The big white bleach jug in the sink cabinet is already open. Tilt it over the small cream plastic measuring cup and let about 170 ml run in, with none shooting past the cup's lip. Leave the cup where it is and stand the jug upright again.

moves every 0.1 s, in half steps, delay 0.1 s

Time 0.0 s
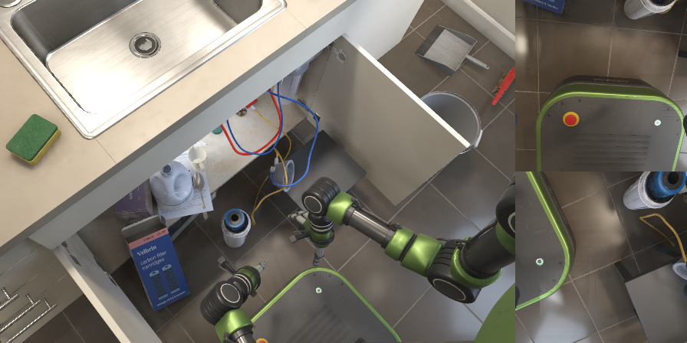C568 R557810322486599505458490590126t500425646i512574647m488574647e622724286 L513808289500599511574493567126t500575645i512426647m488426647e540722202

hold
R493494505501502503500 L498496503502500501500
R480484514500506507500 L494490510504502505500
R462470527500512512500 L486480520508502507500
R448456539500516516500 L480472530510502510500
R434440550501520519500 L475462539512502511500
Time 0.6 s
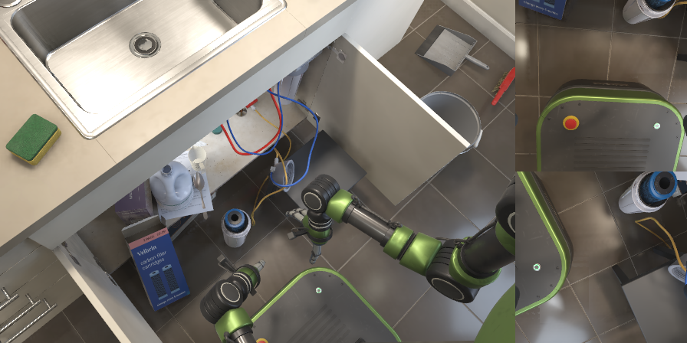C568 R552806326481598506465487593126t500425646i512574647m488574647e620724287 L510805292497599514575493566126t500575645i512426647m488426647e539722202

R429428561500524523500 L471456546515502513500
R426418566501526526500 L469450549517502514500
R429414568500526528500 L469448549519502515500
R434408571500524528500 L472444549516502516500
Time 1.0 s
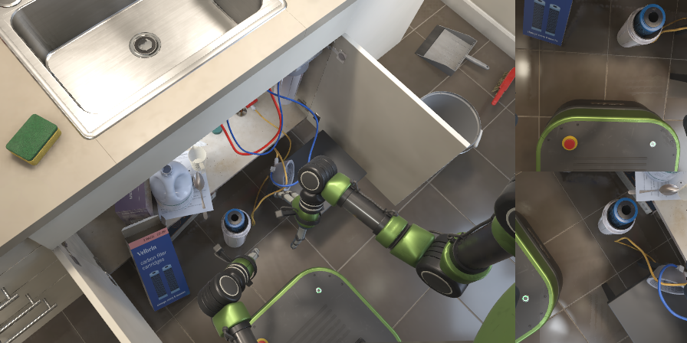C568 R540794335469595509479484596126t500425646i512574647m488574647e616725290 L506798300490597522576493564126t500575645i512426647m488426647e538723203

R440406569500524528500 L473444547516502516500
R444402569500522528500 L473440547518502517500
R450400568500522528500 L474440545519502515500
R457396567500520528500 L476438542519502515500
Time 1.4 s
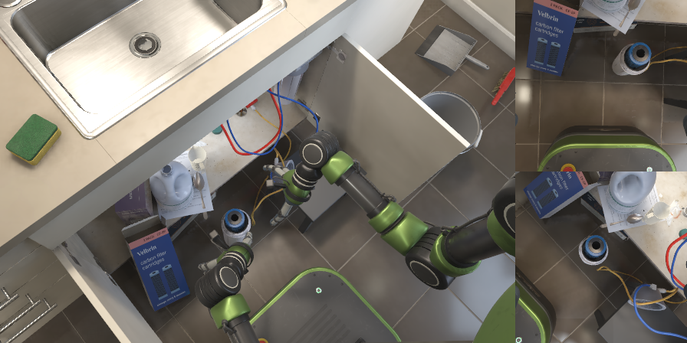C568 R528777348456588514496482598126t500425646i512574647m488574647e611725295 L500788308481593532578494563126t500575645i512426647m488426647e537723204

R462394566500518528500 L476438542517502514500
R469392563500516528500 L477436540516502516500
R474390561501516526500 L479434541518502517500
R480388560501516526500 L481432537518502517500
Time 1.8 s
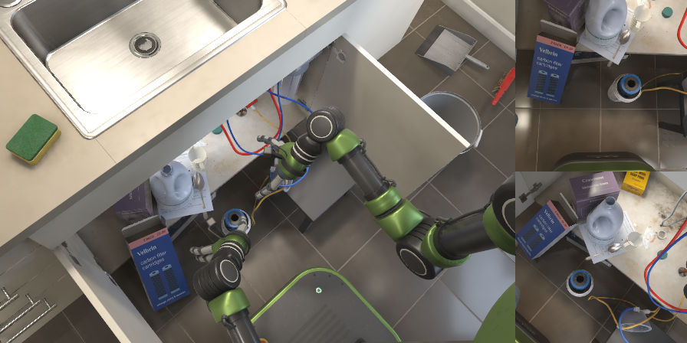C568 R521758360443580520510483598126t500425646i512574647m488574647e607725300 L495776316473587542579495561126t500575645i512426647m488426647e536723206

R483386557503514527500 L482432536519502515500
R490386554503514527500 L483430534517502514500
R495386550503512527500 L483428534517502514500
R499384546504510525500 L485428531519500515500
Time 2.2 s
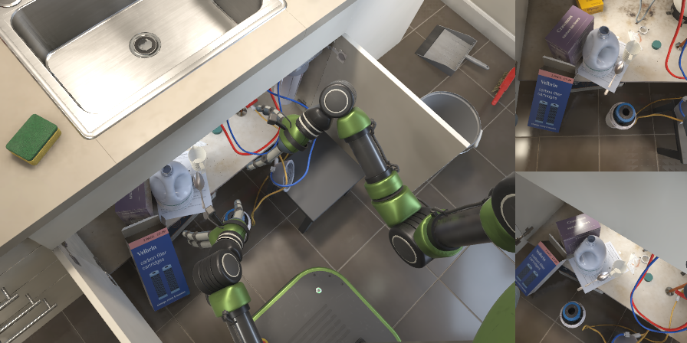C568 R518735372432568527523485596126t500425646i512574647m488574647e604724306 L491762324464578552580497560126t500575645i512426647m488426647e535724207

R504384541504510525500 L485426531519500515500
R509384537504508525500 L487424527519500515500
R512386532505508524500 L487424527519502515500
R515388530505506524500 L489422524519502515500
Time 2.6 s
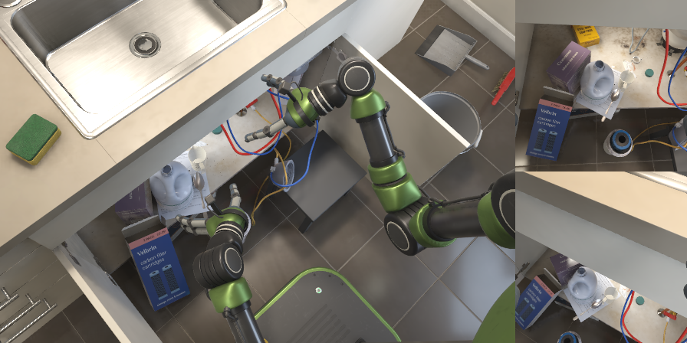C568 R518717378425558531529487595126t500425646i512574647m488574647e601723312 L489751329458569560581498559126t500575645i512426647m488426647e535724208

R518388524506506522500 L490422522519500515500
R523390520506504522500 L491422520517500514500
R526392515507502520500 L494422519517500514500
R529394510507502520500 L495420518517500514500
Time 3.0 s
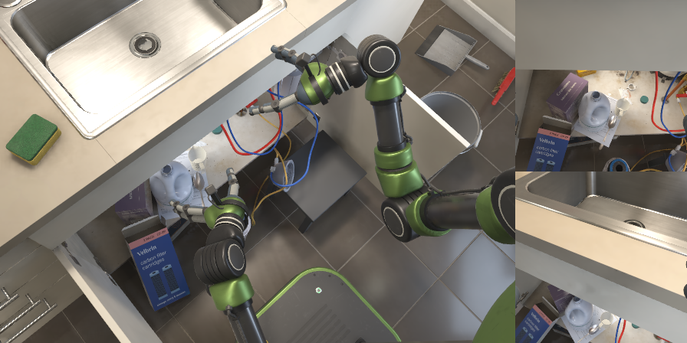C568 R522694383418546536534488593126t500425646i512574647m488574647e600722319 L486735334452556567581499558126t500575645i512426647m488426647e534724209

R530396503507502520500 L496420516519500515500
R533398498508500518500 L495418513520500514500
R535400495511500518500 L495418509520500514500
R535406490512498516500 L496418507520500514500
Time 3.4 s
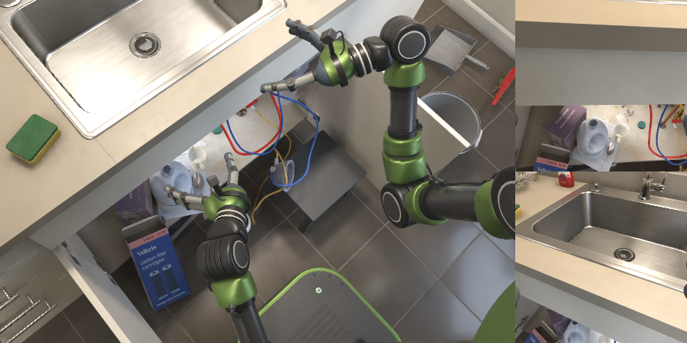C568 R527678384414536538536488593126t500425646i512574647m488574647e600720325 L486722336448546572581499558126t500575645i512426647m488426647e533724211

R536410486510498515500 L499418506519498515500
R535418483509498512500 L500422504517498514500
R533428479509498512500 L502430501516500512500
R527444481508498509500 L500442500513500510500
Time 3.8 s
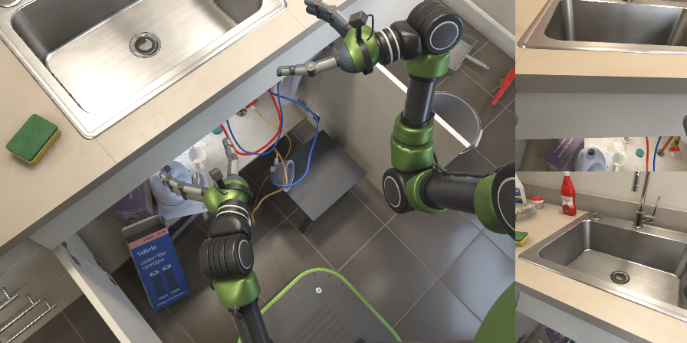C568 R534661382411525539536485592126t500425646i512574647m488574647e601717332 L485706338444531577581500559126t500575645i512426647m488426647e532725212

R521458484506498506500 L501456498510500506500
R511474488505498503500 L501472498507500504500
hold
L499496497
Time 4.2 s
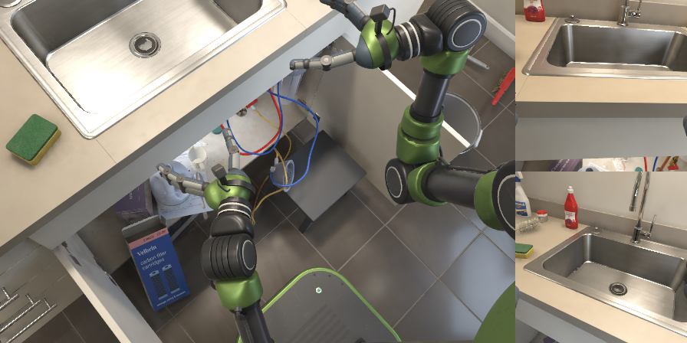C568 R536655380410521538536484592126t500425646i512574647m488574647e602716334 L485700338443526578581500559126t500575645i512426647m488426647e532725213

hold
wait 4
R502496497 L502498497
hold
hold
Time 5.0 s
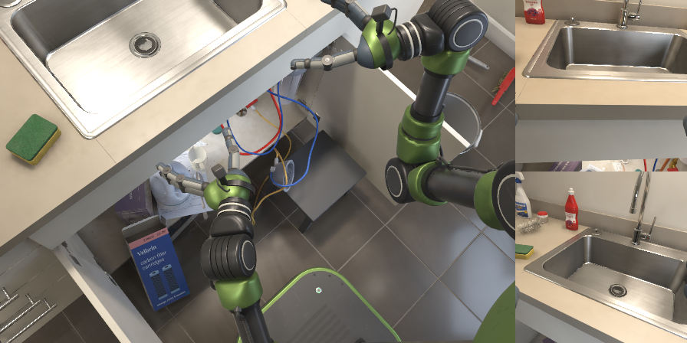C568 R537655380410521538535483592126t500425646i512574647m488574647e602716334 L485700338443526578581500559126t500575645i512426647m488426647e532725212

hold
hold
R500502496 L499502497
R500508496e500510500 L499508497e500510500
R500516496e500520500 L499518497e499520502
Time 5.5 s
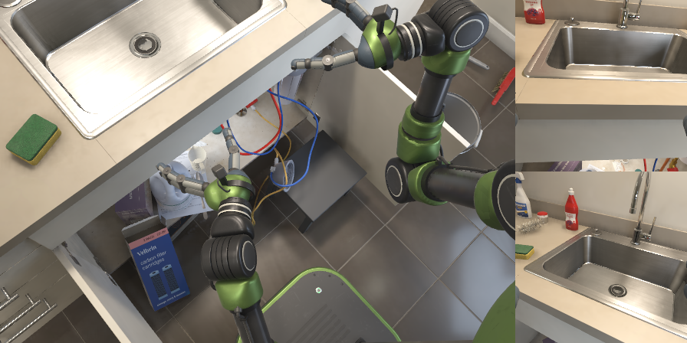C568 R537656379410521538535483592126t500425646i512574647m488574647e602717334 L485701338443526578581500559126t500575645i512426647m488426647e532725212

R501524498e499528502 L501526498e499530502
R501532498e499534502 L501532498e499536502
R501540498e499542502 L501538498e499542502
R499546497e500548500 L501546498e500548500
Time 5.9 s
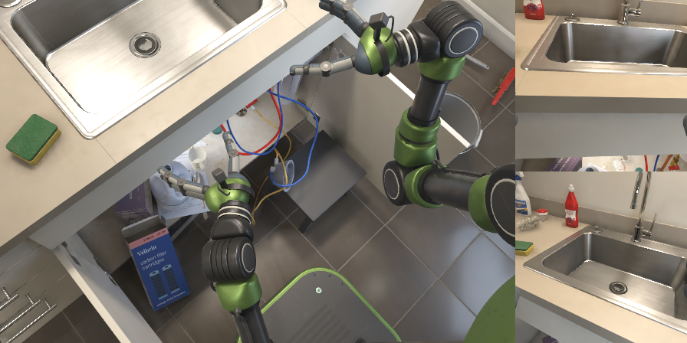C568 R537661380410521538535483592126t500425646i512574647m488574647e602722334 L485707338443526578581500559126t500575645i512426647m488426647e532731212

R499552497e500552496 L501554498e501550498
R499560497e501556489 L501560498e503550495
R501558498e503554490 L499558497e502550497
R501552498e500552496 L499552497e501550498
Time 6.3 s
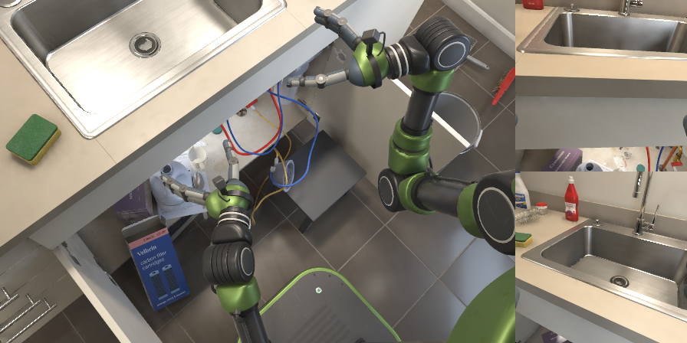C568 R537673380410521538535483592126t500425646i512574647m488574647e602732333 L485718338443526578581500559126t500575645i512426647m488426647e532740212

R501550498e501550498 L499550497e500550500
R501550498e500550500 L501550498e500550500
R501550498e500550500 L501550498e500550500
R502546497e499548502 L501546498e499550502
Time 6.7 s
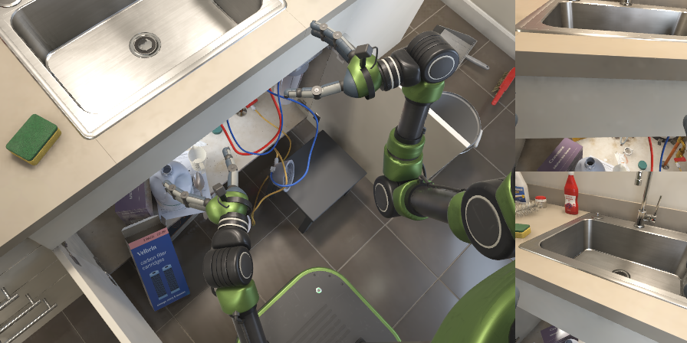C568 R537681380410521538535483592126t500425646i512574647m488574647e602741333 L485726338443526578581500559126t500575645i512426647m488426647e532748212

R500546496e500550500 L501546498e500550500
R499546497e499548502 L501544498e499550502
R499546497e499548502 L501546498e499550502
R501548498e500550500 L499548497e500550500
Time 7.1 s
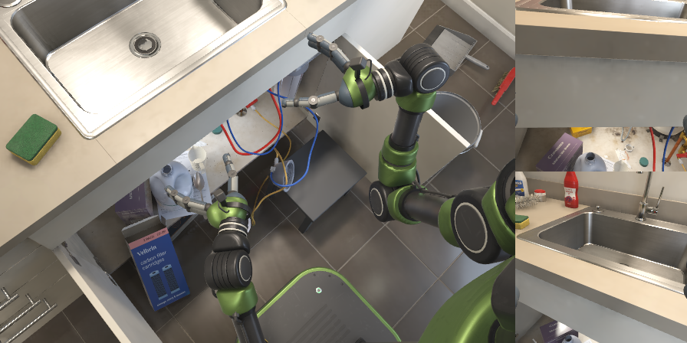C568 R536691379410521538535483592126t500425646i512574647m488574647e602750333 L485736338443526578581500559126t500575645i512426647m488426647e532757212

R501548498e500550500 L499548497e500550500
R501546498e499550502 L499548497e500550500
R501546498e499548502 L501546498e499550502
R501546498e499548502 L501546498e499550502
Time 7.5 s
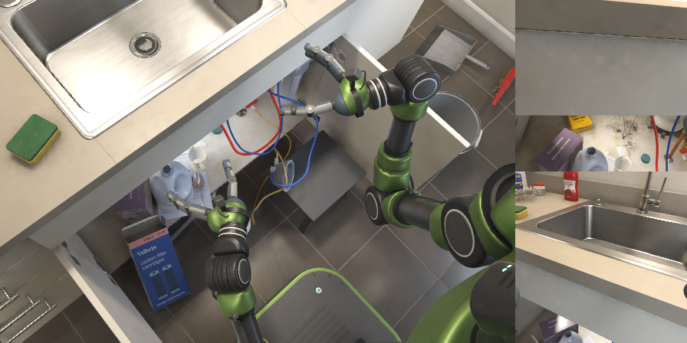C568 R537698380410521538535483592126t500425646i512574647m488574647e602759333 L485744338443526578581500559126t500575645i512426647m488426647e532766212

R501550498e501550498 L501550498e500550500
R499550497e501550498 L501550498e500550500
R499548497e500550500 L501550498e500550500
R499546497e499550502 L501548498e499550502
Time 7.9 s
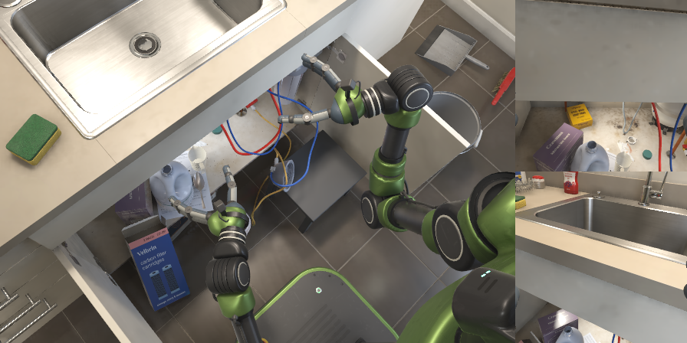C568 R536709380410521538535483592126t500425646i512574647m488574647e602768333 L485754338443526578581500559126t500575645i512426647m488426647e532775212

R501546498e499550502 L501546498e499550502
R501546498e499550502 L501546498e499550502
R501550498e501550498 L501548498e500550500
R501548498e500550500 L499550497e500550500
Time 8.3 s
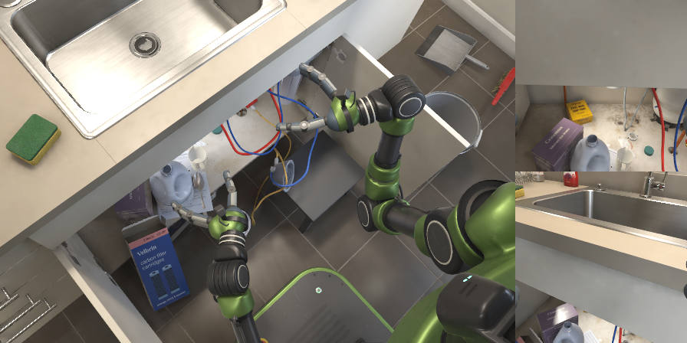C568 R537716380410521538535483592126t500425646i512574647m488574647e602776333 L485761338443526578581500559126t500575645i512426647m488426647e532784212

R501550498e501552498 L499552497e500550500
R501548498e499550502 L499548497e499550502
R501548498e500550500 L501548498e499550502
R499548497e500550500 L501548498e499550502
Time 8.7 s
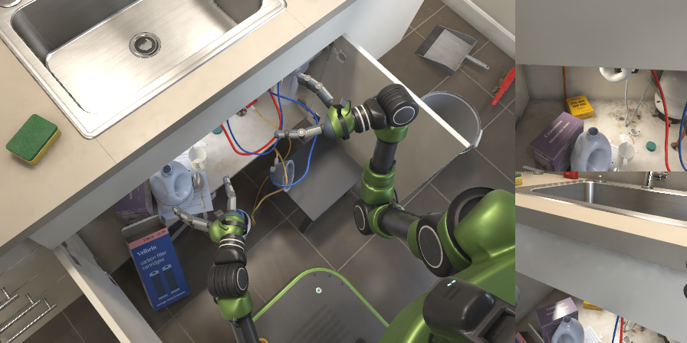C568 R537726380410521538535483592126t500425646i512574647m488574647e602785333 L485771338443526578581500559126t500575645i512426647m488426647e532793212

R499548497e500550500 L501550498e500550500
R500548496e500550500 L500550500e499550502
R501548498e500550500 L500546500e499550502
R501548498e500550500 L501546498e499550502
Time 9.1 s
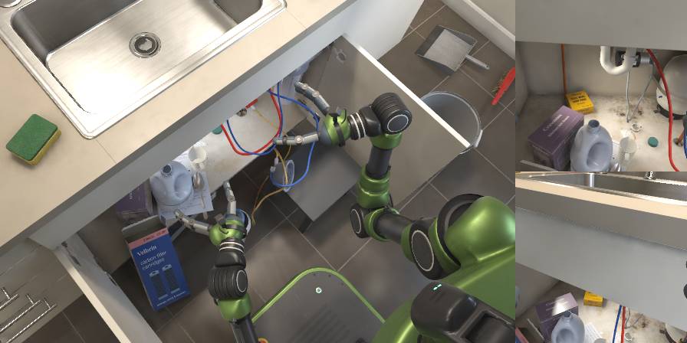C568 R537734379410521538535483592126t500425646i512574647m488574647e602794333 L485779338443526578581500559126t500575645i512426647m488426647e532802212

R501548498e500550500 L501548498e500550500
R501546498e499550502 L501548498e500550500
R501546498e499550502 L501548498e499550502
R501548498e499550502 L501548498e499550502
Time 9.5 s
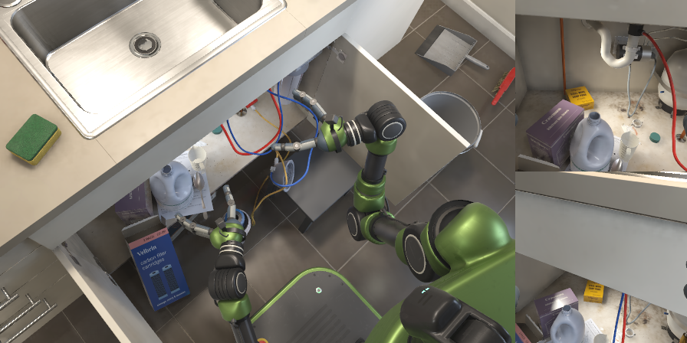C568 R537743379410521538535483592126t500425646i512574647m488574647e602803333 L485788338443526578581500559126t500575645i512426647m488426647e532811212

R501548498e500550500 L499548497e499550502
R499546497e499548502 L498546499e499550502
R499540497e498546508 L498540499e497550505
R499532497e499540511 L500532500e497546505
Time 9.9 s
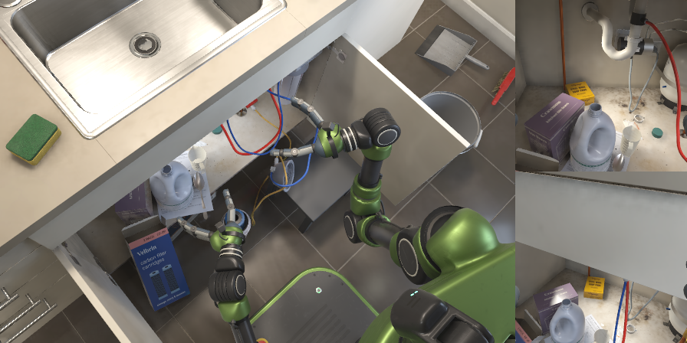C568 R537752379410521538535483592126t500425646i512574647m488574647e602812333 L485797338443526578581500559126t500575645i512426647m488426647e532820212

R501524498e498530508 L501524498e498534503
R501516498e500520504 L501516498e499522502
hold
hold
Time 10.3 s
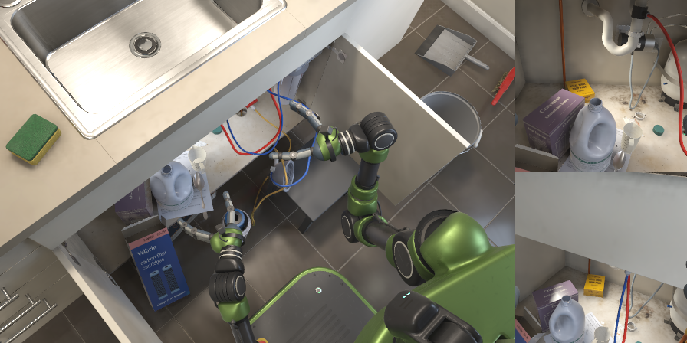C568 R537755379410521538535483592126t500425646i512574647m488574647e602816335 L485800338443526578581500559126t500575645i512426647m488426647e532825213

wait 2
R501506498 L501506498
R501518498e501518498 L501518498e500518500
R501532498e500534500 L501534498e500536500
R500548500e500550500 L500550500e500548500
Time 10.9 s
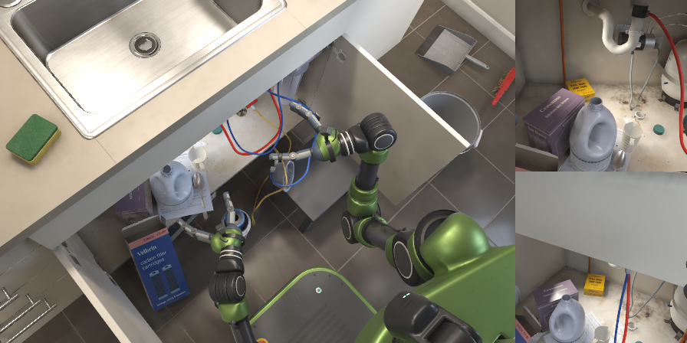C568 R537757379410521538535483592126t500425646i512574647m488574647e602819334 L485802338443526578581500559126t500575645i512426647m488426647e532827212

R500558500e501554489 L500560500e502550497
R499558497e501554489 L500558500e502548497
R499552497e501552494 L501554498e502548497
R501548498e500550500 L501548498e500548500
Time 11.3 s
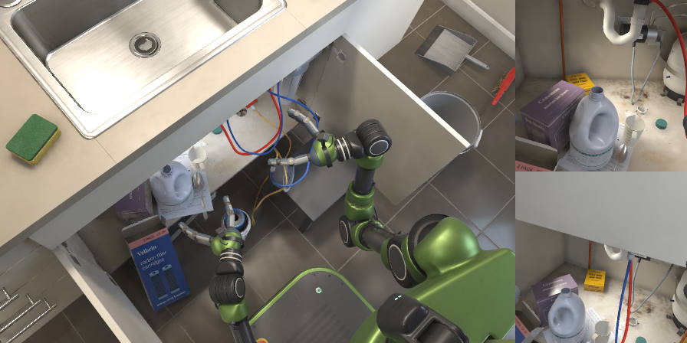C568 R537767379410521538535483592126t500425646i512574647m488574647e602828333 L485812338443526578581500559126t500575645i512426647m488426647e532836212

R501548498e500550500 L501548498e500550500
R501548498e499550502 L501546498e499550502
R501548498e500550500 L499548497e500550500
R501548498e500550500 L498548499e500550500
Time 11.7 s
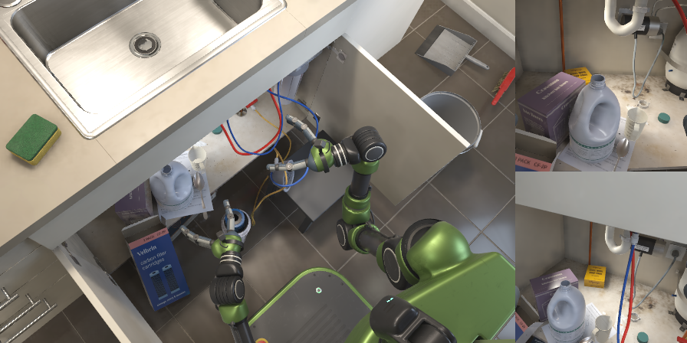C568 R537777379410521538535483592126t500425646i512574647m488574647e602837333 L485822338443526578581500559126t500575645i512426647m488426647e532845212

R501548498e500550500 L498548499e500550500
R500548500e500550500 L500548500e499550502
R498542499e499546506 L501542498e498550503
R498528499e497538514 L501530498e497544505
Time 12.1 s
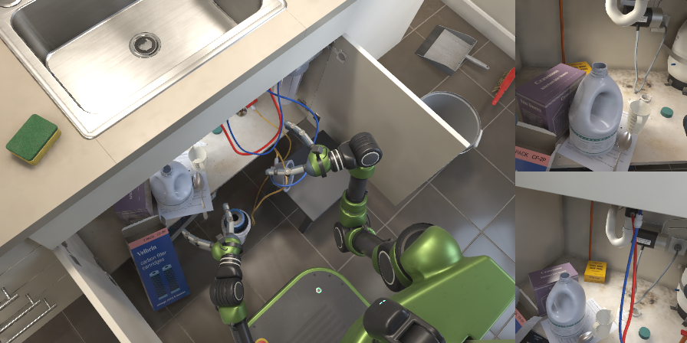C568 R537785379410521538535483592126t500425646i512574647m488574647e602846333 L485830338443526578581500559126t500575645i512426647m488426647e532854212

hold
R501502498
hold
hold
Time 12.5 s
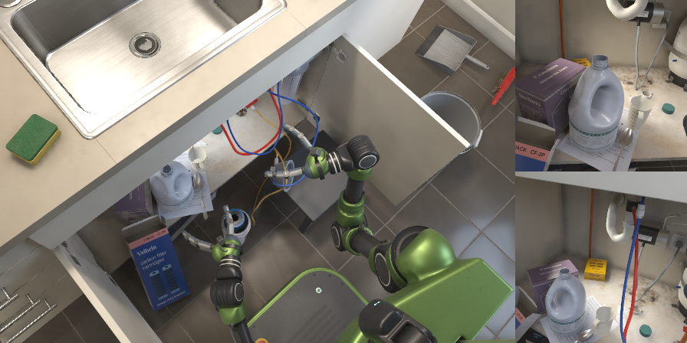C568 R536787379410521538535483592126t500425646i512574647m488574647e602848335 L485832338443526578581500559126t500575645i512426647m488426647e532857213

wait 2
Lt500501500i500499500m500499500
Lt500506497i500494497m500494497
Lt500516491i500484491m500484491
Lt500523485i500477486m500477486
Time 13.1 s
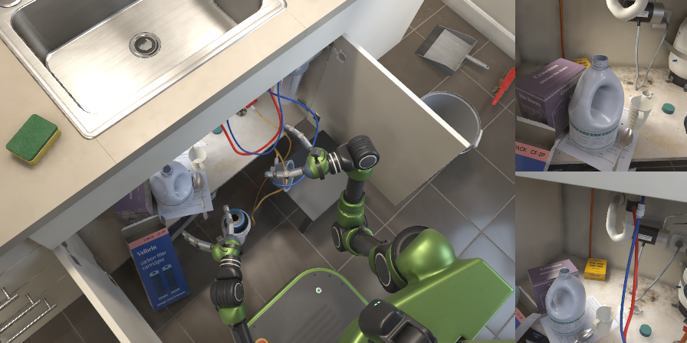C568 R537787379410521538535483592126t500425646i512574647m488574647e602848334 L485833338443526578581500559126t500582642i512420644m488420644e532857212

Lt500521484i500478485m500478485
hold
hold
hold
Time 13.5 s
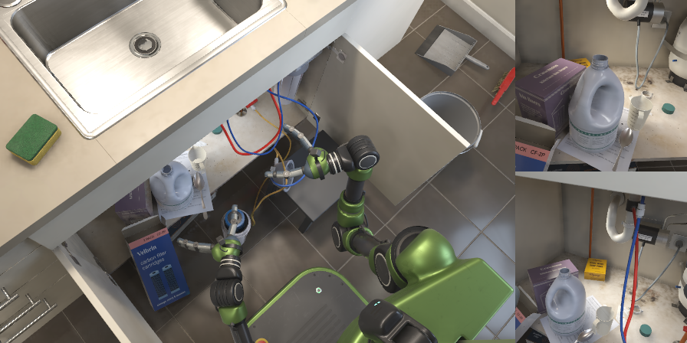C568 R537787379410521538535483592126t500425646i512574647m488574647e602848334 L485833338443526578581500559126t500600629i512400630m488400630e532857212

Lt500503498
L499504502502498501500t500494505i500506504m500506504
L495518513502496501500t500487509i500513508m500513508
L490538526502494504500t500489508i500513508m500513508
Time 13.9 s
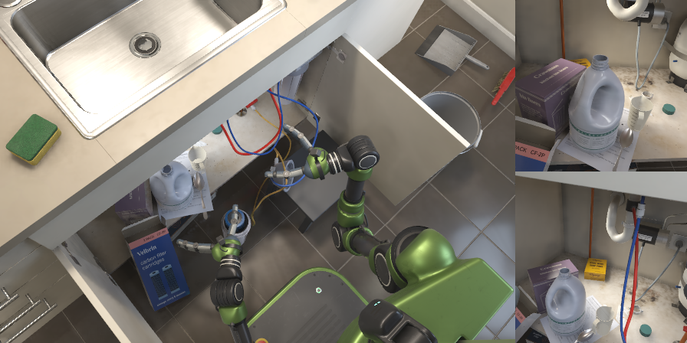C568 R537787379410521538535483592126t500425646i512574647m488574647e602848334 L484834339442525577580500560126t500593635i512407635m488407635e532857212

L482560543506492506500t500496502i500505503m500505503
L479580553508488507500t500491505i500510506m500510506
L478590559508488507500t500497502i500501501m500501501
L477592561508486507500t500491505i500506503m500506503
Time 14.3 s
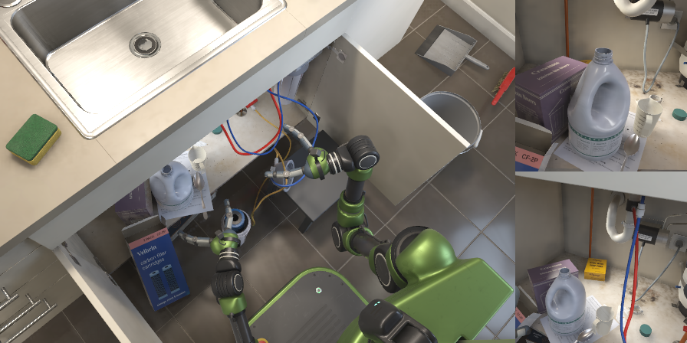C568 R537787379410521538535483592126t500425646i512574647m488574647e602848334 L481846347437521575576500565126t500586638i512414639m488414639e530857215

L473592563508488507500t500502499i500499500m500499500
L470592561506488506500t500502499
L465590561504490505500
L462586559503494502500
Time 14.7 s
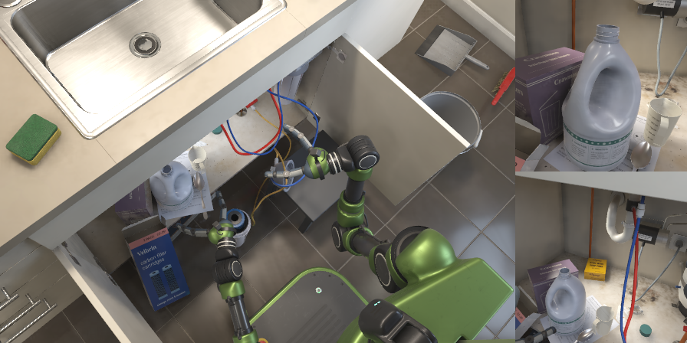C568 R537787379410521538535483592126t500425646i512574647m488574647e602848334 L475863358431515570571501570126t500587638i512413639m488413639e527857224

L454584557503496502500i500501500m500501500
L450576552
L455564543
L468546532
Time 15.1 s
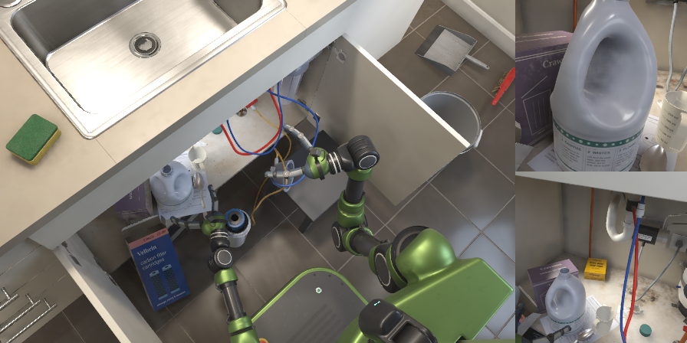C568 R537787379410521538535483592126t500425646i512574647m488574647e602848334 L467877368429513569570500572126t500587638i512414639m488414639e523856236

L483526518
hold
hold
hold
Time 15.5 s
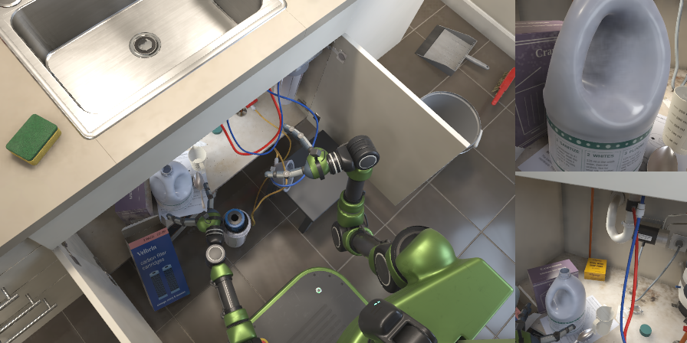C568 R537787379410521538535483592126t500425646i512574647m488574647e602848334 L465880370429513569570500571126t500587638i512414639m488414639e521855240

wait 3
L500496500
hold
hold
L500498500
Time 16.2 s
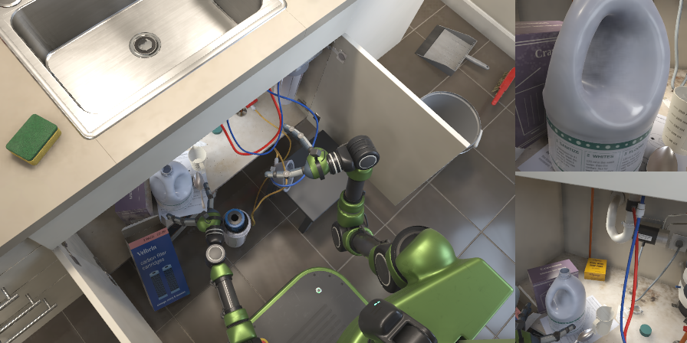C568 R537787379410521538535483592126t500425646i512574647m488574647e602849334 L465880370429513569570500571126t500587638i512414639m488414639e521855240

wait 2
L490508510
L478520522
L467530534
L461538540
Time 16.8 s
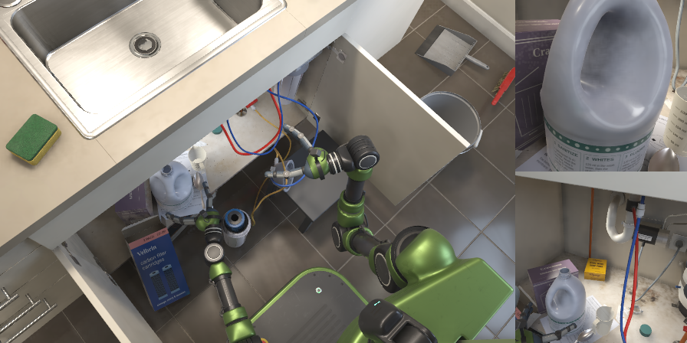C568 R537787379410521538535483592126t500425646i512574647m488574647e602849334 L462882373429513569570500571126t500587638i512414639m488414639e519854244

L460538542
L461538540
L468530532
L473524526
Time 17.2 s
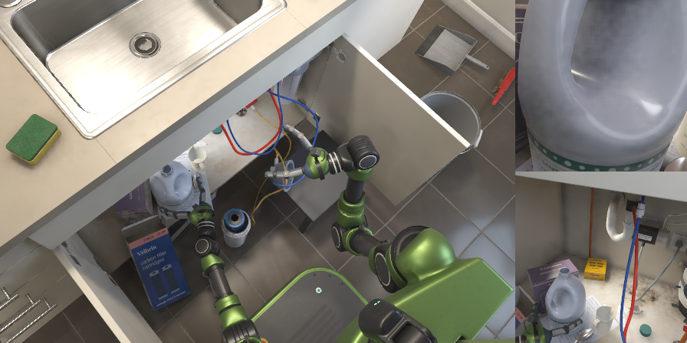C568 R537787379410521538535483592126t500425646i512574647m488574647e602848334 L455889380429513569570500571126t500587638i512414639m488414639e513849256

L479518520
L481516517
L489510512
hold
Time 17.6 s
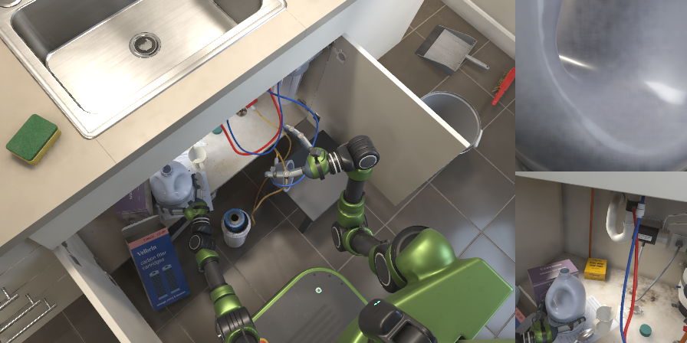C568 R537787379410521538535483592126t500425646i512574647m488574647e602848334 L451893384429513569570500571126t500587638i512414639m488414639e510846263

hold
Lt500496503i500503503m500503503
Lt500495503i500504503m500504503
Lt500494503i500505503m500505503
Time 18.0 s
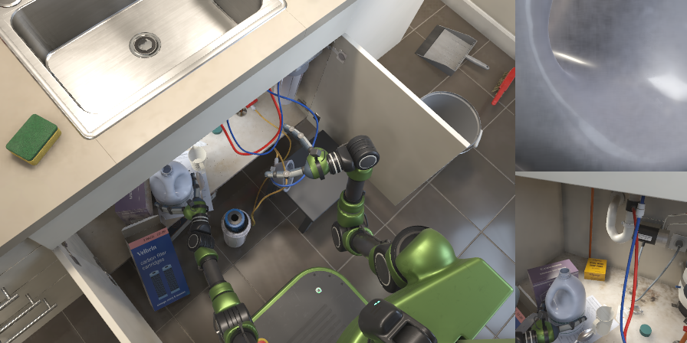C568 R537787379410521538535483592126t500425646i512574647m488574647e602849334 L451893384429513569570500571126t500585640i512416641m488416641e509845263

Lt500499500i500507504m500507504
hold
Lt500502499i500501500m500505503
Lt500494503i500504502m500503501
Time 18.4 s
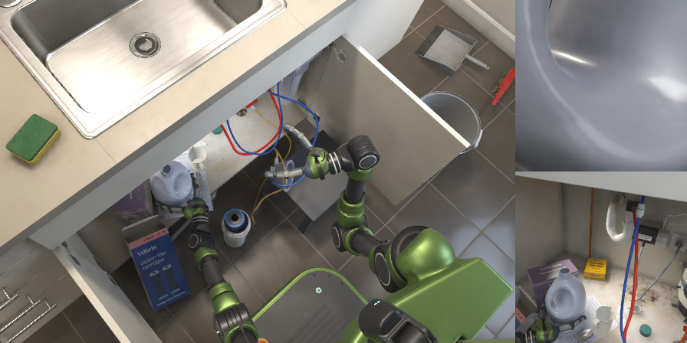C568 R537787379410521538535483592126t500425646i512574647m488574647e602849334 L451893384429513569570500571126t500585639i512420643m488421644e509845263

Lt500481508i500513505m500512504
Lt500468510i500523507m500522506
L498498499t500467509i500526507m500525507
Lt500468508i500527507m500526507
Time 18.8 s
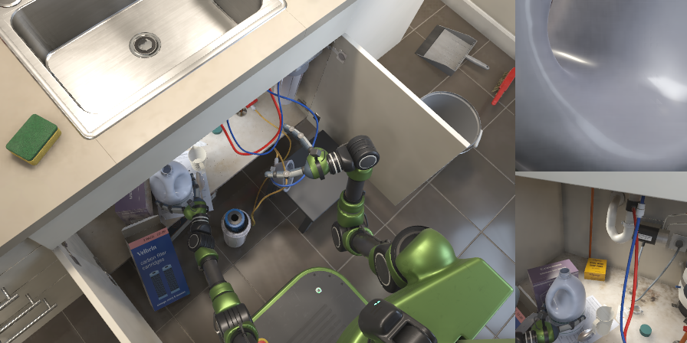C568 R537787379410521538535483592126t500425646i512574647m488574647e602849334 L451893384429513569570500571126t500579642i512422644m488423644e510845263

Li500526507
Li500526507m500525507
hold
hold
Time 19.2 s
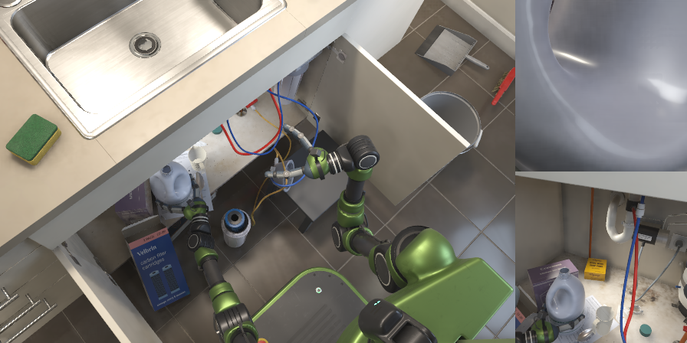C568 R537787379410521538535483592126t500425646i512574647m488574647e602849334 L451893384429513569570500571126t500577643i512423644m488424645e509845263

L500492500
L501486498
L503478499
L503468502
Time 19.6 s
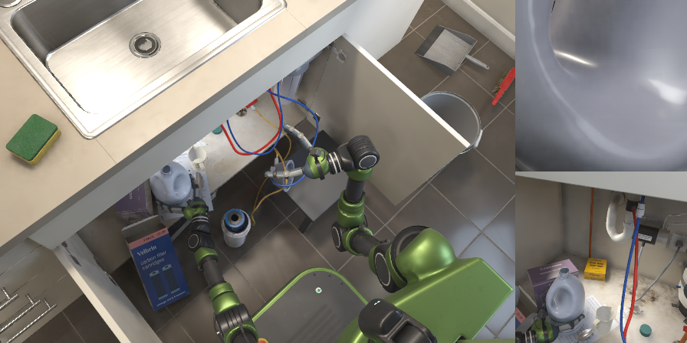C568 R536788380410521538535483592126t500425646i512574647m488574647e602849334 L451893384429514569570500571126t500576643i512424645m488425645e510846262

L506458501
L509450500499500502500
L510448499497500505500
L508448498496500507500
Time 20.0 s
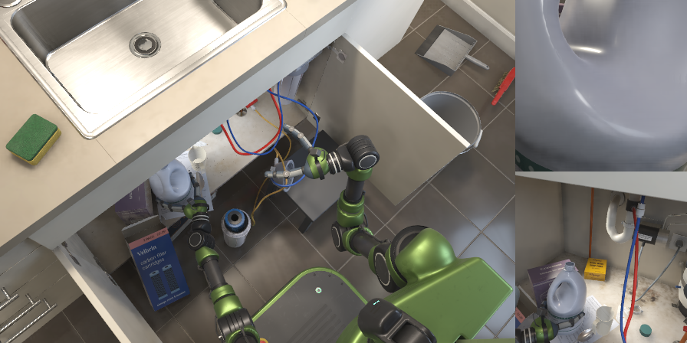C568 R537787380410521538535483592126t500425646i512574647m488574647e602848335 L453886384429514569570502571126t500576643i512425645m488425645e512848258

L506460497496500507500
L505468496
hold
hold
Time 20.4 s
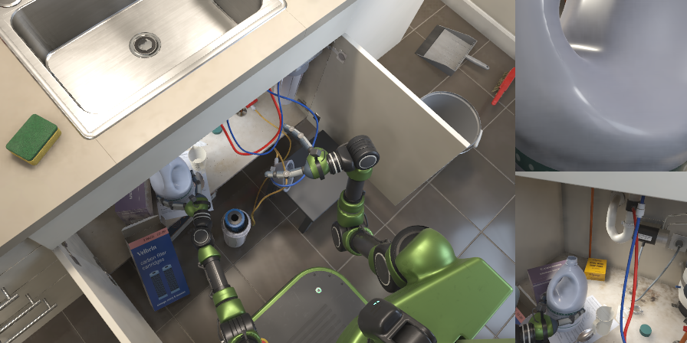C568 R537787380410521538535483592126t500425646i512574647m488574647e602848334 L453881384429514569570505571126t500576643i512425645m488425645e514849256

hold
hold
L501490498499500502500
L503486499498500503500
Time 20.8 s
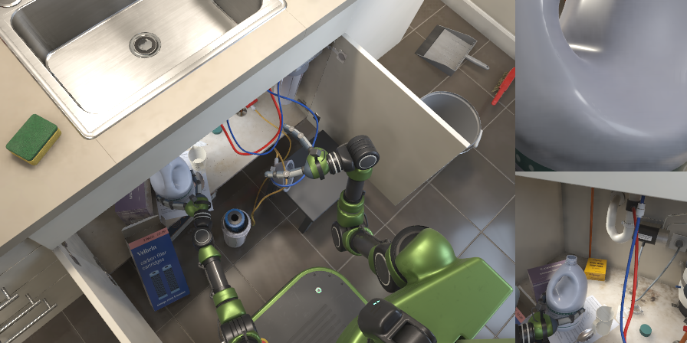C568 R537788380410521538535483592126t500425646i512574647m488574647e602849334 L454880384429514569570505571126t500576643i512425645m488425645e514850256

L505478499497500505500
L506472497496498507500
L509462496491496511500
L510454494488494514500
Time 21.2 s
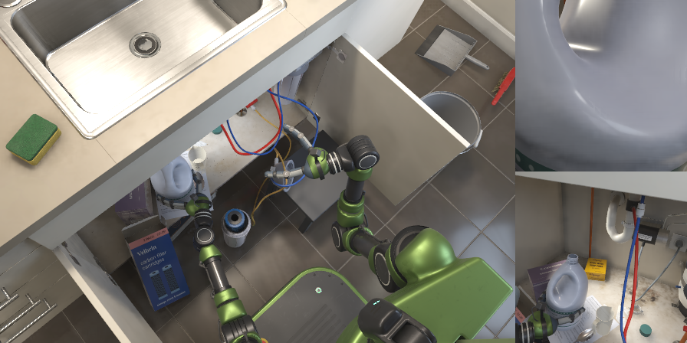C568 R537788380410521538535483592126t500425646i512574647m488574647e602849334 L454878383428514568569509571126t500576643i512425645m488425645e515850255

L512448495484490516500
L511448493483488518500
L513452494479486520500
L514456492476484521500
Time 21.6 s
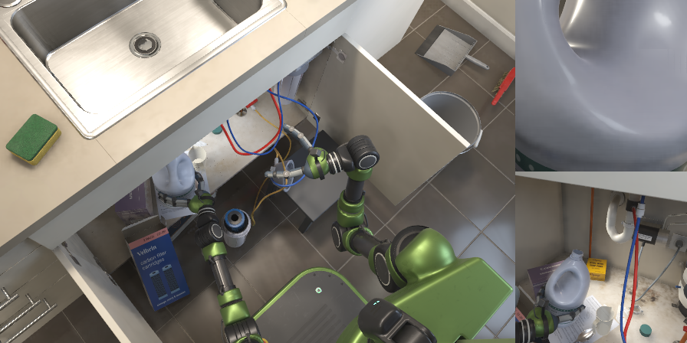C568 R537787380410521538535483592126t500425646i512574647m488574647e602849334 L457869383423514562563525573126t500576643i512425645m488425645e517851254

L517462491475484523500
L518470489476482521500
L523480488475482520500
L529488486471480518500
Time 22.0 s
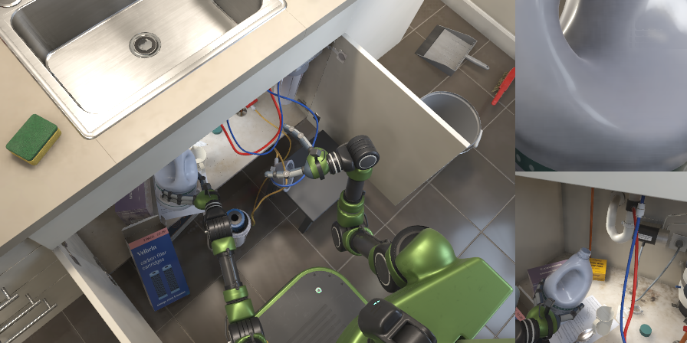C568 R537788380410521538535483592126t500425646i512574647m488574647e602849334 L460865381416513553553541574126t500576643i512425645m488425645e520850255

L535492483469480514500
L540492482465478512500
L545492482465478510500
L549492482464478507500
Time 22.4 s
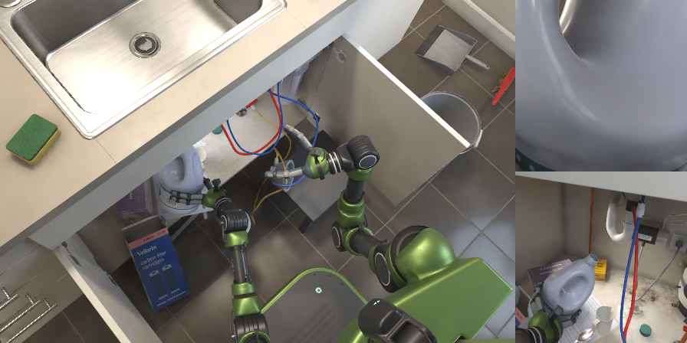C568 R537788380410521538535483592126t500425646i512574647m488574647e602849334 L466864378409515539540560569126t500576643i512425645m488425645e523849260

L548496481463478504500
L547496483464480502500
L541498484462482501500
L536496486465484501500
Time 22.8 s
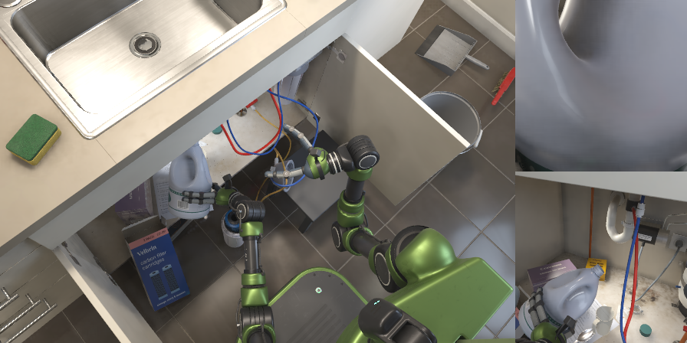C568 R537788380410521538535483592126t500425646i512574647m488574647e602849334 L475864375405521521530577557126t500577643i512425645m488425646e527846266

L528498488468486500500
L519502490469488501500i500521506
L511506493470490499500
L506510494472492500500
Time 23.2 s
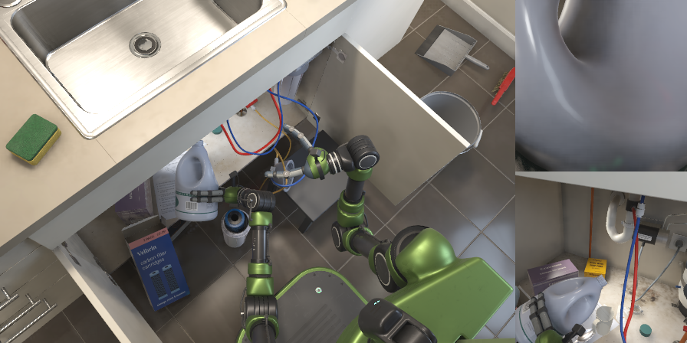C568 R537788380410521538535483592126t500425646i512574647m488574647e602849334 L479865373403524511526586545126t500577642i512426646m488426646e528842273

L506516494475494499500
L505520496478496499500
L503522495478496499500
L500522496479496500500
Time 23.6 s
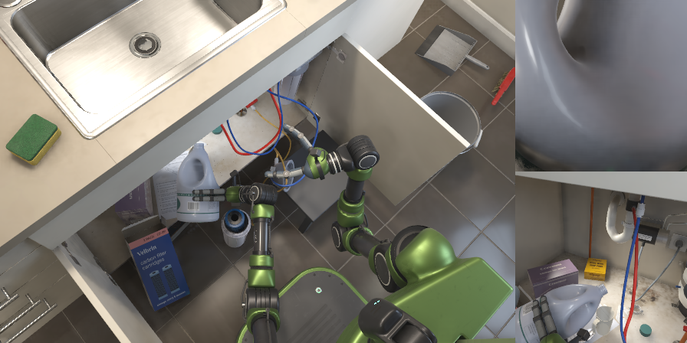C568 R537788380410521538535483592126t500425646i512574647m488574647e602848334 L479869372403526504525591532126t500577642i512426646m488426646e529838278

L500522493482496499500
L499522495485498498500
L499520495487498499500
L498516496488500500500
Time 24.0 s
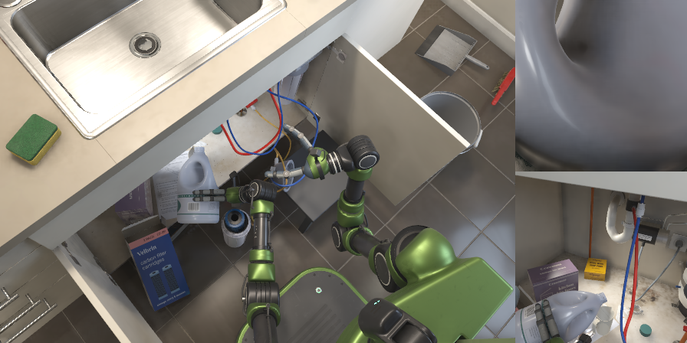C568 R537788380410521538535483592126t500425646i512574647m488574647e602848334 L479874371404527499526594523126t500577642i512426646m488426646e528835282

L499514495490500501500t500470508i500520505m500521505
L499512495493500500500
L499508497
L498502499497500501500
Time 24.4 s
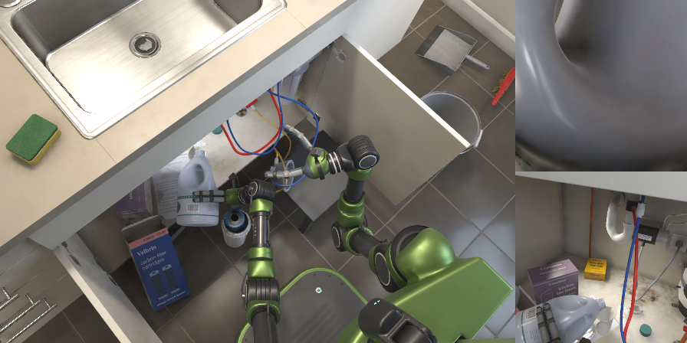C568 R537788380410521538535483592126t500425646i512574647m488574647e602848334 L479878370404527497526595517126t500578642i512426646m488427646e528834283

L498500499497500501500
hold
L501496498497500501500
hold
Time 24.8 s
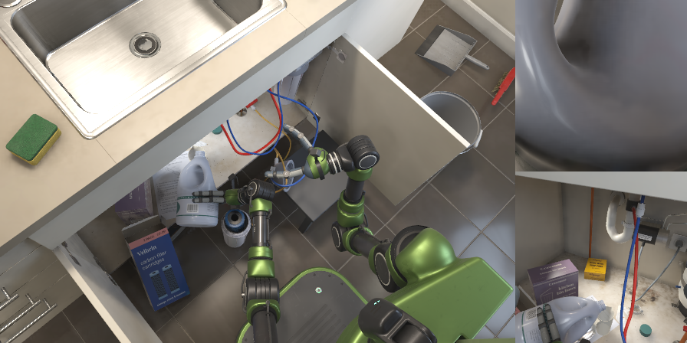C568 R537788380410521538535483592126t500425646i512574647m488574647e602848334 L479878370404527497526595516126t500578642i512426646m488427646e528834284

hold
Lt500468508i500519505m500519505
L498496499497500501500
L494496499
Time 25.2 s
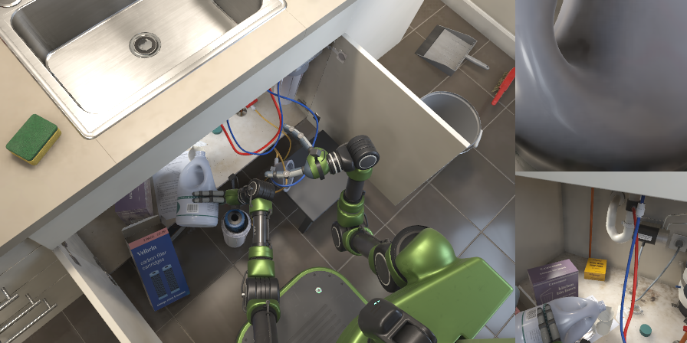C568 R537788380410521538535483592126t500425646i512574647m488574647e602849334 L479878370404527497526595516126t500578642i512426646m488427646e528834284

L489496499495502501500
L488498498493502500500
L487498499491502500500
L485498498491502500500
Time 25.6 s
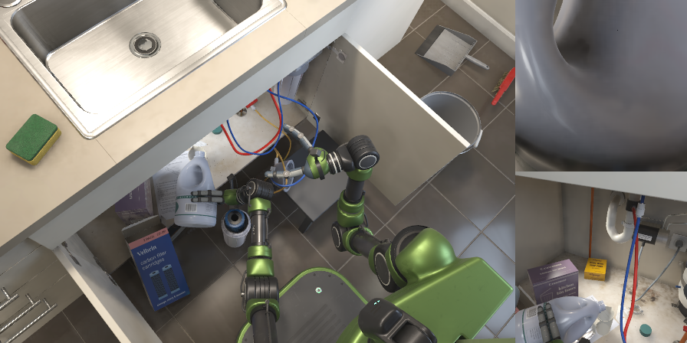C568 R537788380410521538535483592126t500425646i512574647m488574647e602849334 L477879370404527497526596513126t500578642i512426646m488427646e527833284

L485498498491502500500
L485498498491502500500
L487498499491500500500
L487496499493500500500
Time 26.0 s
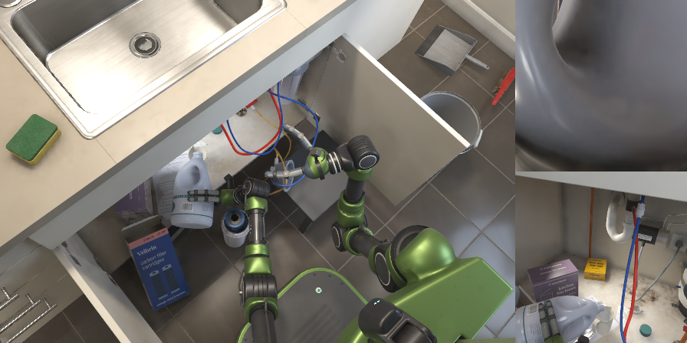C568 R537788380410521538535483592126t500425646i512574647m488574647e602849334 L474879370404528496527596507126t500578642i512426646m488427646e526832286

L488496500493500500500
L492498498495502501500t500467508i500518504
L494496499t500466508i500528505m500527505
Lt500458509i500534505m500533504
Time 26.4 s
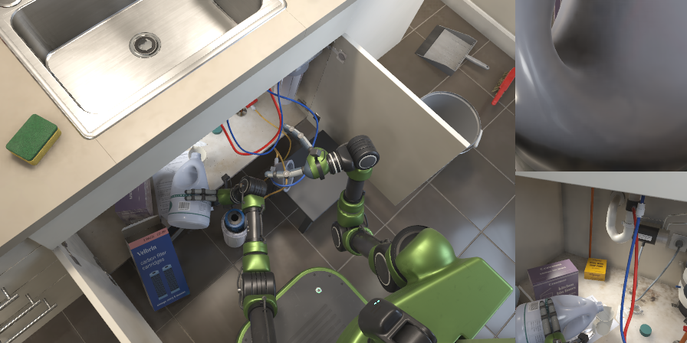C568 R537788380410521538535483592126t500425646i512574647m488574647e602849334 L472880370404528496528596503126t500578642i512426646m488427646e525831287

hold
hold
hold
hold
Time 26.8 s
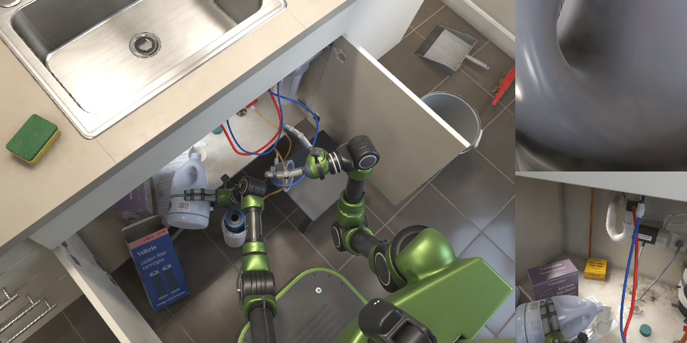C568 R537788380410521538535483592126t500425646i512574647m488574647e602849334 L472880370404528496527596503126t500579642i512429646m488430647e525831287

hold
hold
hold
hold
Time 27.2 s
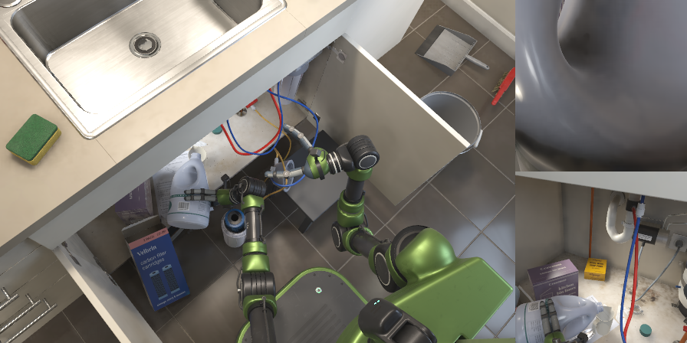C568 R537788380410521538535483592126t500425646i512574647m488574647e602849334 L472880370404528496527596503126t500579642i512429646m488430647e525831287

hold
hold
hold
hold
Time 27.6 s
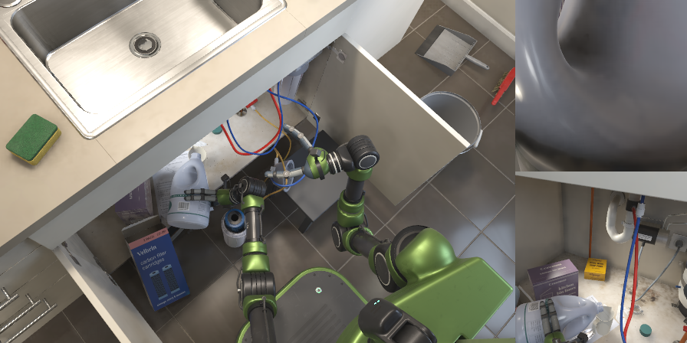C568 R537788380410521538535483592126t500425646i512574647m488574647e602849334 L472880370404528496527596503126t500579642i512429646m488430647e525831287

L501494498497500501500
hold
L500494500497498501500
L500494500497498501500
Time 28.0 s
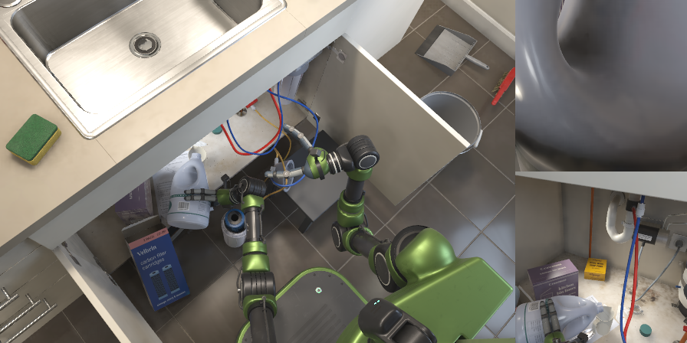C568 R537788380410521538535483592126t500425646i512574647m488574647e602849334 L472880370404528496528596502126t500579642i512429646m488430647e525830287

L500492500496498502500
L498492499495498501500
hold
L498494499495498501500
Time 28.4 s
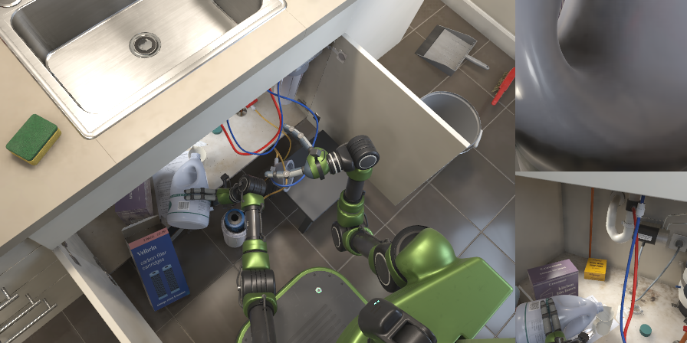C568 R537788380410521538535483592126t500425646i512574647m488574647e602848334 L471879370404527494527596501126t500579642i512429646m488430647e525828289

hold
L500492500495498501500
hold
L500492500
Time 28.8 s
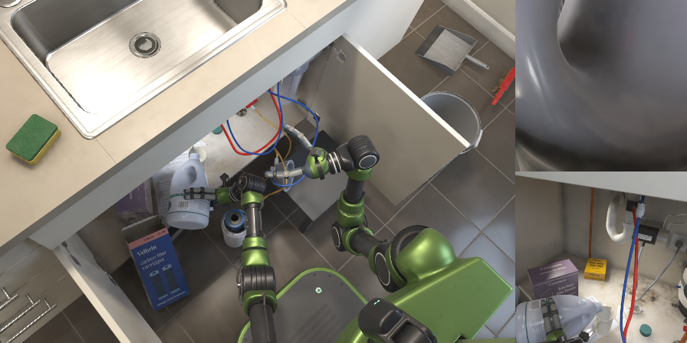C568 R537788380410521538535483592126t500425646i512574647m488574647e602848334 L471879370404527492527596499126t500579642i512429646m488431647e525826291

L500494500497500501500
L500492500
hold
hold
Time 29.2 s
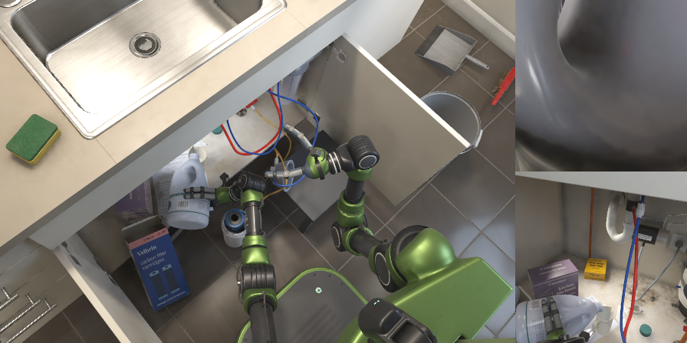C568 R537788380410521538535483592126t500425646i512574647m488574647e602849334 L471879370404527492527596497126t500579642i512429646m488431647e525826292

hold
hold
hold
L501494498497500501500
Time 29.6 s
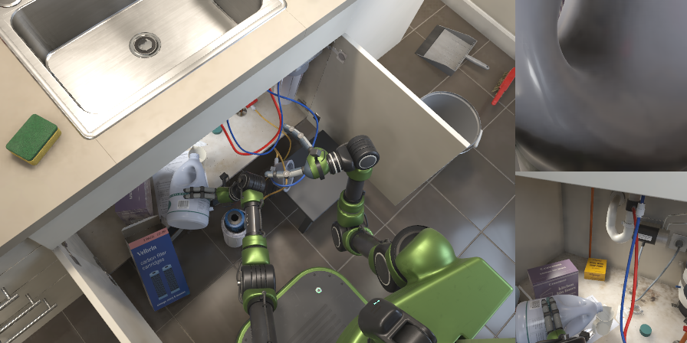C568 R537788380410521538535483592126t500425646i512574647m488574647e602848334 L471879370404527492527596497126t500579642i512429646m488431647e525826292

L501492498
hold
L501492498
L501492498497500501500
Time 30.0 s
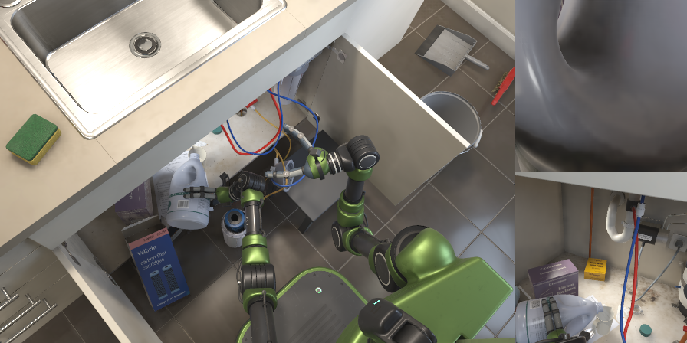C568 R537788380410521538535483592126t500425646i512574647m488574647e602848334 L471878370404527491527596497126t500579642i512429646m488431647e525825292

hold
hold
L501494498
L500492500499500502500
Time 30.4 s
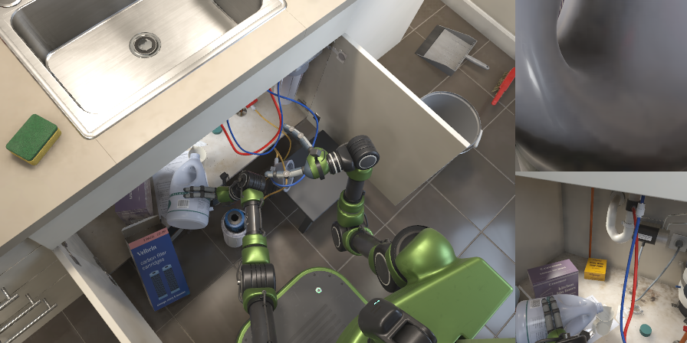C568 R537788380410521538535483592126t500425646i512574647m488574647e602849334 L471878370404527491527596496126t500579642i512429646m488431647e525825292

hold
hold
hold
hold
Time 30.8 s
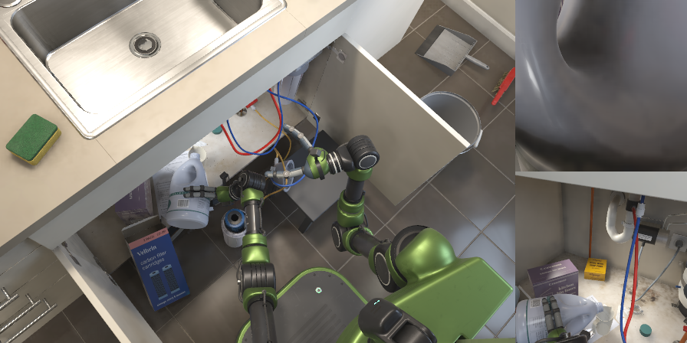C568 R537788380410521538535483592126t500425646i512574647m488574647e602849334 L471878370404527491527596495126t500579642i512429646m488431647e525825292

L501494498497500501500
hold
hold
L501492498
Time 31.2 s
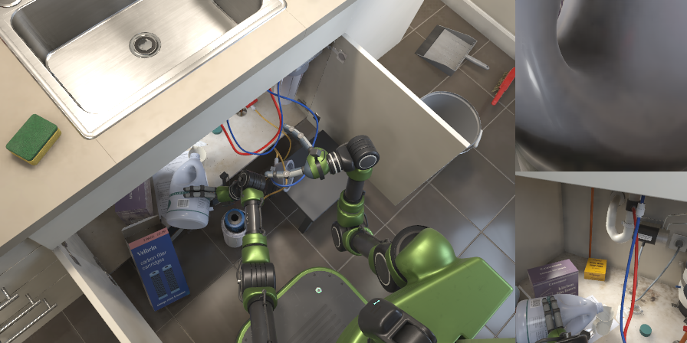C568 R537788380410521538535483592126t500425646i512574647m488574647e602849334 L471878370404527491527596494126t500579642i512429646m488431647e525824293

L501492498499500502500
L501492498
L501492498496500502500
L500492500
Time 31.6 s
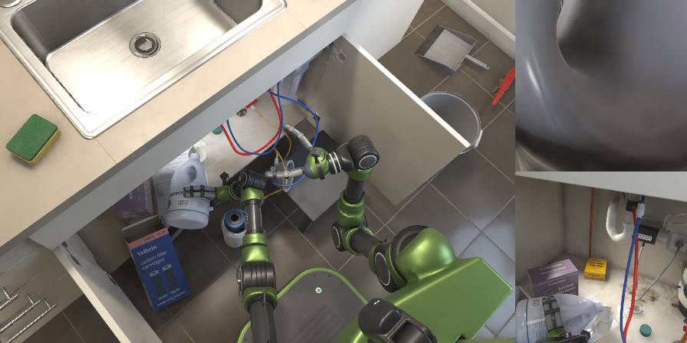C568 R537788380410521538535483592126t500425646i512574647m488574647e602849334 L471877370404526491527596494126t500579642i512430646m488431647e525824293

L500492500
L500492500
hold
hold
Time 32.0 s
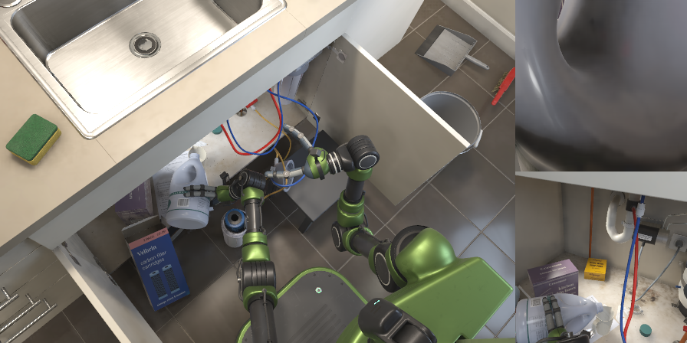C568 R537788380410521538535483592126t500425646i512574647m488574647e602848334 L471877370404526490527596493126t500579642i512430646m488431647e525823293

hold
hold
L501494498
L501494498497500501500
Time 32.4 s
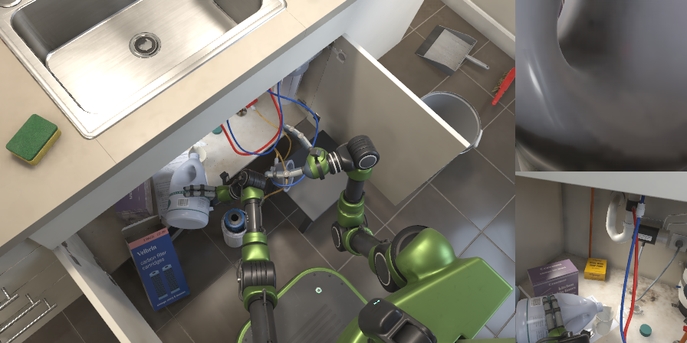C568 R537788380410521538535483592126t500425646i512574647m488574647e602849334 L471877370404526490527596493126t500579642i512430646m488431647e525823293

L501492498
hold
hold
L501494498
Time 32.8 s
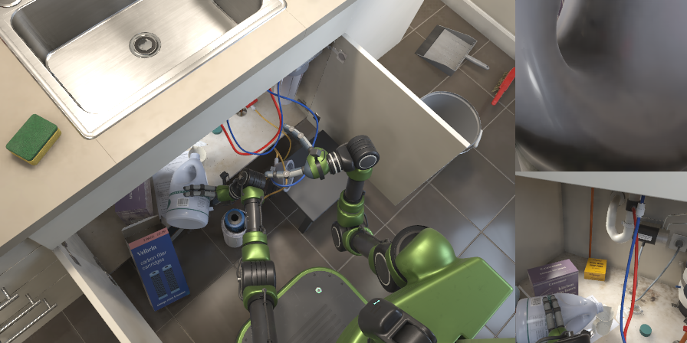C568 R537788380410521538535483592126t500425646i512574647m488574647e602848334 L471876371404526490527596492126t500579642i512430646m488431647e525823294

L501492498
L500492500497500501500
hold
hold
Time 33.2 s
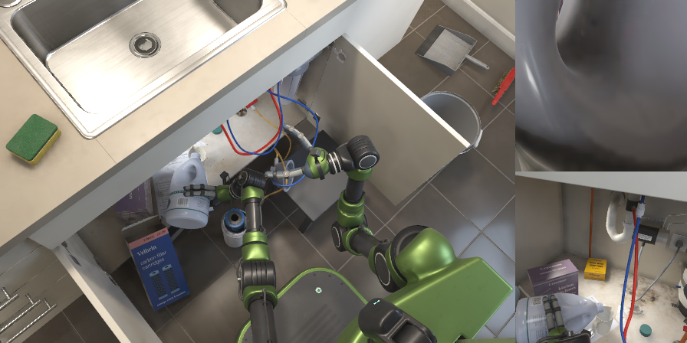C568 R537788380410521538535483592126t500425646i512574647m488574647e602848334 L471876371404526490527596491126t500579642i512430646m488431647e524822294

L501494498
hold
hold
hold
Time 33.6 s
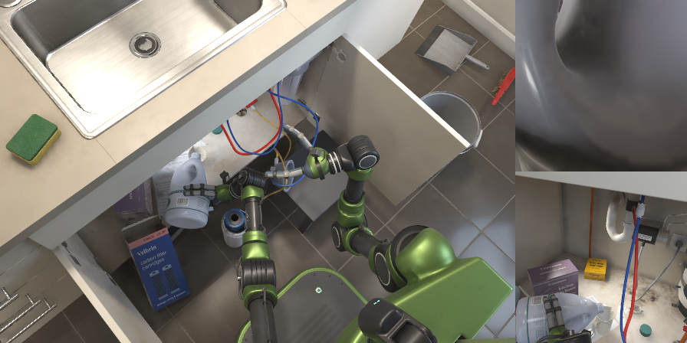C568 R537788380410521538535483592126t500425646i512574647m488574647e602848334 L471876371404526490527596491126t500579642i512430646m488431647e524822294

hold
hold
L501492498499500502500
hold
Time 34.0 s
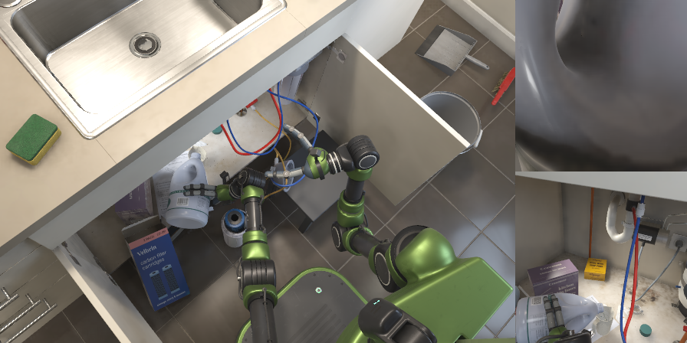C568 R537788380410521538535483592126t500425646i512574647m488574647e602848334 L471876371404526490527596491126t500579642i512430646m488431647e525822294

hold
L501492498497500501500
hold
hold
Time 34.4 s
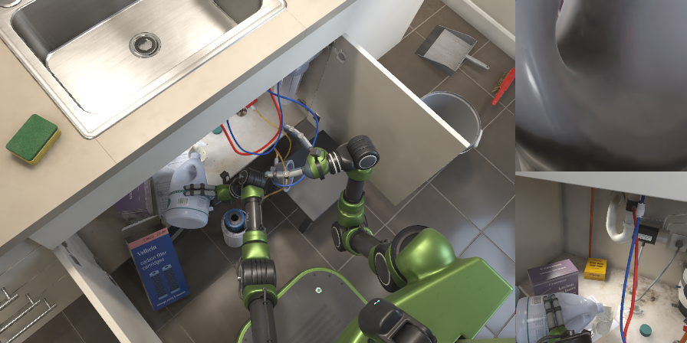C568 R537788380410521538535483592126t500425646i512574647m488574647e602848334 L471875371404526490527596490126t500579642i512430646m488431647e525822295

L500494500
L500492500499500502500
hold
hold
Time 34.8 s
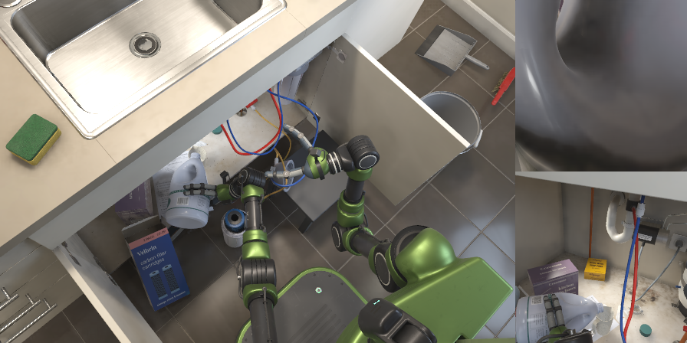C568 R537788380410521538535483592126t500425646i512574647m488574647e602848334 L471875371404526489527596490126t500579642i512430646m488431647e525821295

hold
hold
hold
L501492498499500502500
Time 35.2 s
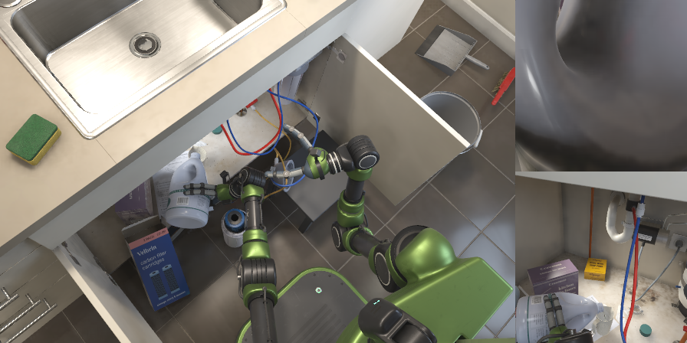C568 R537788380410521538535483592126t500425646i512574647m488574647e602848334 L471875371404526489527596489126t500579642i512430646m488431647e525821295

hold
L501492498497500501500
hold
L500492500
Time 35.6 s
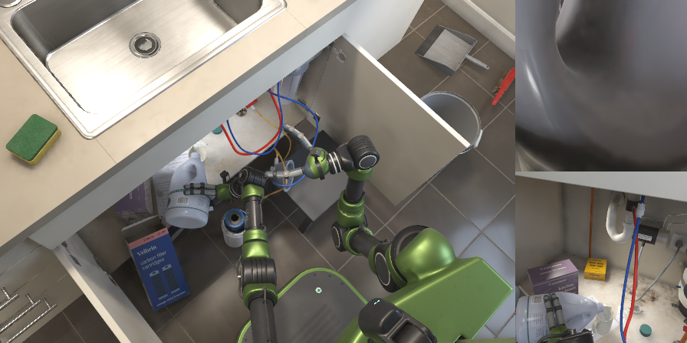C568 R537788380410521538535483592126t500425646i512574647m488574647e602848334 L471875371404525489527596489126t500579642i512430646m488431647e525821296

hold
L500492500499500502500
hold
L501494498497500501500
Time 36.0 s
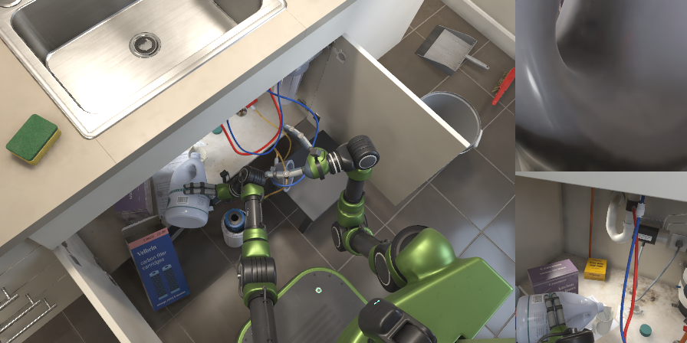C568 R537788380410521538535483592126t500425646i512574647m488574647e602848334 L471874371404525489526596488126t500579642i512430646m488431647e525820296

hold
hold
hold
hold
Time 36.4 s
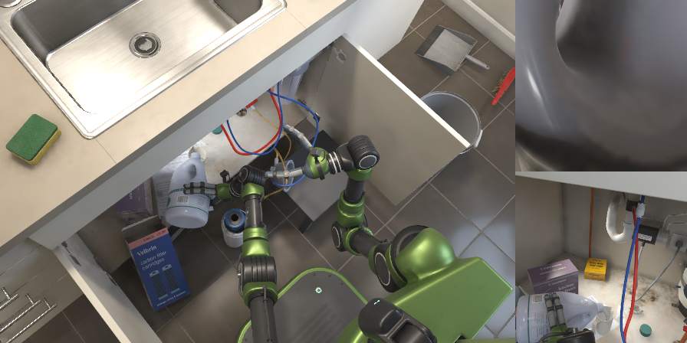C568 R537788380410521538535483592126t500425646i512574647m488574647e602849334 L471874371404525489527595487126t500579642i512430646m488431647e524820296

hold
L499494497
hold
hold
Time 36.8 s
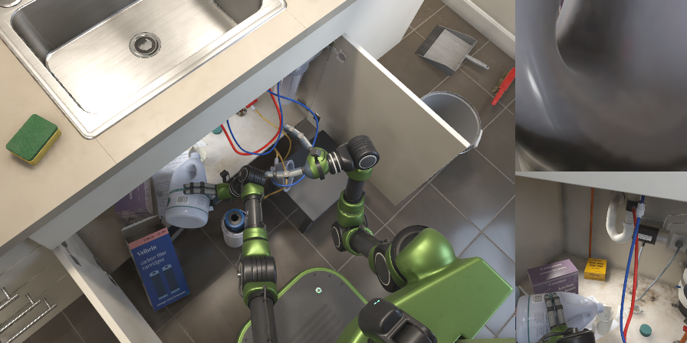C568 R537788380410521538535483592126t500425646i512574647m488574647e602848334 L471874371404525489527595487126t500579642i512430646m488431647e524820296

hold
hold
L501494498
hold
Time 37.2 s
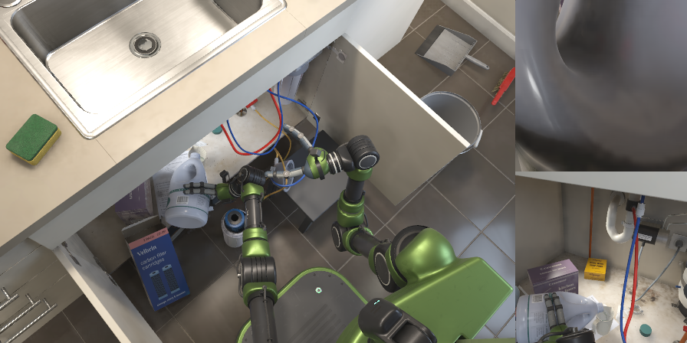C568 R537788380410521538535483592126t500425646i512574647m488574647e602848334 L471874371404525489527595487126t500579642i512430646m488431647e524820296

hold
L501494498
hold
L501494498499500502500
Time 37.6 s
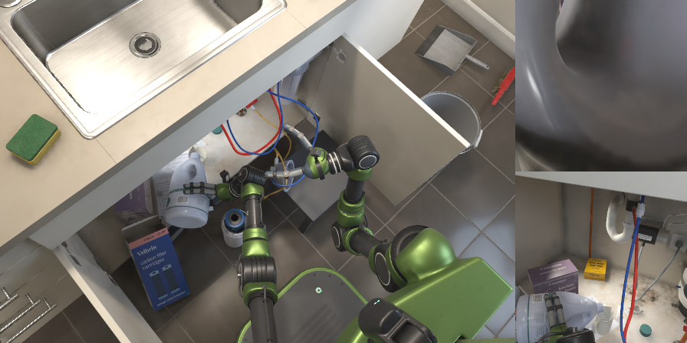C568 R537788380410521538535483592126t500425646i512574647m488574647e602848334 L471874371404525489527596487126t500579642i512430646m488431647e524820296

hold
L501492498
hold
hold
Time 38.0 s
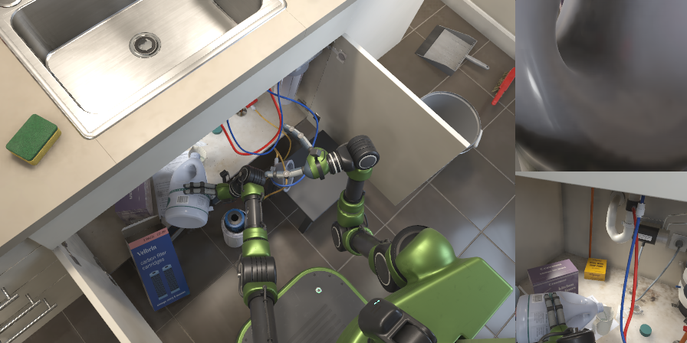C568 R537788380410521538535483592126t500425646i512574647m488574647e602848334 L471874371404525489526596487126t500579642i512430646m488431647e525820296

hold
hold
hold
hold
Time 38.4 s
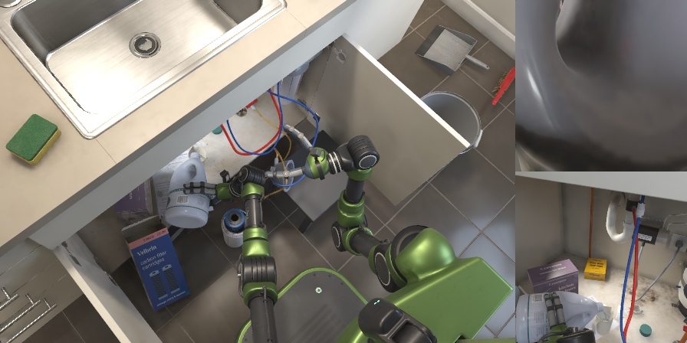C568 R537788380410521538535483592126t500425646i512574647m488574647e602848334 L471874371404525489526596487126t500579642i512430646m488431647e525820296

hold
hold
L501494498
hold
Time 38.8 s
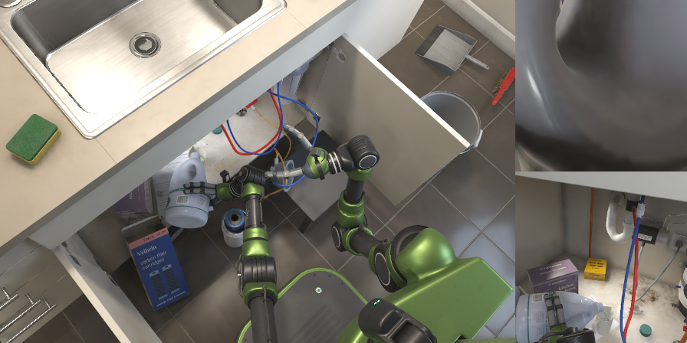C568 R537788380410521538535483592126t500425646i512574647m488574647e602848334 L471874371404525489526596487126t500579642i512430646m488431647e525820296

hold
hold
hold
L501494498497500501500
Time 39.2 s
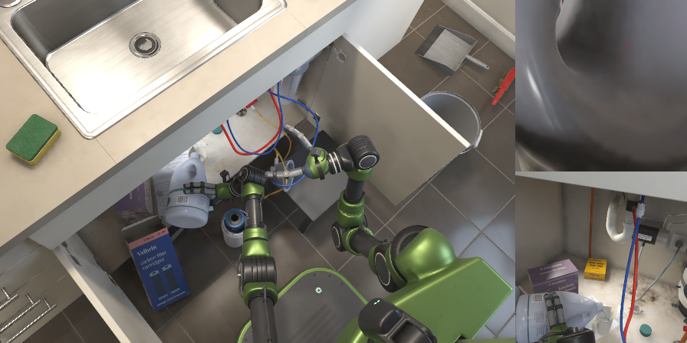C568 R537788380410521538535483592126t500425646i512574647m488574647e602848334 L471874371404525489526596487126t500579642i512430646m488431647e525820296

hold
hold
hold
hold
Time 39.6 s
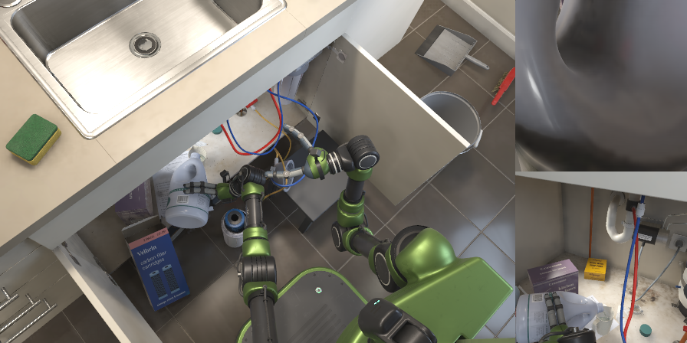C568 R537788380410521538535483592126t500425646i512574647m488574647e602849334 L471874371404525488527595486126t500579642i512430646m488431647e525819297

L500494500
hold
hold
hold
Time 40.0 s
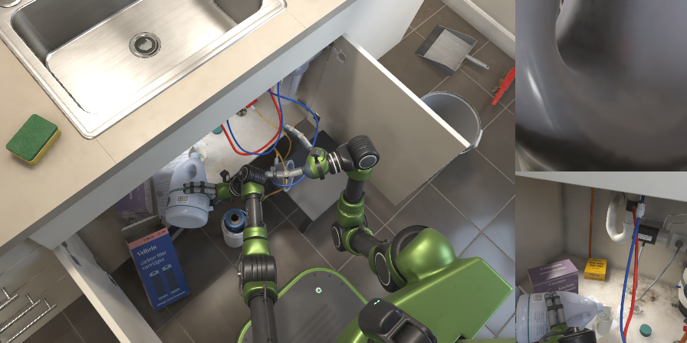C568 R537788380410521538535483592126t500425646i512574647m488574647e602848334 L471873371404525488526595486126t500579642i512430646m488431647e524819297

hold
hold
hold
hold
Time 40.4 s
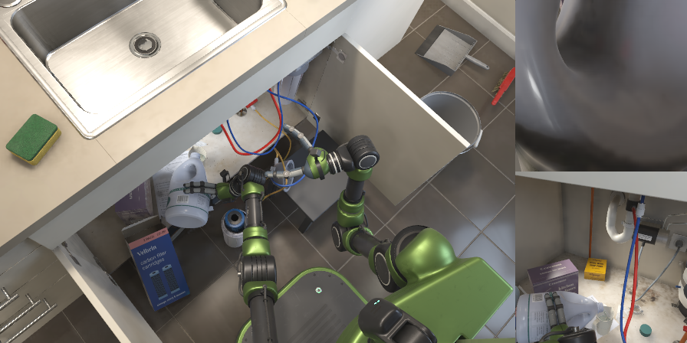C568 R537788380410521538535483592126t500425646i512574647m488574647e602848334 L471873371404525488527595486126t500579642i512430646m488431647e524819297

hold
hold
hold
hold
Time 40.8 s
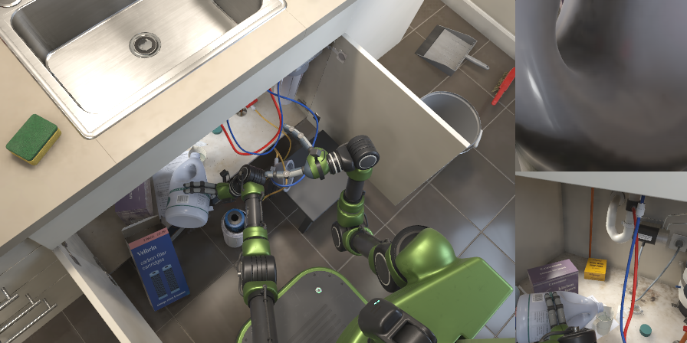C568 R537788380410521538535483592126t500425646i512574647m488574647e602848334 L471873371404525488527595486126t500579642i512429646m488431647e525819297

hold
hold
hold
hold
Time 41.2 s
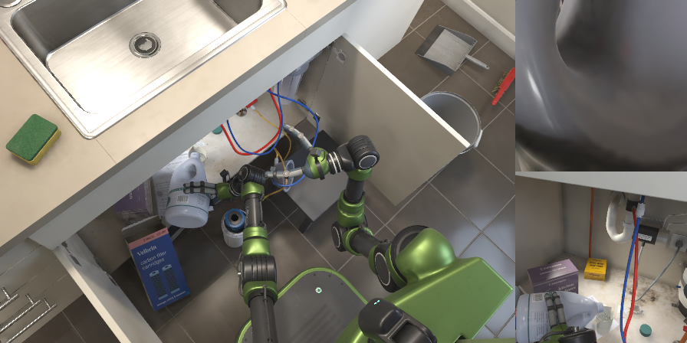C568 R537788380410521538535483592126t500425646i512574647m488574647e602848334 L471873371404525488526595486126t500579642i512429646m488431647e525819297

hold
hold
hold
L500498496502500501500
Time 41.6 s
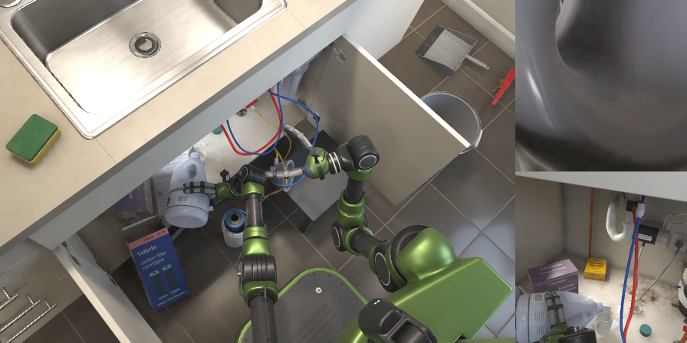C568 R537788380410521538535483592126t500425646i512574647m488574647e602848334 L471873371404525488526595486126t500579642i512429646m488431647e524819297

L500502496504500500500
L500506496507500500500
L500512493511500501500
L500516493513500501500
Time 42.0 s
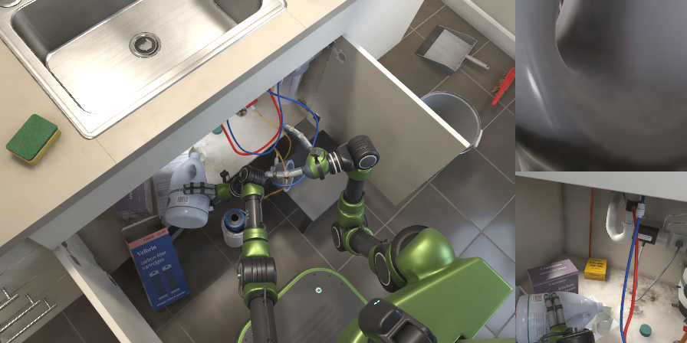C568 R537788380410521538535483592126t500425646i512574647m488574647e602848334 L471875371404526489527596489126t500579642i512429646m488431647e524822295

L500518493516500500500
L501510494522500499500
L500500496524500498500
L502488497526500499500
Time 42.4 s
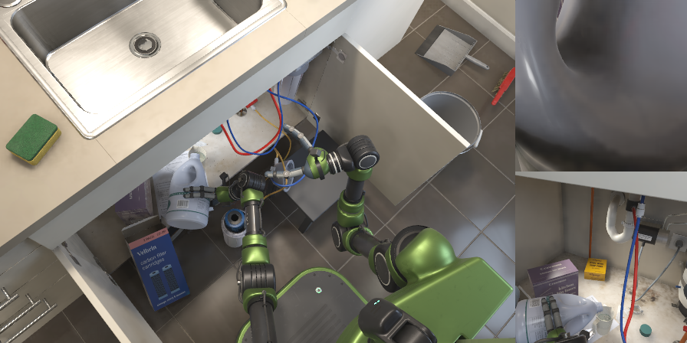C568 R537788380410521538535483592126t500425646i512574647m488574647e602849334 L471878370404527492527596500126t500579642i512429646m488431647e525828289

L503478499528500500500
L503462502529500498500
L504450505529500498500
L503444506531502499500
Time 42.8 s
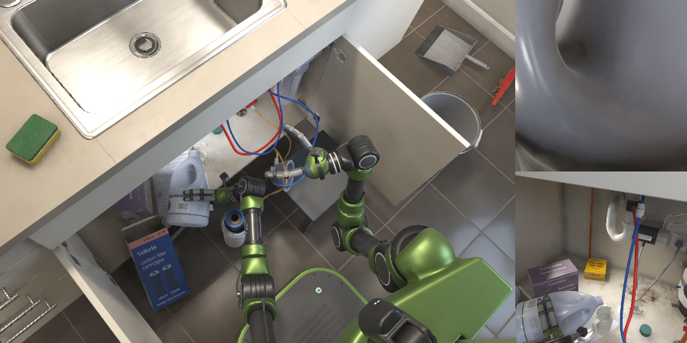C568 R537788380410521538535483592126t500425646i512574647m488574647e602848334 L472874370405530497529594517126t500578642i512429646m488431647e525835282

L503448506531502499500
L501458505531504499500
L497464505529504498500
L493476505529504498500
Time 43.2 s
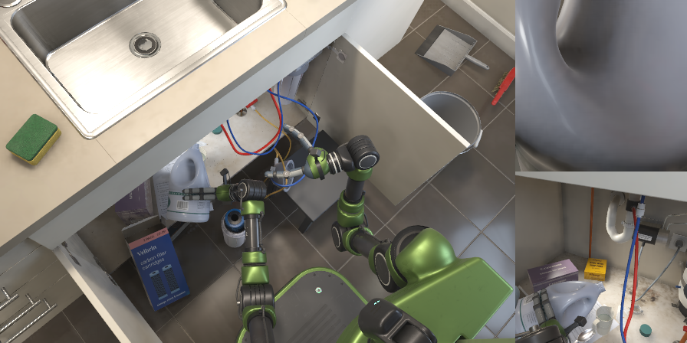C568 R537787380410521538535483592126t500425646i512574647m488574647e602849334 L472866372405531504531589534126t500578643i512429646m488430647e525839277

L491482504529504498500
L487488506529506498500
L484490507529508498500
L481492510529510498500
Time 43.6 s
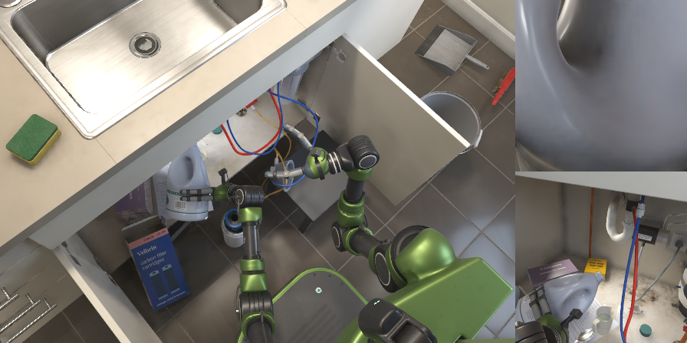C568 R537788380410521538535483592126t500425646i512574647m488574647e602849334 L470864373406532513534581548126t500578643i512429646m488430646e524843271

L482494508526510499500
L482494508523508500500
L485494505517506498500
L491494504512506500500
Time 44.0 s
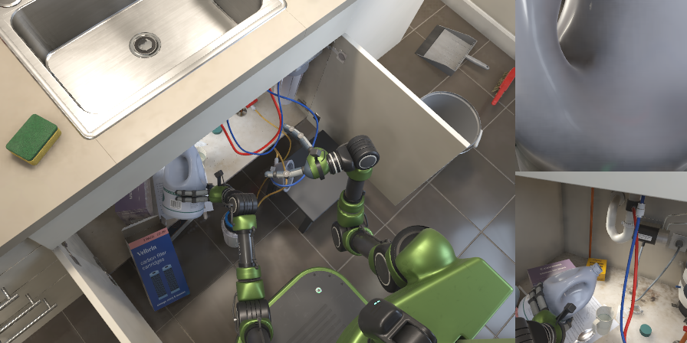C568 R537788380410521538535483592126t500425646i512574647m488574647e602849334 L467863375407530523538572558126t500578643i512429646m488430646e522845267

L495496501507504500500
L497496501
hold
hold
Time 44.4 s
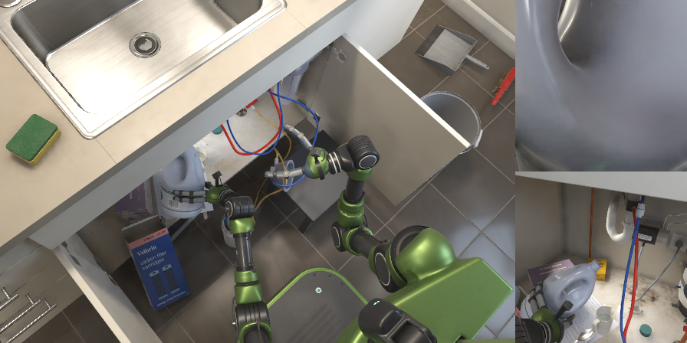C568 R537788380410521538535483592126t500425646i512574647m488574647e602849334 L466863376408530526540569561126t500578643i512429646m488430646e522846266

L501496498501500503500
hold
L501496498
hold
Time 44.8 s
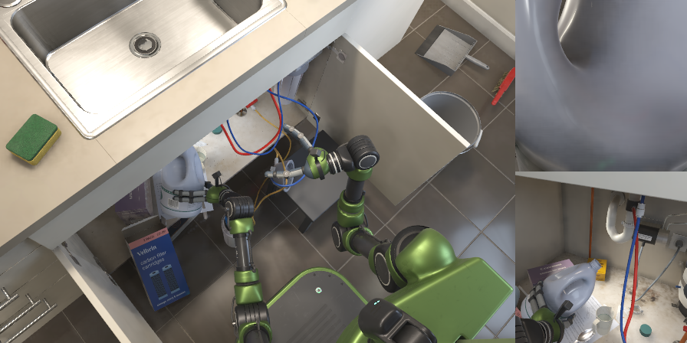C568 R537788380410521538535483592126t500425646i512574647m488574647e602849334 L466863376408529526539569561126t500578643i512429646m488430646e522846266

L497494501504502500500
L492494502510504499500
L485496505519508499500
L482496508525510501500
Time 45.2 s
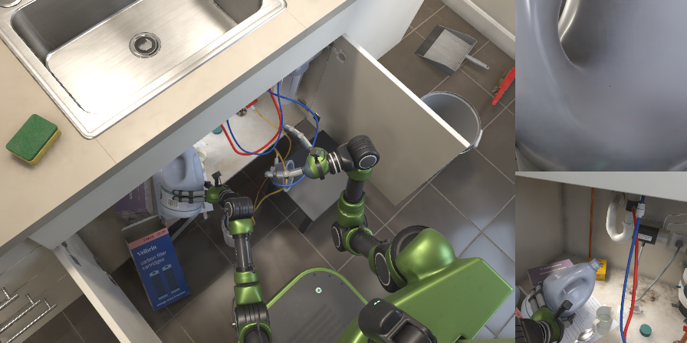C568 R537788380410521538535483592126t500425646i512574647m488574647e602849334 L465863376408529528540567563126t500578643i512429646m488430646e522847264

L479500509531514499500
L475498511533516498500
L478498510536518498500
L479496509535518495500
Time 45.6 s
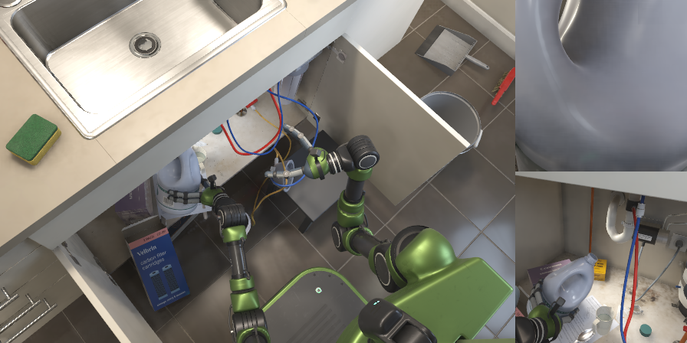C568 R537788380410521538535483592126t500425646i512574647m488574647e602849334 L461864378412524541547554570126t500578643i512429646m488430646e520849259

L485500505533518494500t500458508i500532504m500532504
L486504504531516490500
L489514503529516489500
L491524504530516487500
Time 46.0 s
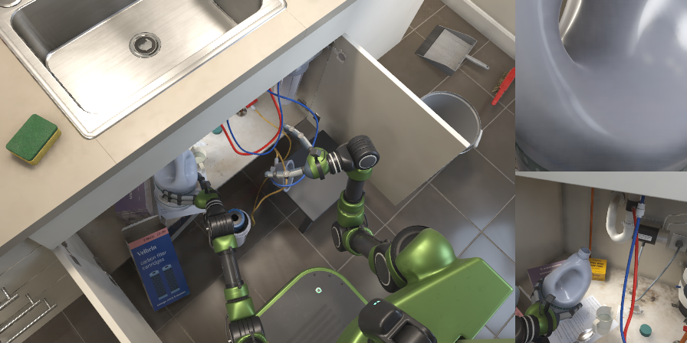C568 R537787380410521538535483592126t500425646i512574647m488574647e602849334 L458864380418518554557536574126t500577643i512429646m488430646e518851254

L491532504528516488500
L491536504526514487500
L492540502521512487500
L494542503520510486500
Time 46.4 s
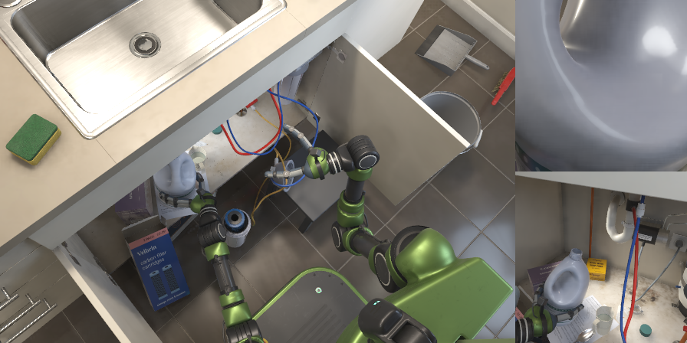C568 R537788380410521538535483592126t500425646i512574647m488574647e602849334 L457871381425515564566519573126t500577643i512429646m488430646e517851252

L494540503517508487500
L493538505515504490500
L491534504511502493500
L490532501508500493500
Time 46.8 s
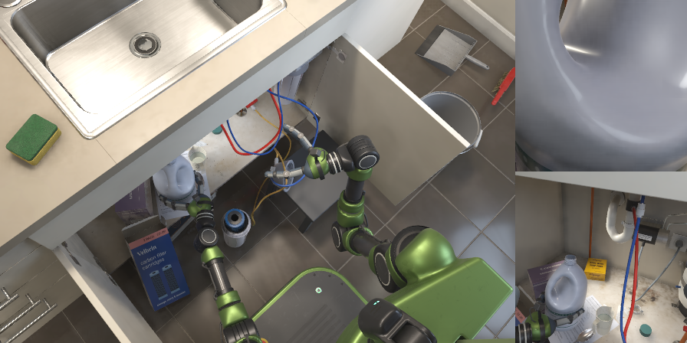C568 R537788380410521538535483592126t500425646i512574647m488574647e602849334 L455880382429514569570505571126t500577643i512429646m488430646e515850254

L491530500507500495500
L492530498506500497500
L494526499
L494522499503500499500
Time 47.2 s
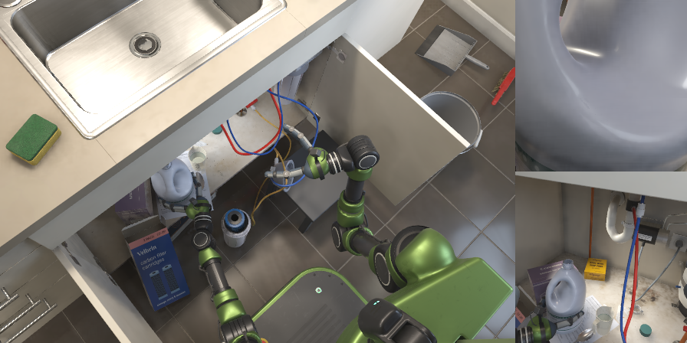C568 R537788380410521538535483592126t500425646i512574647m488574647e602849334 L454886382429514569570501572126t500577643i512429646m488429646e513849256

L498518499
L498512499
L501510498503500502500
L501510498
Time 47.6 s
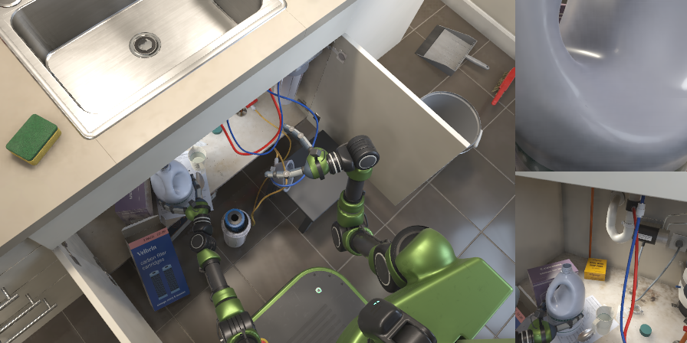C568 R537787380410521538535483592126t500425646i512574647m488574647e602849334 L453890382429514569570501572126t500577643i512429646m488429646e512848258

L501508498
L501506498t500460507i500533504m500534504
L501504498502500501500
L501504498
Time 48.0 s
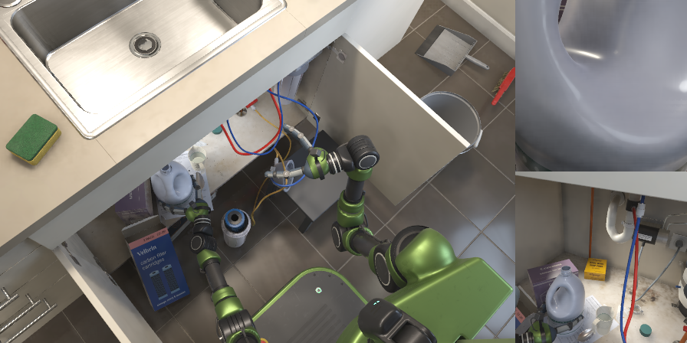C568 R537787380410521538535483592126t500425646i512574647m488574647e602849334 L453892382429513569570500572126t500576643i512429646m488429646e512848259

L501502498
L501502498502500501500
L501502498
L501502498
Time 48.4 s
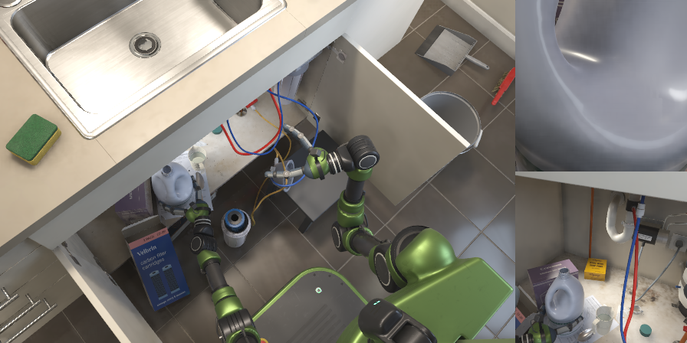C568 R537787379410521538535483592126t500425646i512574647m488574647e602849334 L453893382429512569570500572126t500576644i512428646m488429646e512847260

hold
hold
Lt500462508i500535505
hold
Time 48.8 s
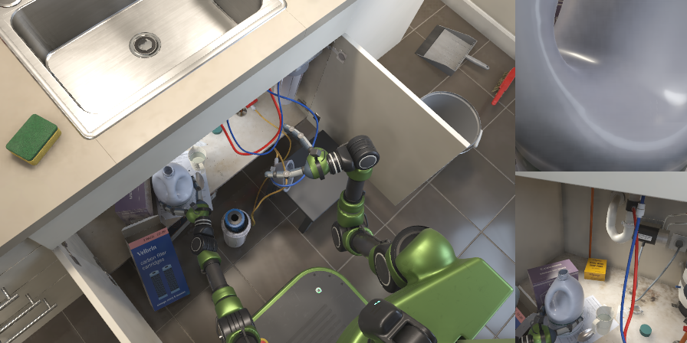C568 R537787379410521538535483592126t500425646i512574647m488574647e602849334 L454893382429511569570500572126t500576644i512428646m488429646e512847260

hold
L500500500t500479506i500519504m500519504
Lt500498501i500502501m500502501
Lt500501500i500499500m500499500
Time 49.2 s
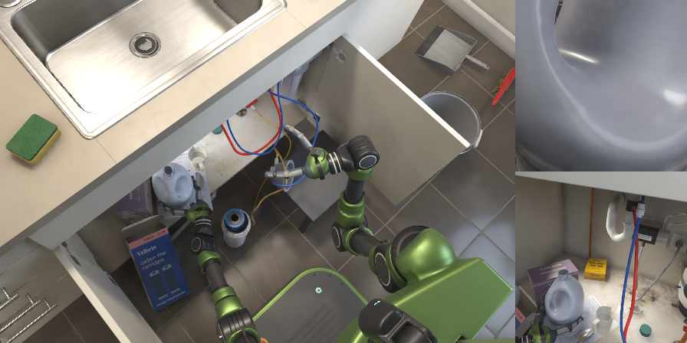C568 R537787379410521538535483592126t500425646i512574647m488574647e602849334 L454893382429511569570500572126t500577643i512428646m488429646e511847260

Lt500502500i500498500m500498500
Lt500502500i500498500m500498500
Lt500504498i500495498m500494498
Lt500506497i500491496m500491496
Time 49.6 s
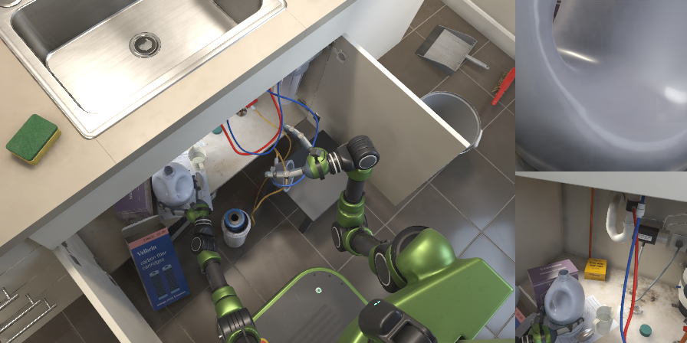C568 R537787379410521538535483592126t500425646i512574647m488574647e602849334 L454893382429511569570500572126t500582642i512424645m488424645e511847260

Lt500504497i500494497m500493497
Lt500500499m500497498
Lt500498501
L506492494i500501500
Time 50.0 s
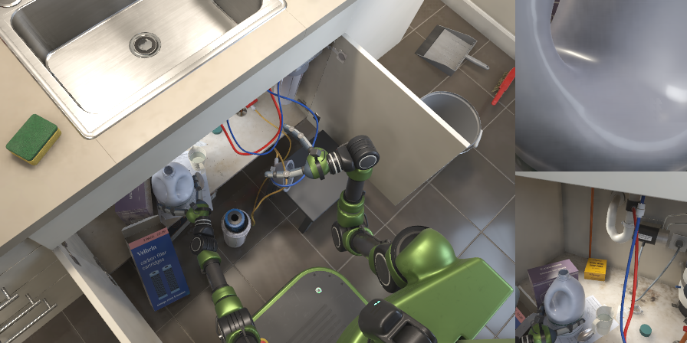C568 R537787379410521538535483592126t500425646i512574647m488574647e602849334 L454893382429512569570500572126t500585640i512417642m488418642e511847260

L517482482t500499501
L532468468
L548454452500502500500
L556442442
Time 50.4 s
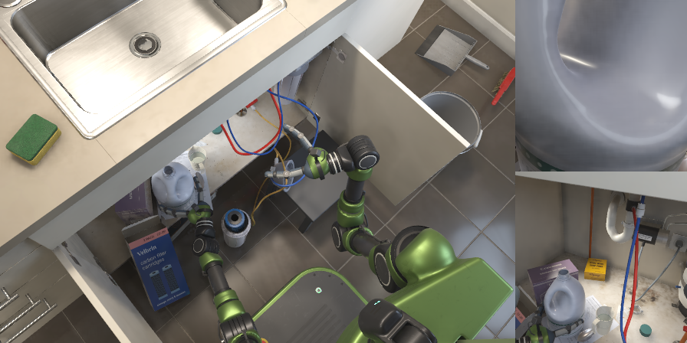C568 R537787379410521538535483592126t500425646i512574647m488574647e602849334 L457890379429512569570500572126t500584641i512418642m488418642e516852251

L558436439498500499500
L555436444498500496500
L546442452494500494500
L537448459492500491500
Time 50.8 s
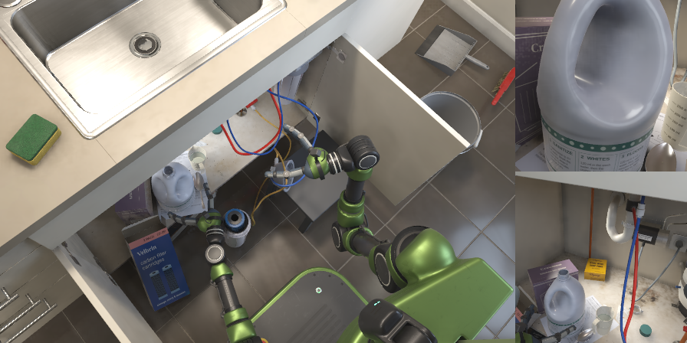C568 R537787379410521538535483592126t500425646i512574647m488574647e602849334 L468880369430514570571500571126t500584641i512418642m488418642e523856236

L533452466490498490500
L538444462487498486500
L545436454484500484500
L543436453482500483500
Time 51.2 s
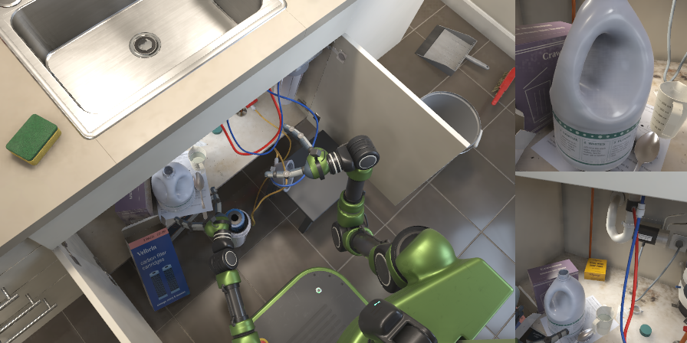C568 R537787379410521538535483592126t500425646i512574647m488574647e602849334 L475870362431524569571500571126t500584641i512418642m488418642e526857228

L535446458484498484500
L520464472
L511482485496498495500
hold
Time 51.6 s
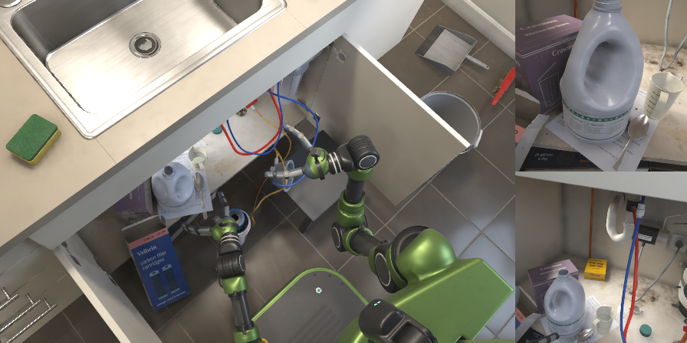C568 R537787379410521538535483592126t500425646i512574647m488574647e602849334 L481862356433535566570500571126t500584641i512418642m488418642e528857224

hold
hold
hold
hold
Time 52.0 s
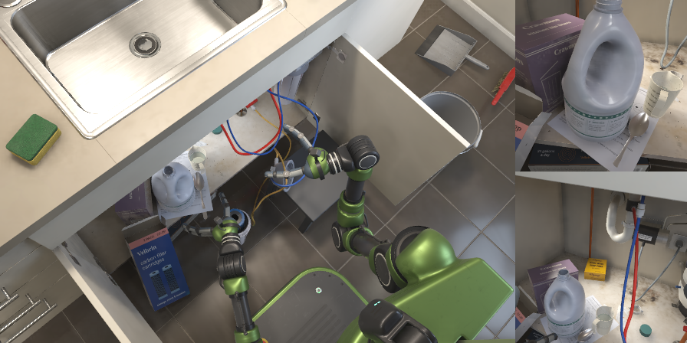C568 R537787379410521538535483592126t500425646i512574647m488574647e602849334 L481862355433535565570500571126t500584641i512418642m488418642e528857224

L499500502
hold
hold
hold
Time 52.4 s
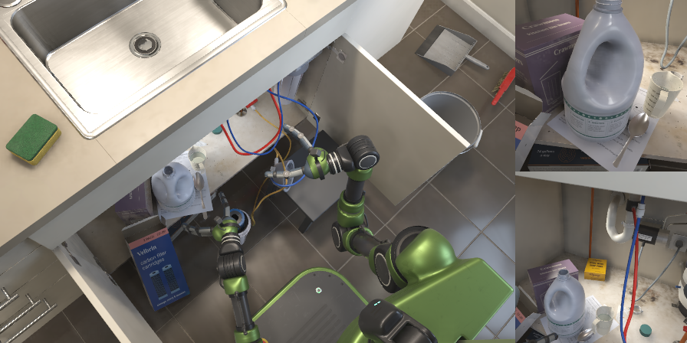C568 R537787379410521538535483592126t500425646i512574647m488574647e602849334 L481862356433535565570500571126t500584641i512418642m488418642e527857224

hold
hold
hold
hold
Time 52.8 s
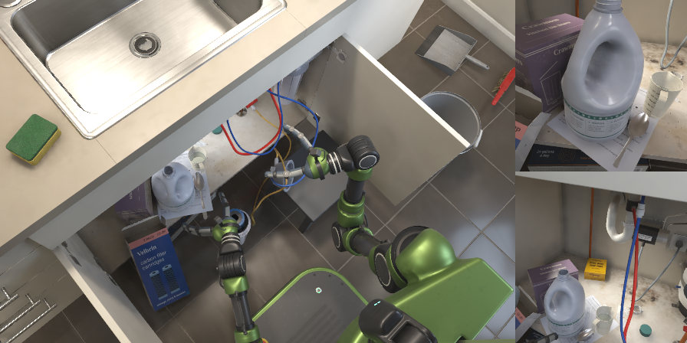C568 R537787379410521538535483592126t500425646i512574647m488574647e602849334 L481862356433535565570500571126t500584641i512418642m488418642e527857224

hold
hold
hold
hold
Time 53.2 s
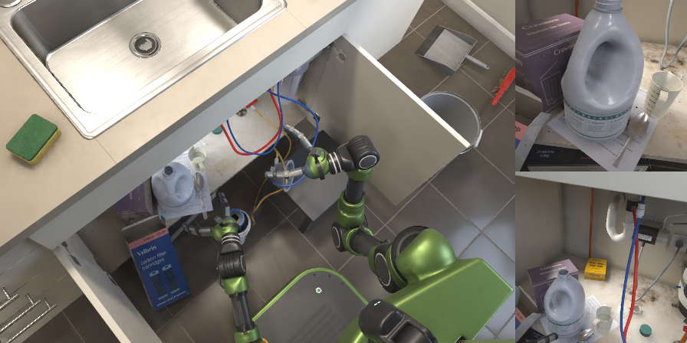C568 R537787379410521538535483592126t500425646i512574647m488574647e602849334 L481862356433535565570500571126t500584641i512418642m488418642e527857224

hold
hold
hold
hold
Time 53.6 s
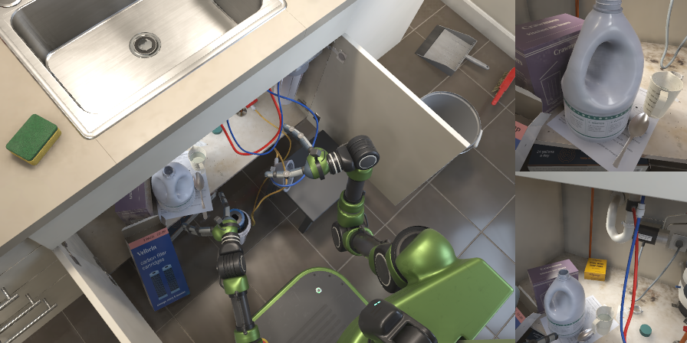C568 R537787379410521538535483592126t500425646i512574647m488574647e602849334 L481862356433535565570500571126t500584641i512418642m488418642e527857224

hold
hold
hold
hold
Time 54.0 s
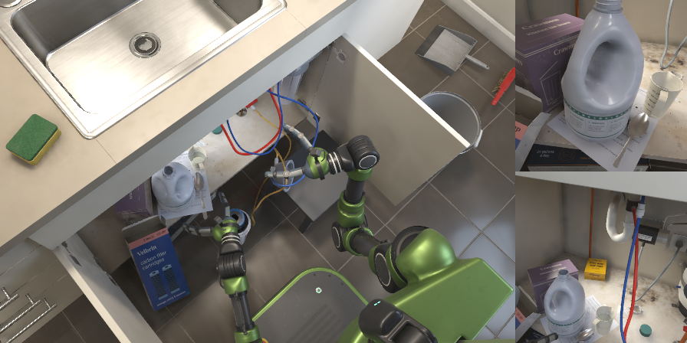C568 R537787379410521538535483592126t500425646i512574647m488574647e602849334 L481862356433535565570500571126t500584641i512418642m488418642e527857224

done
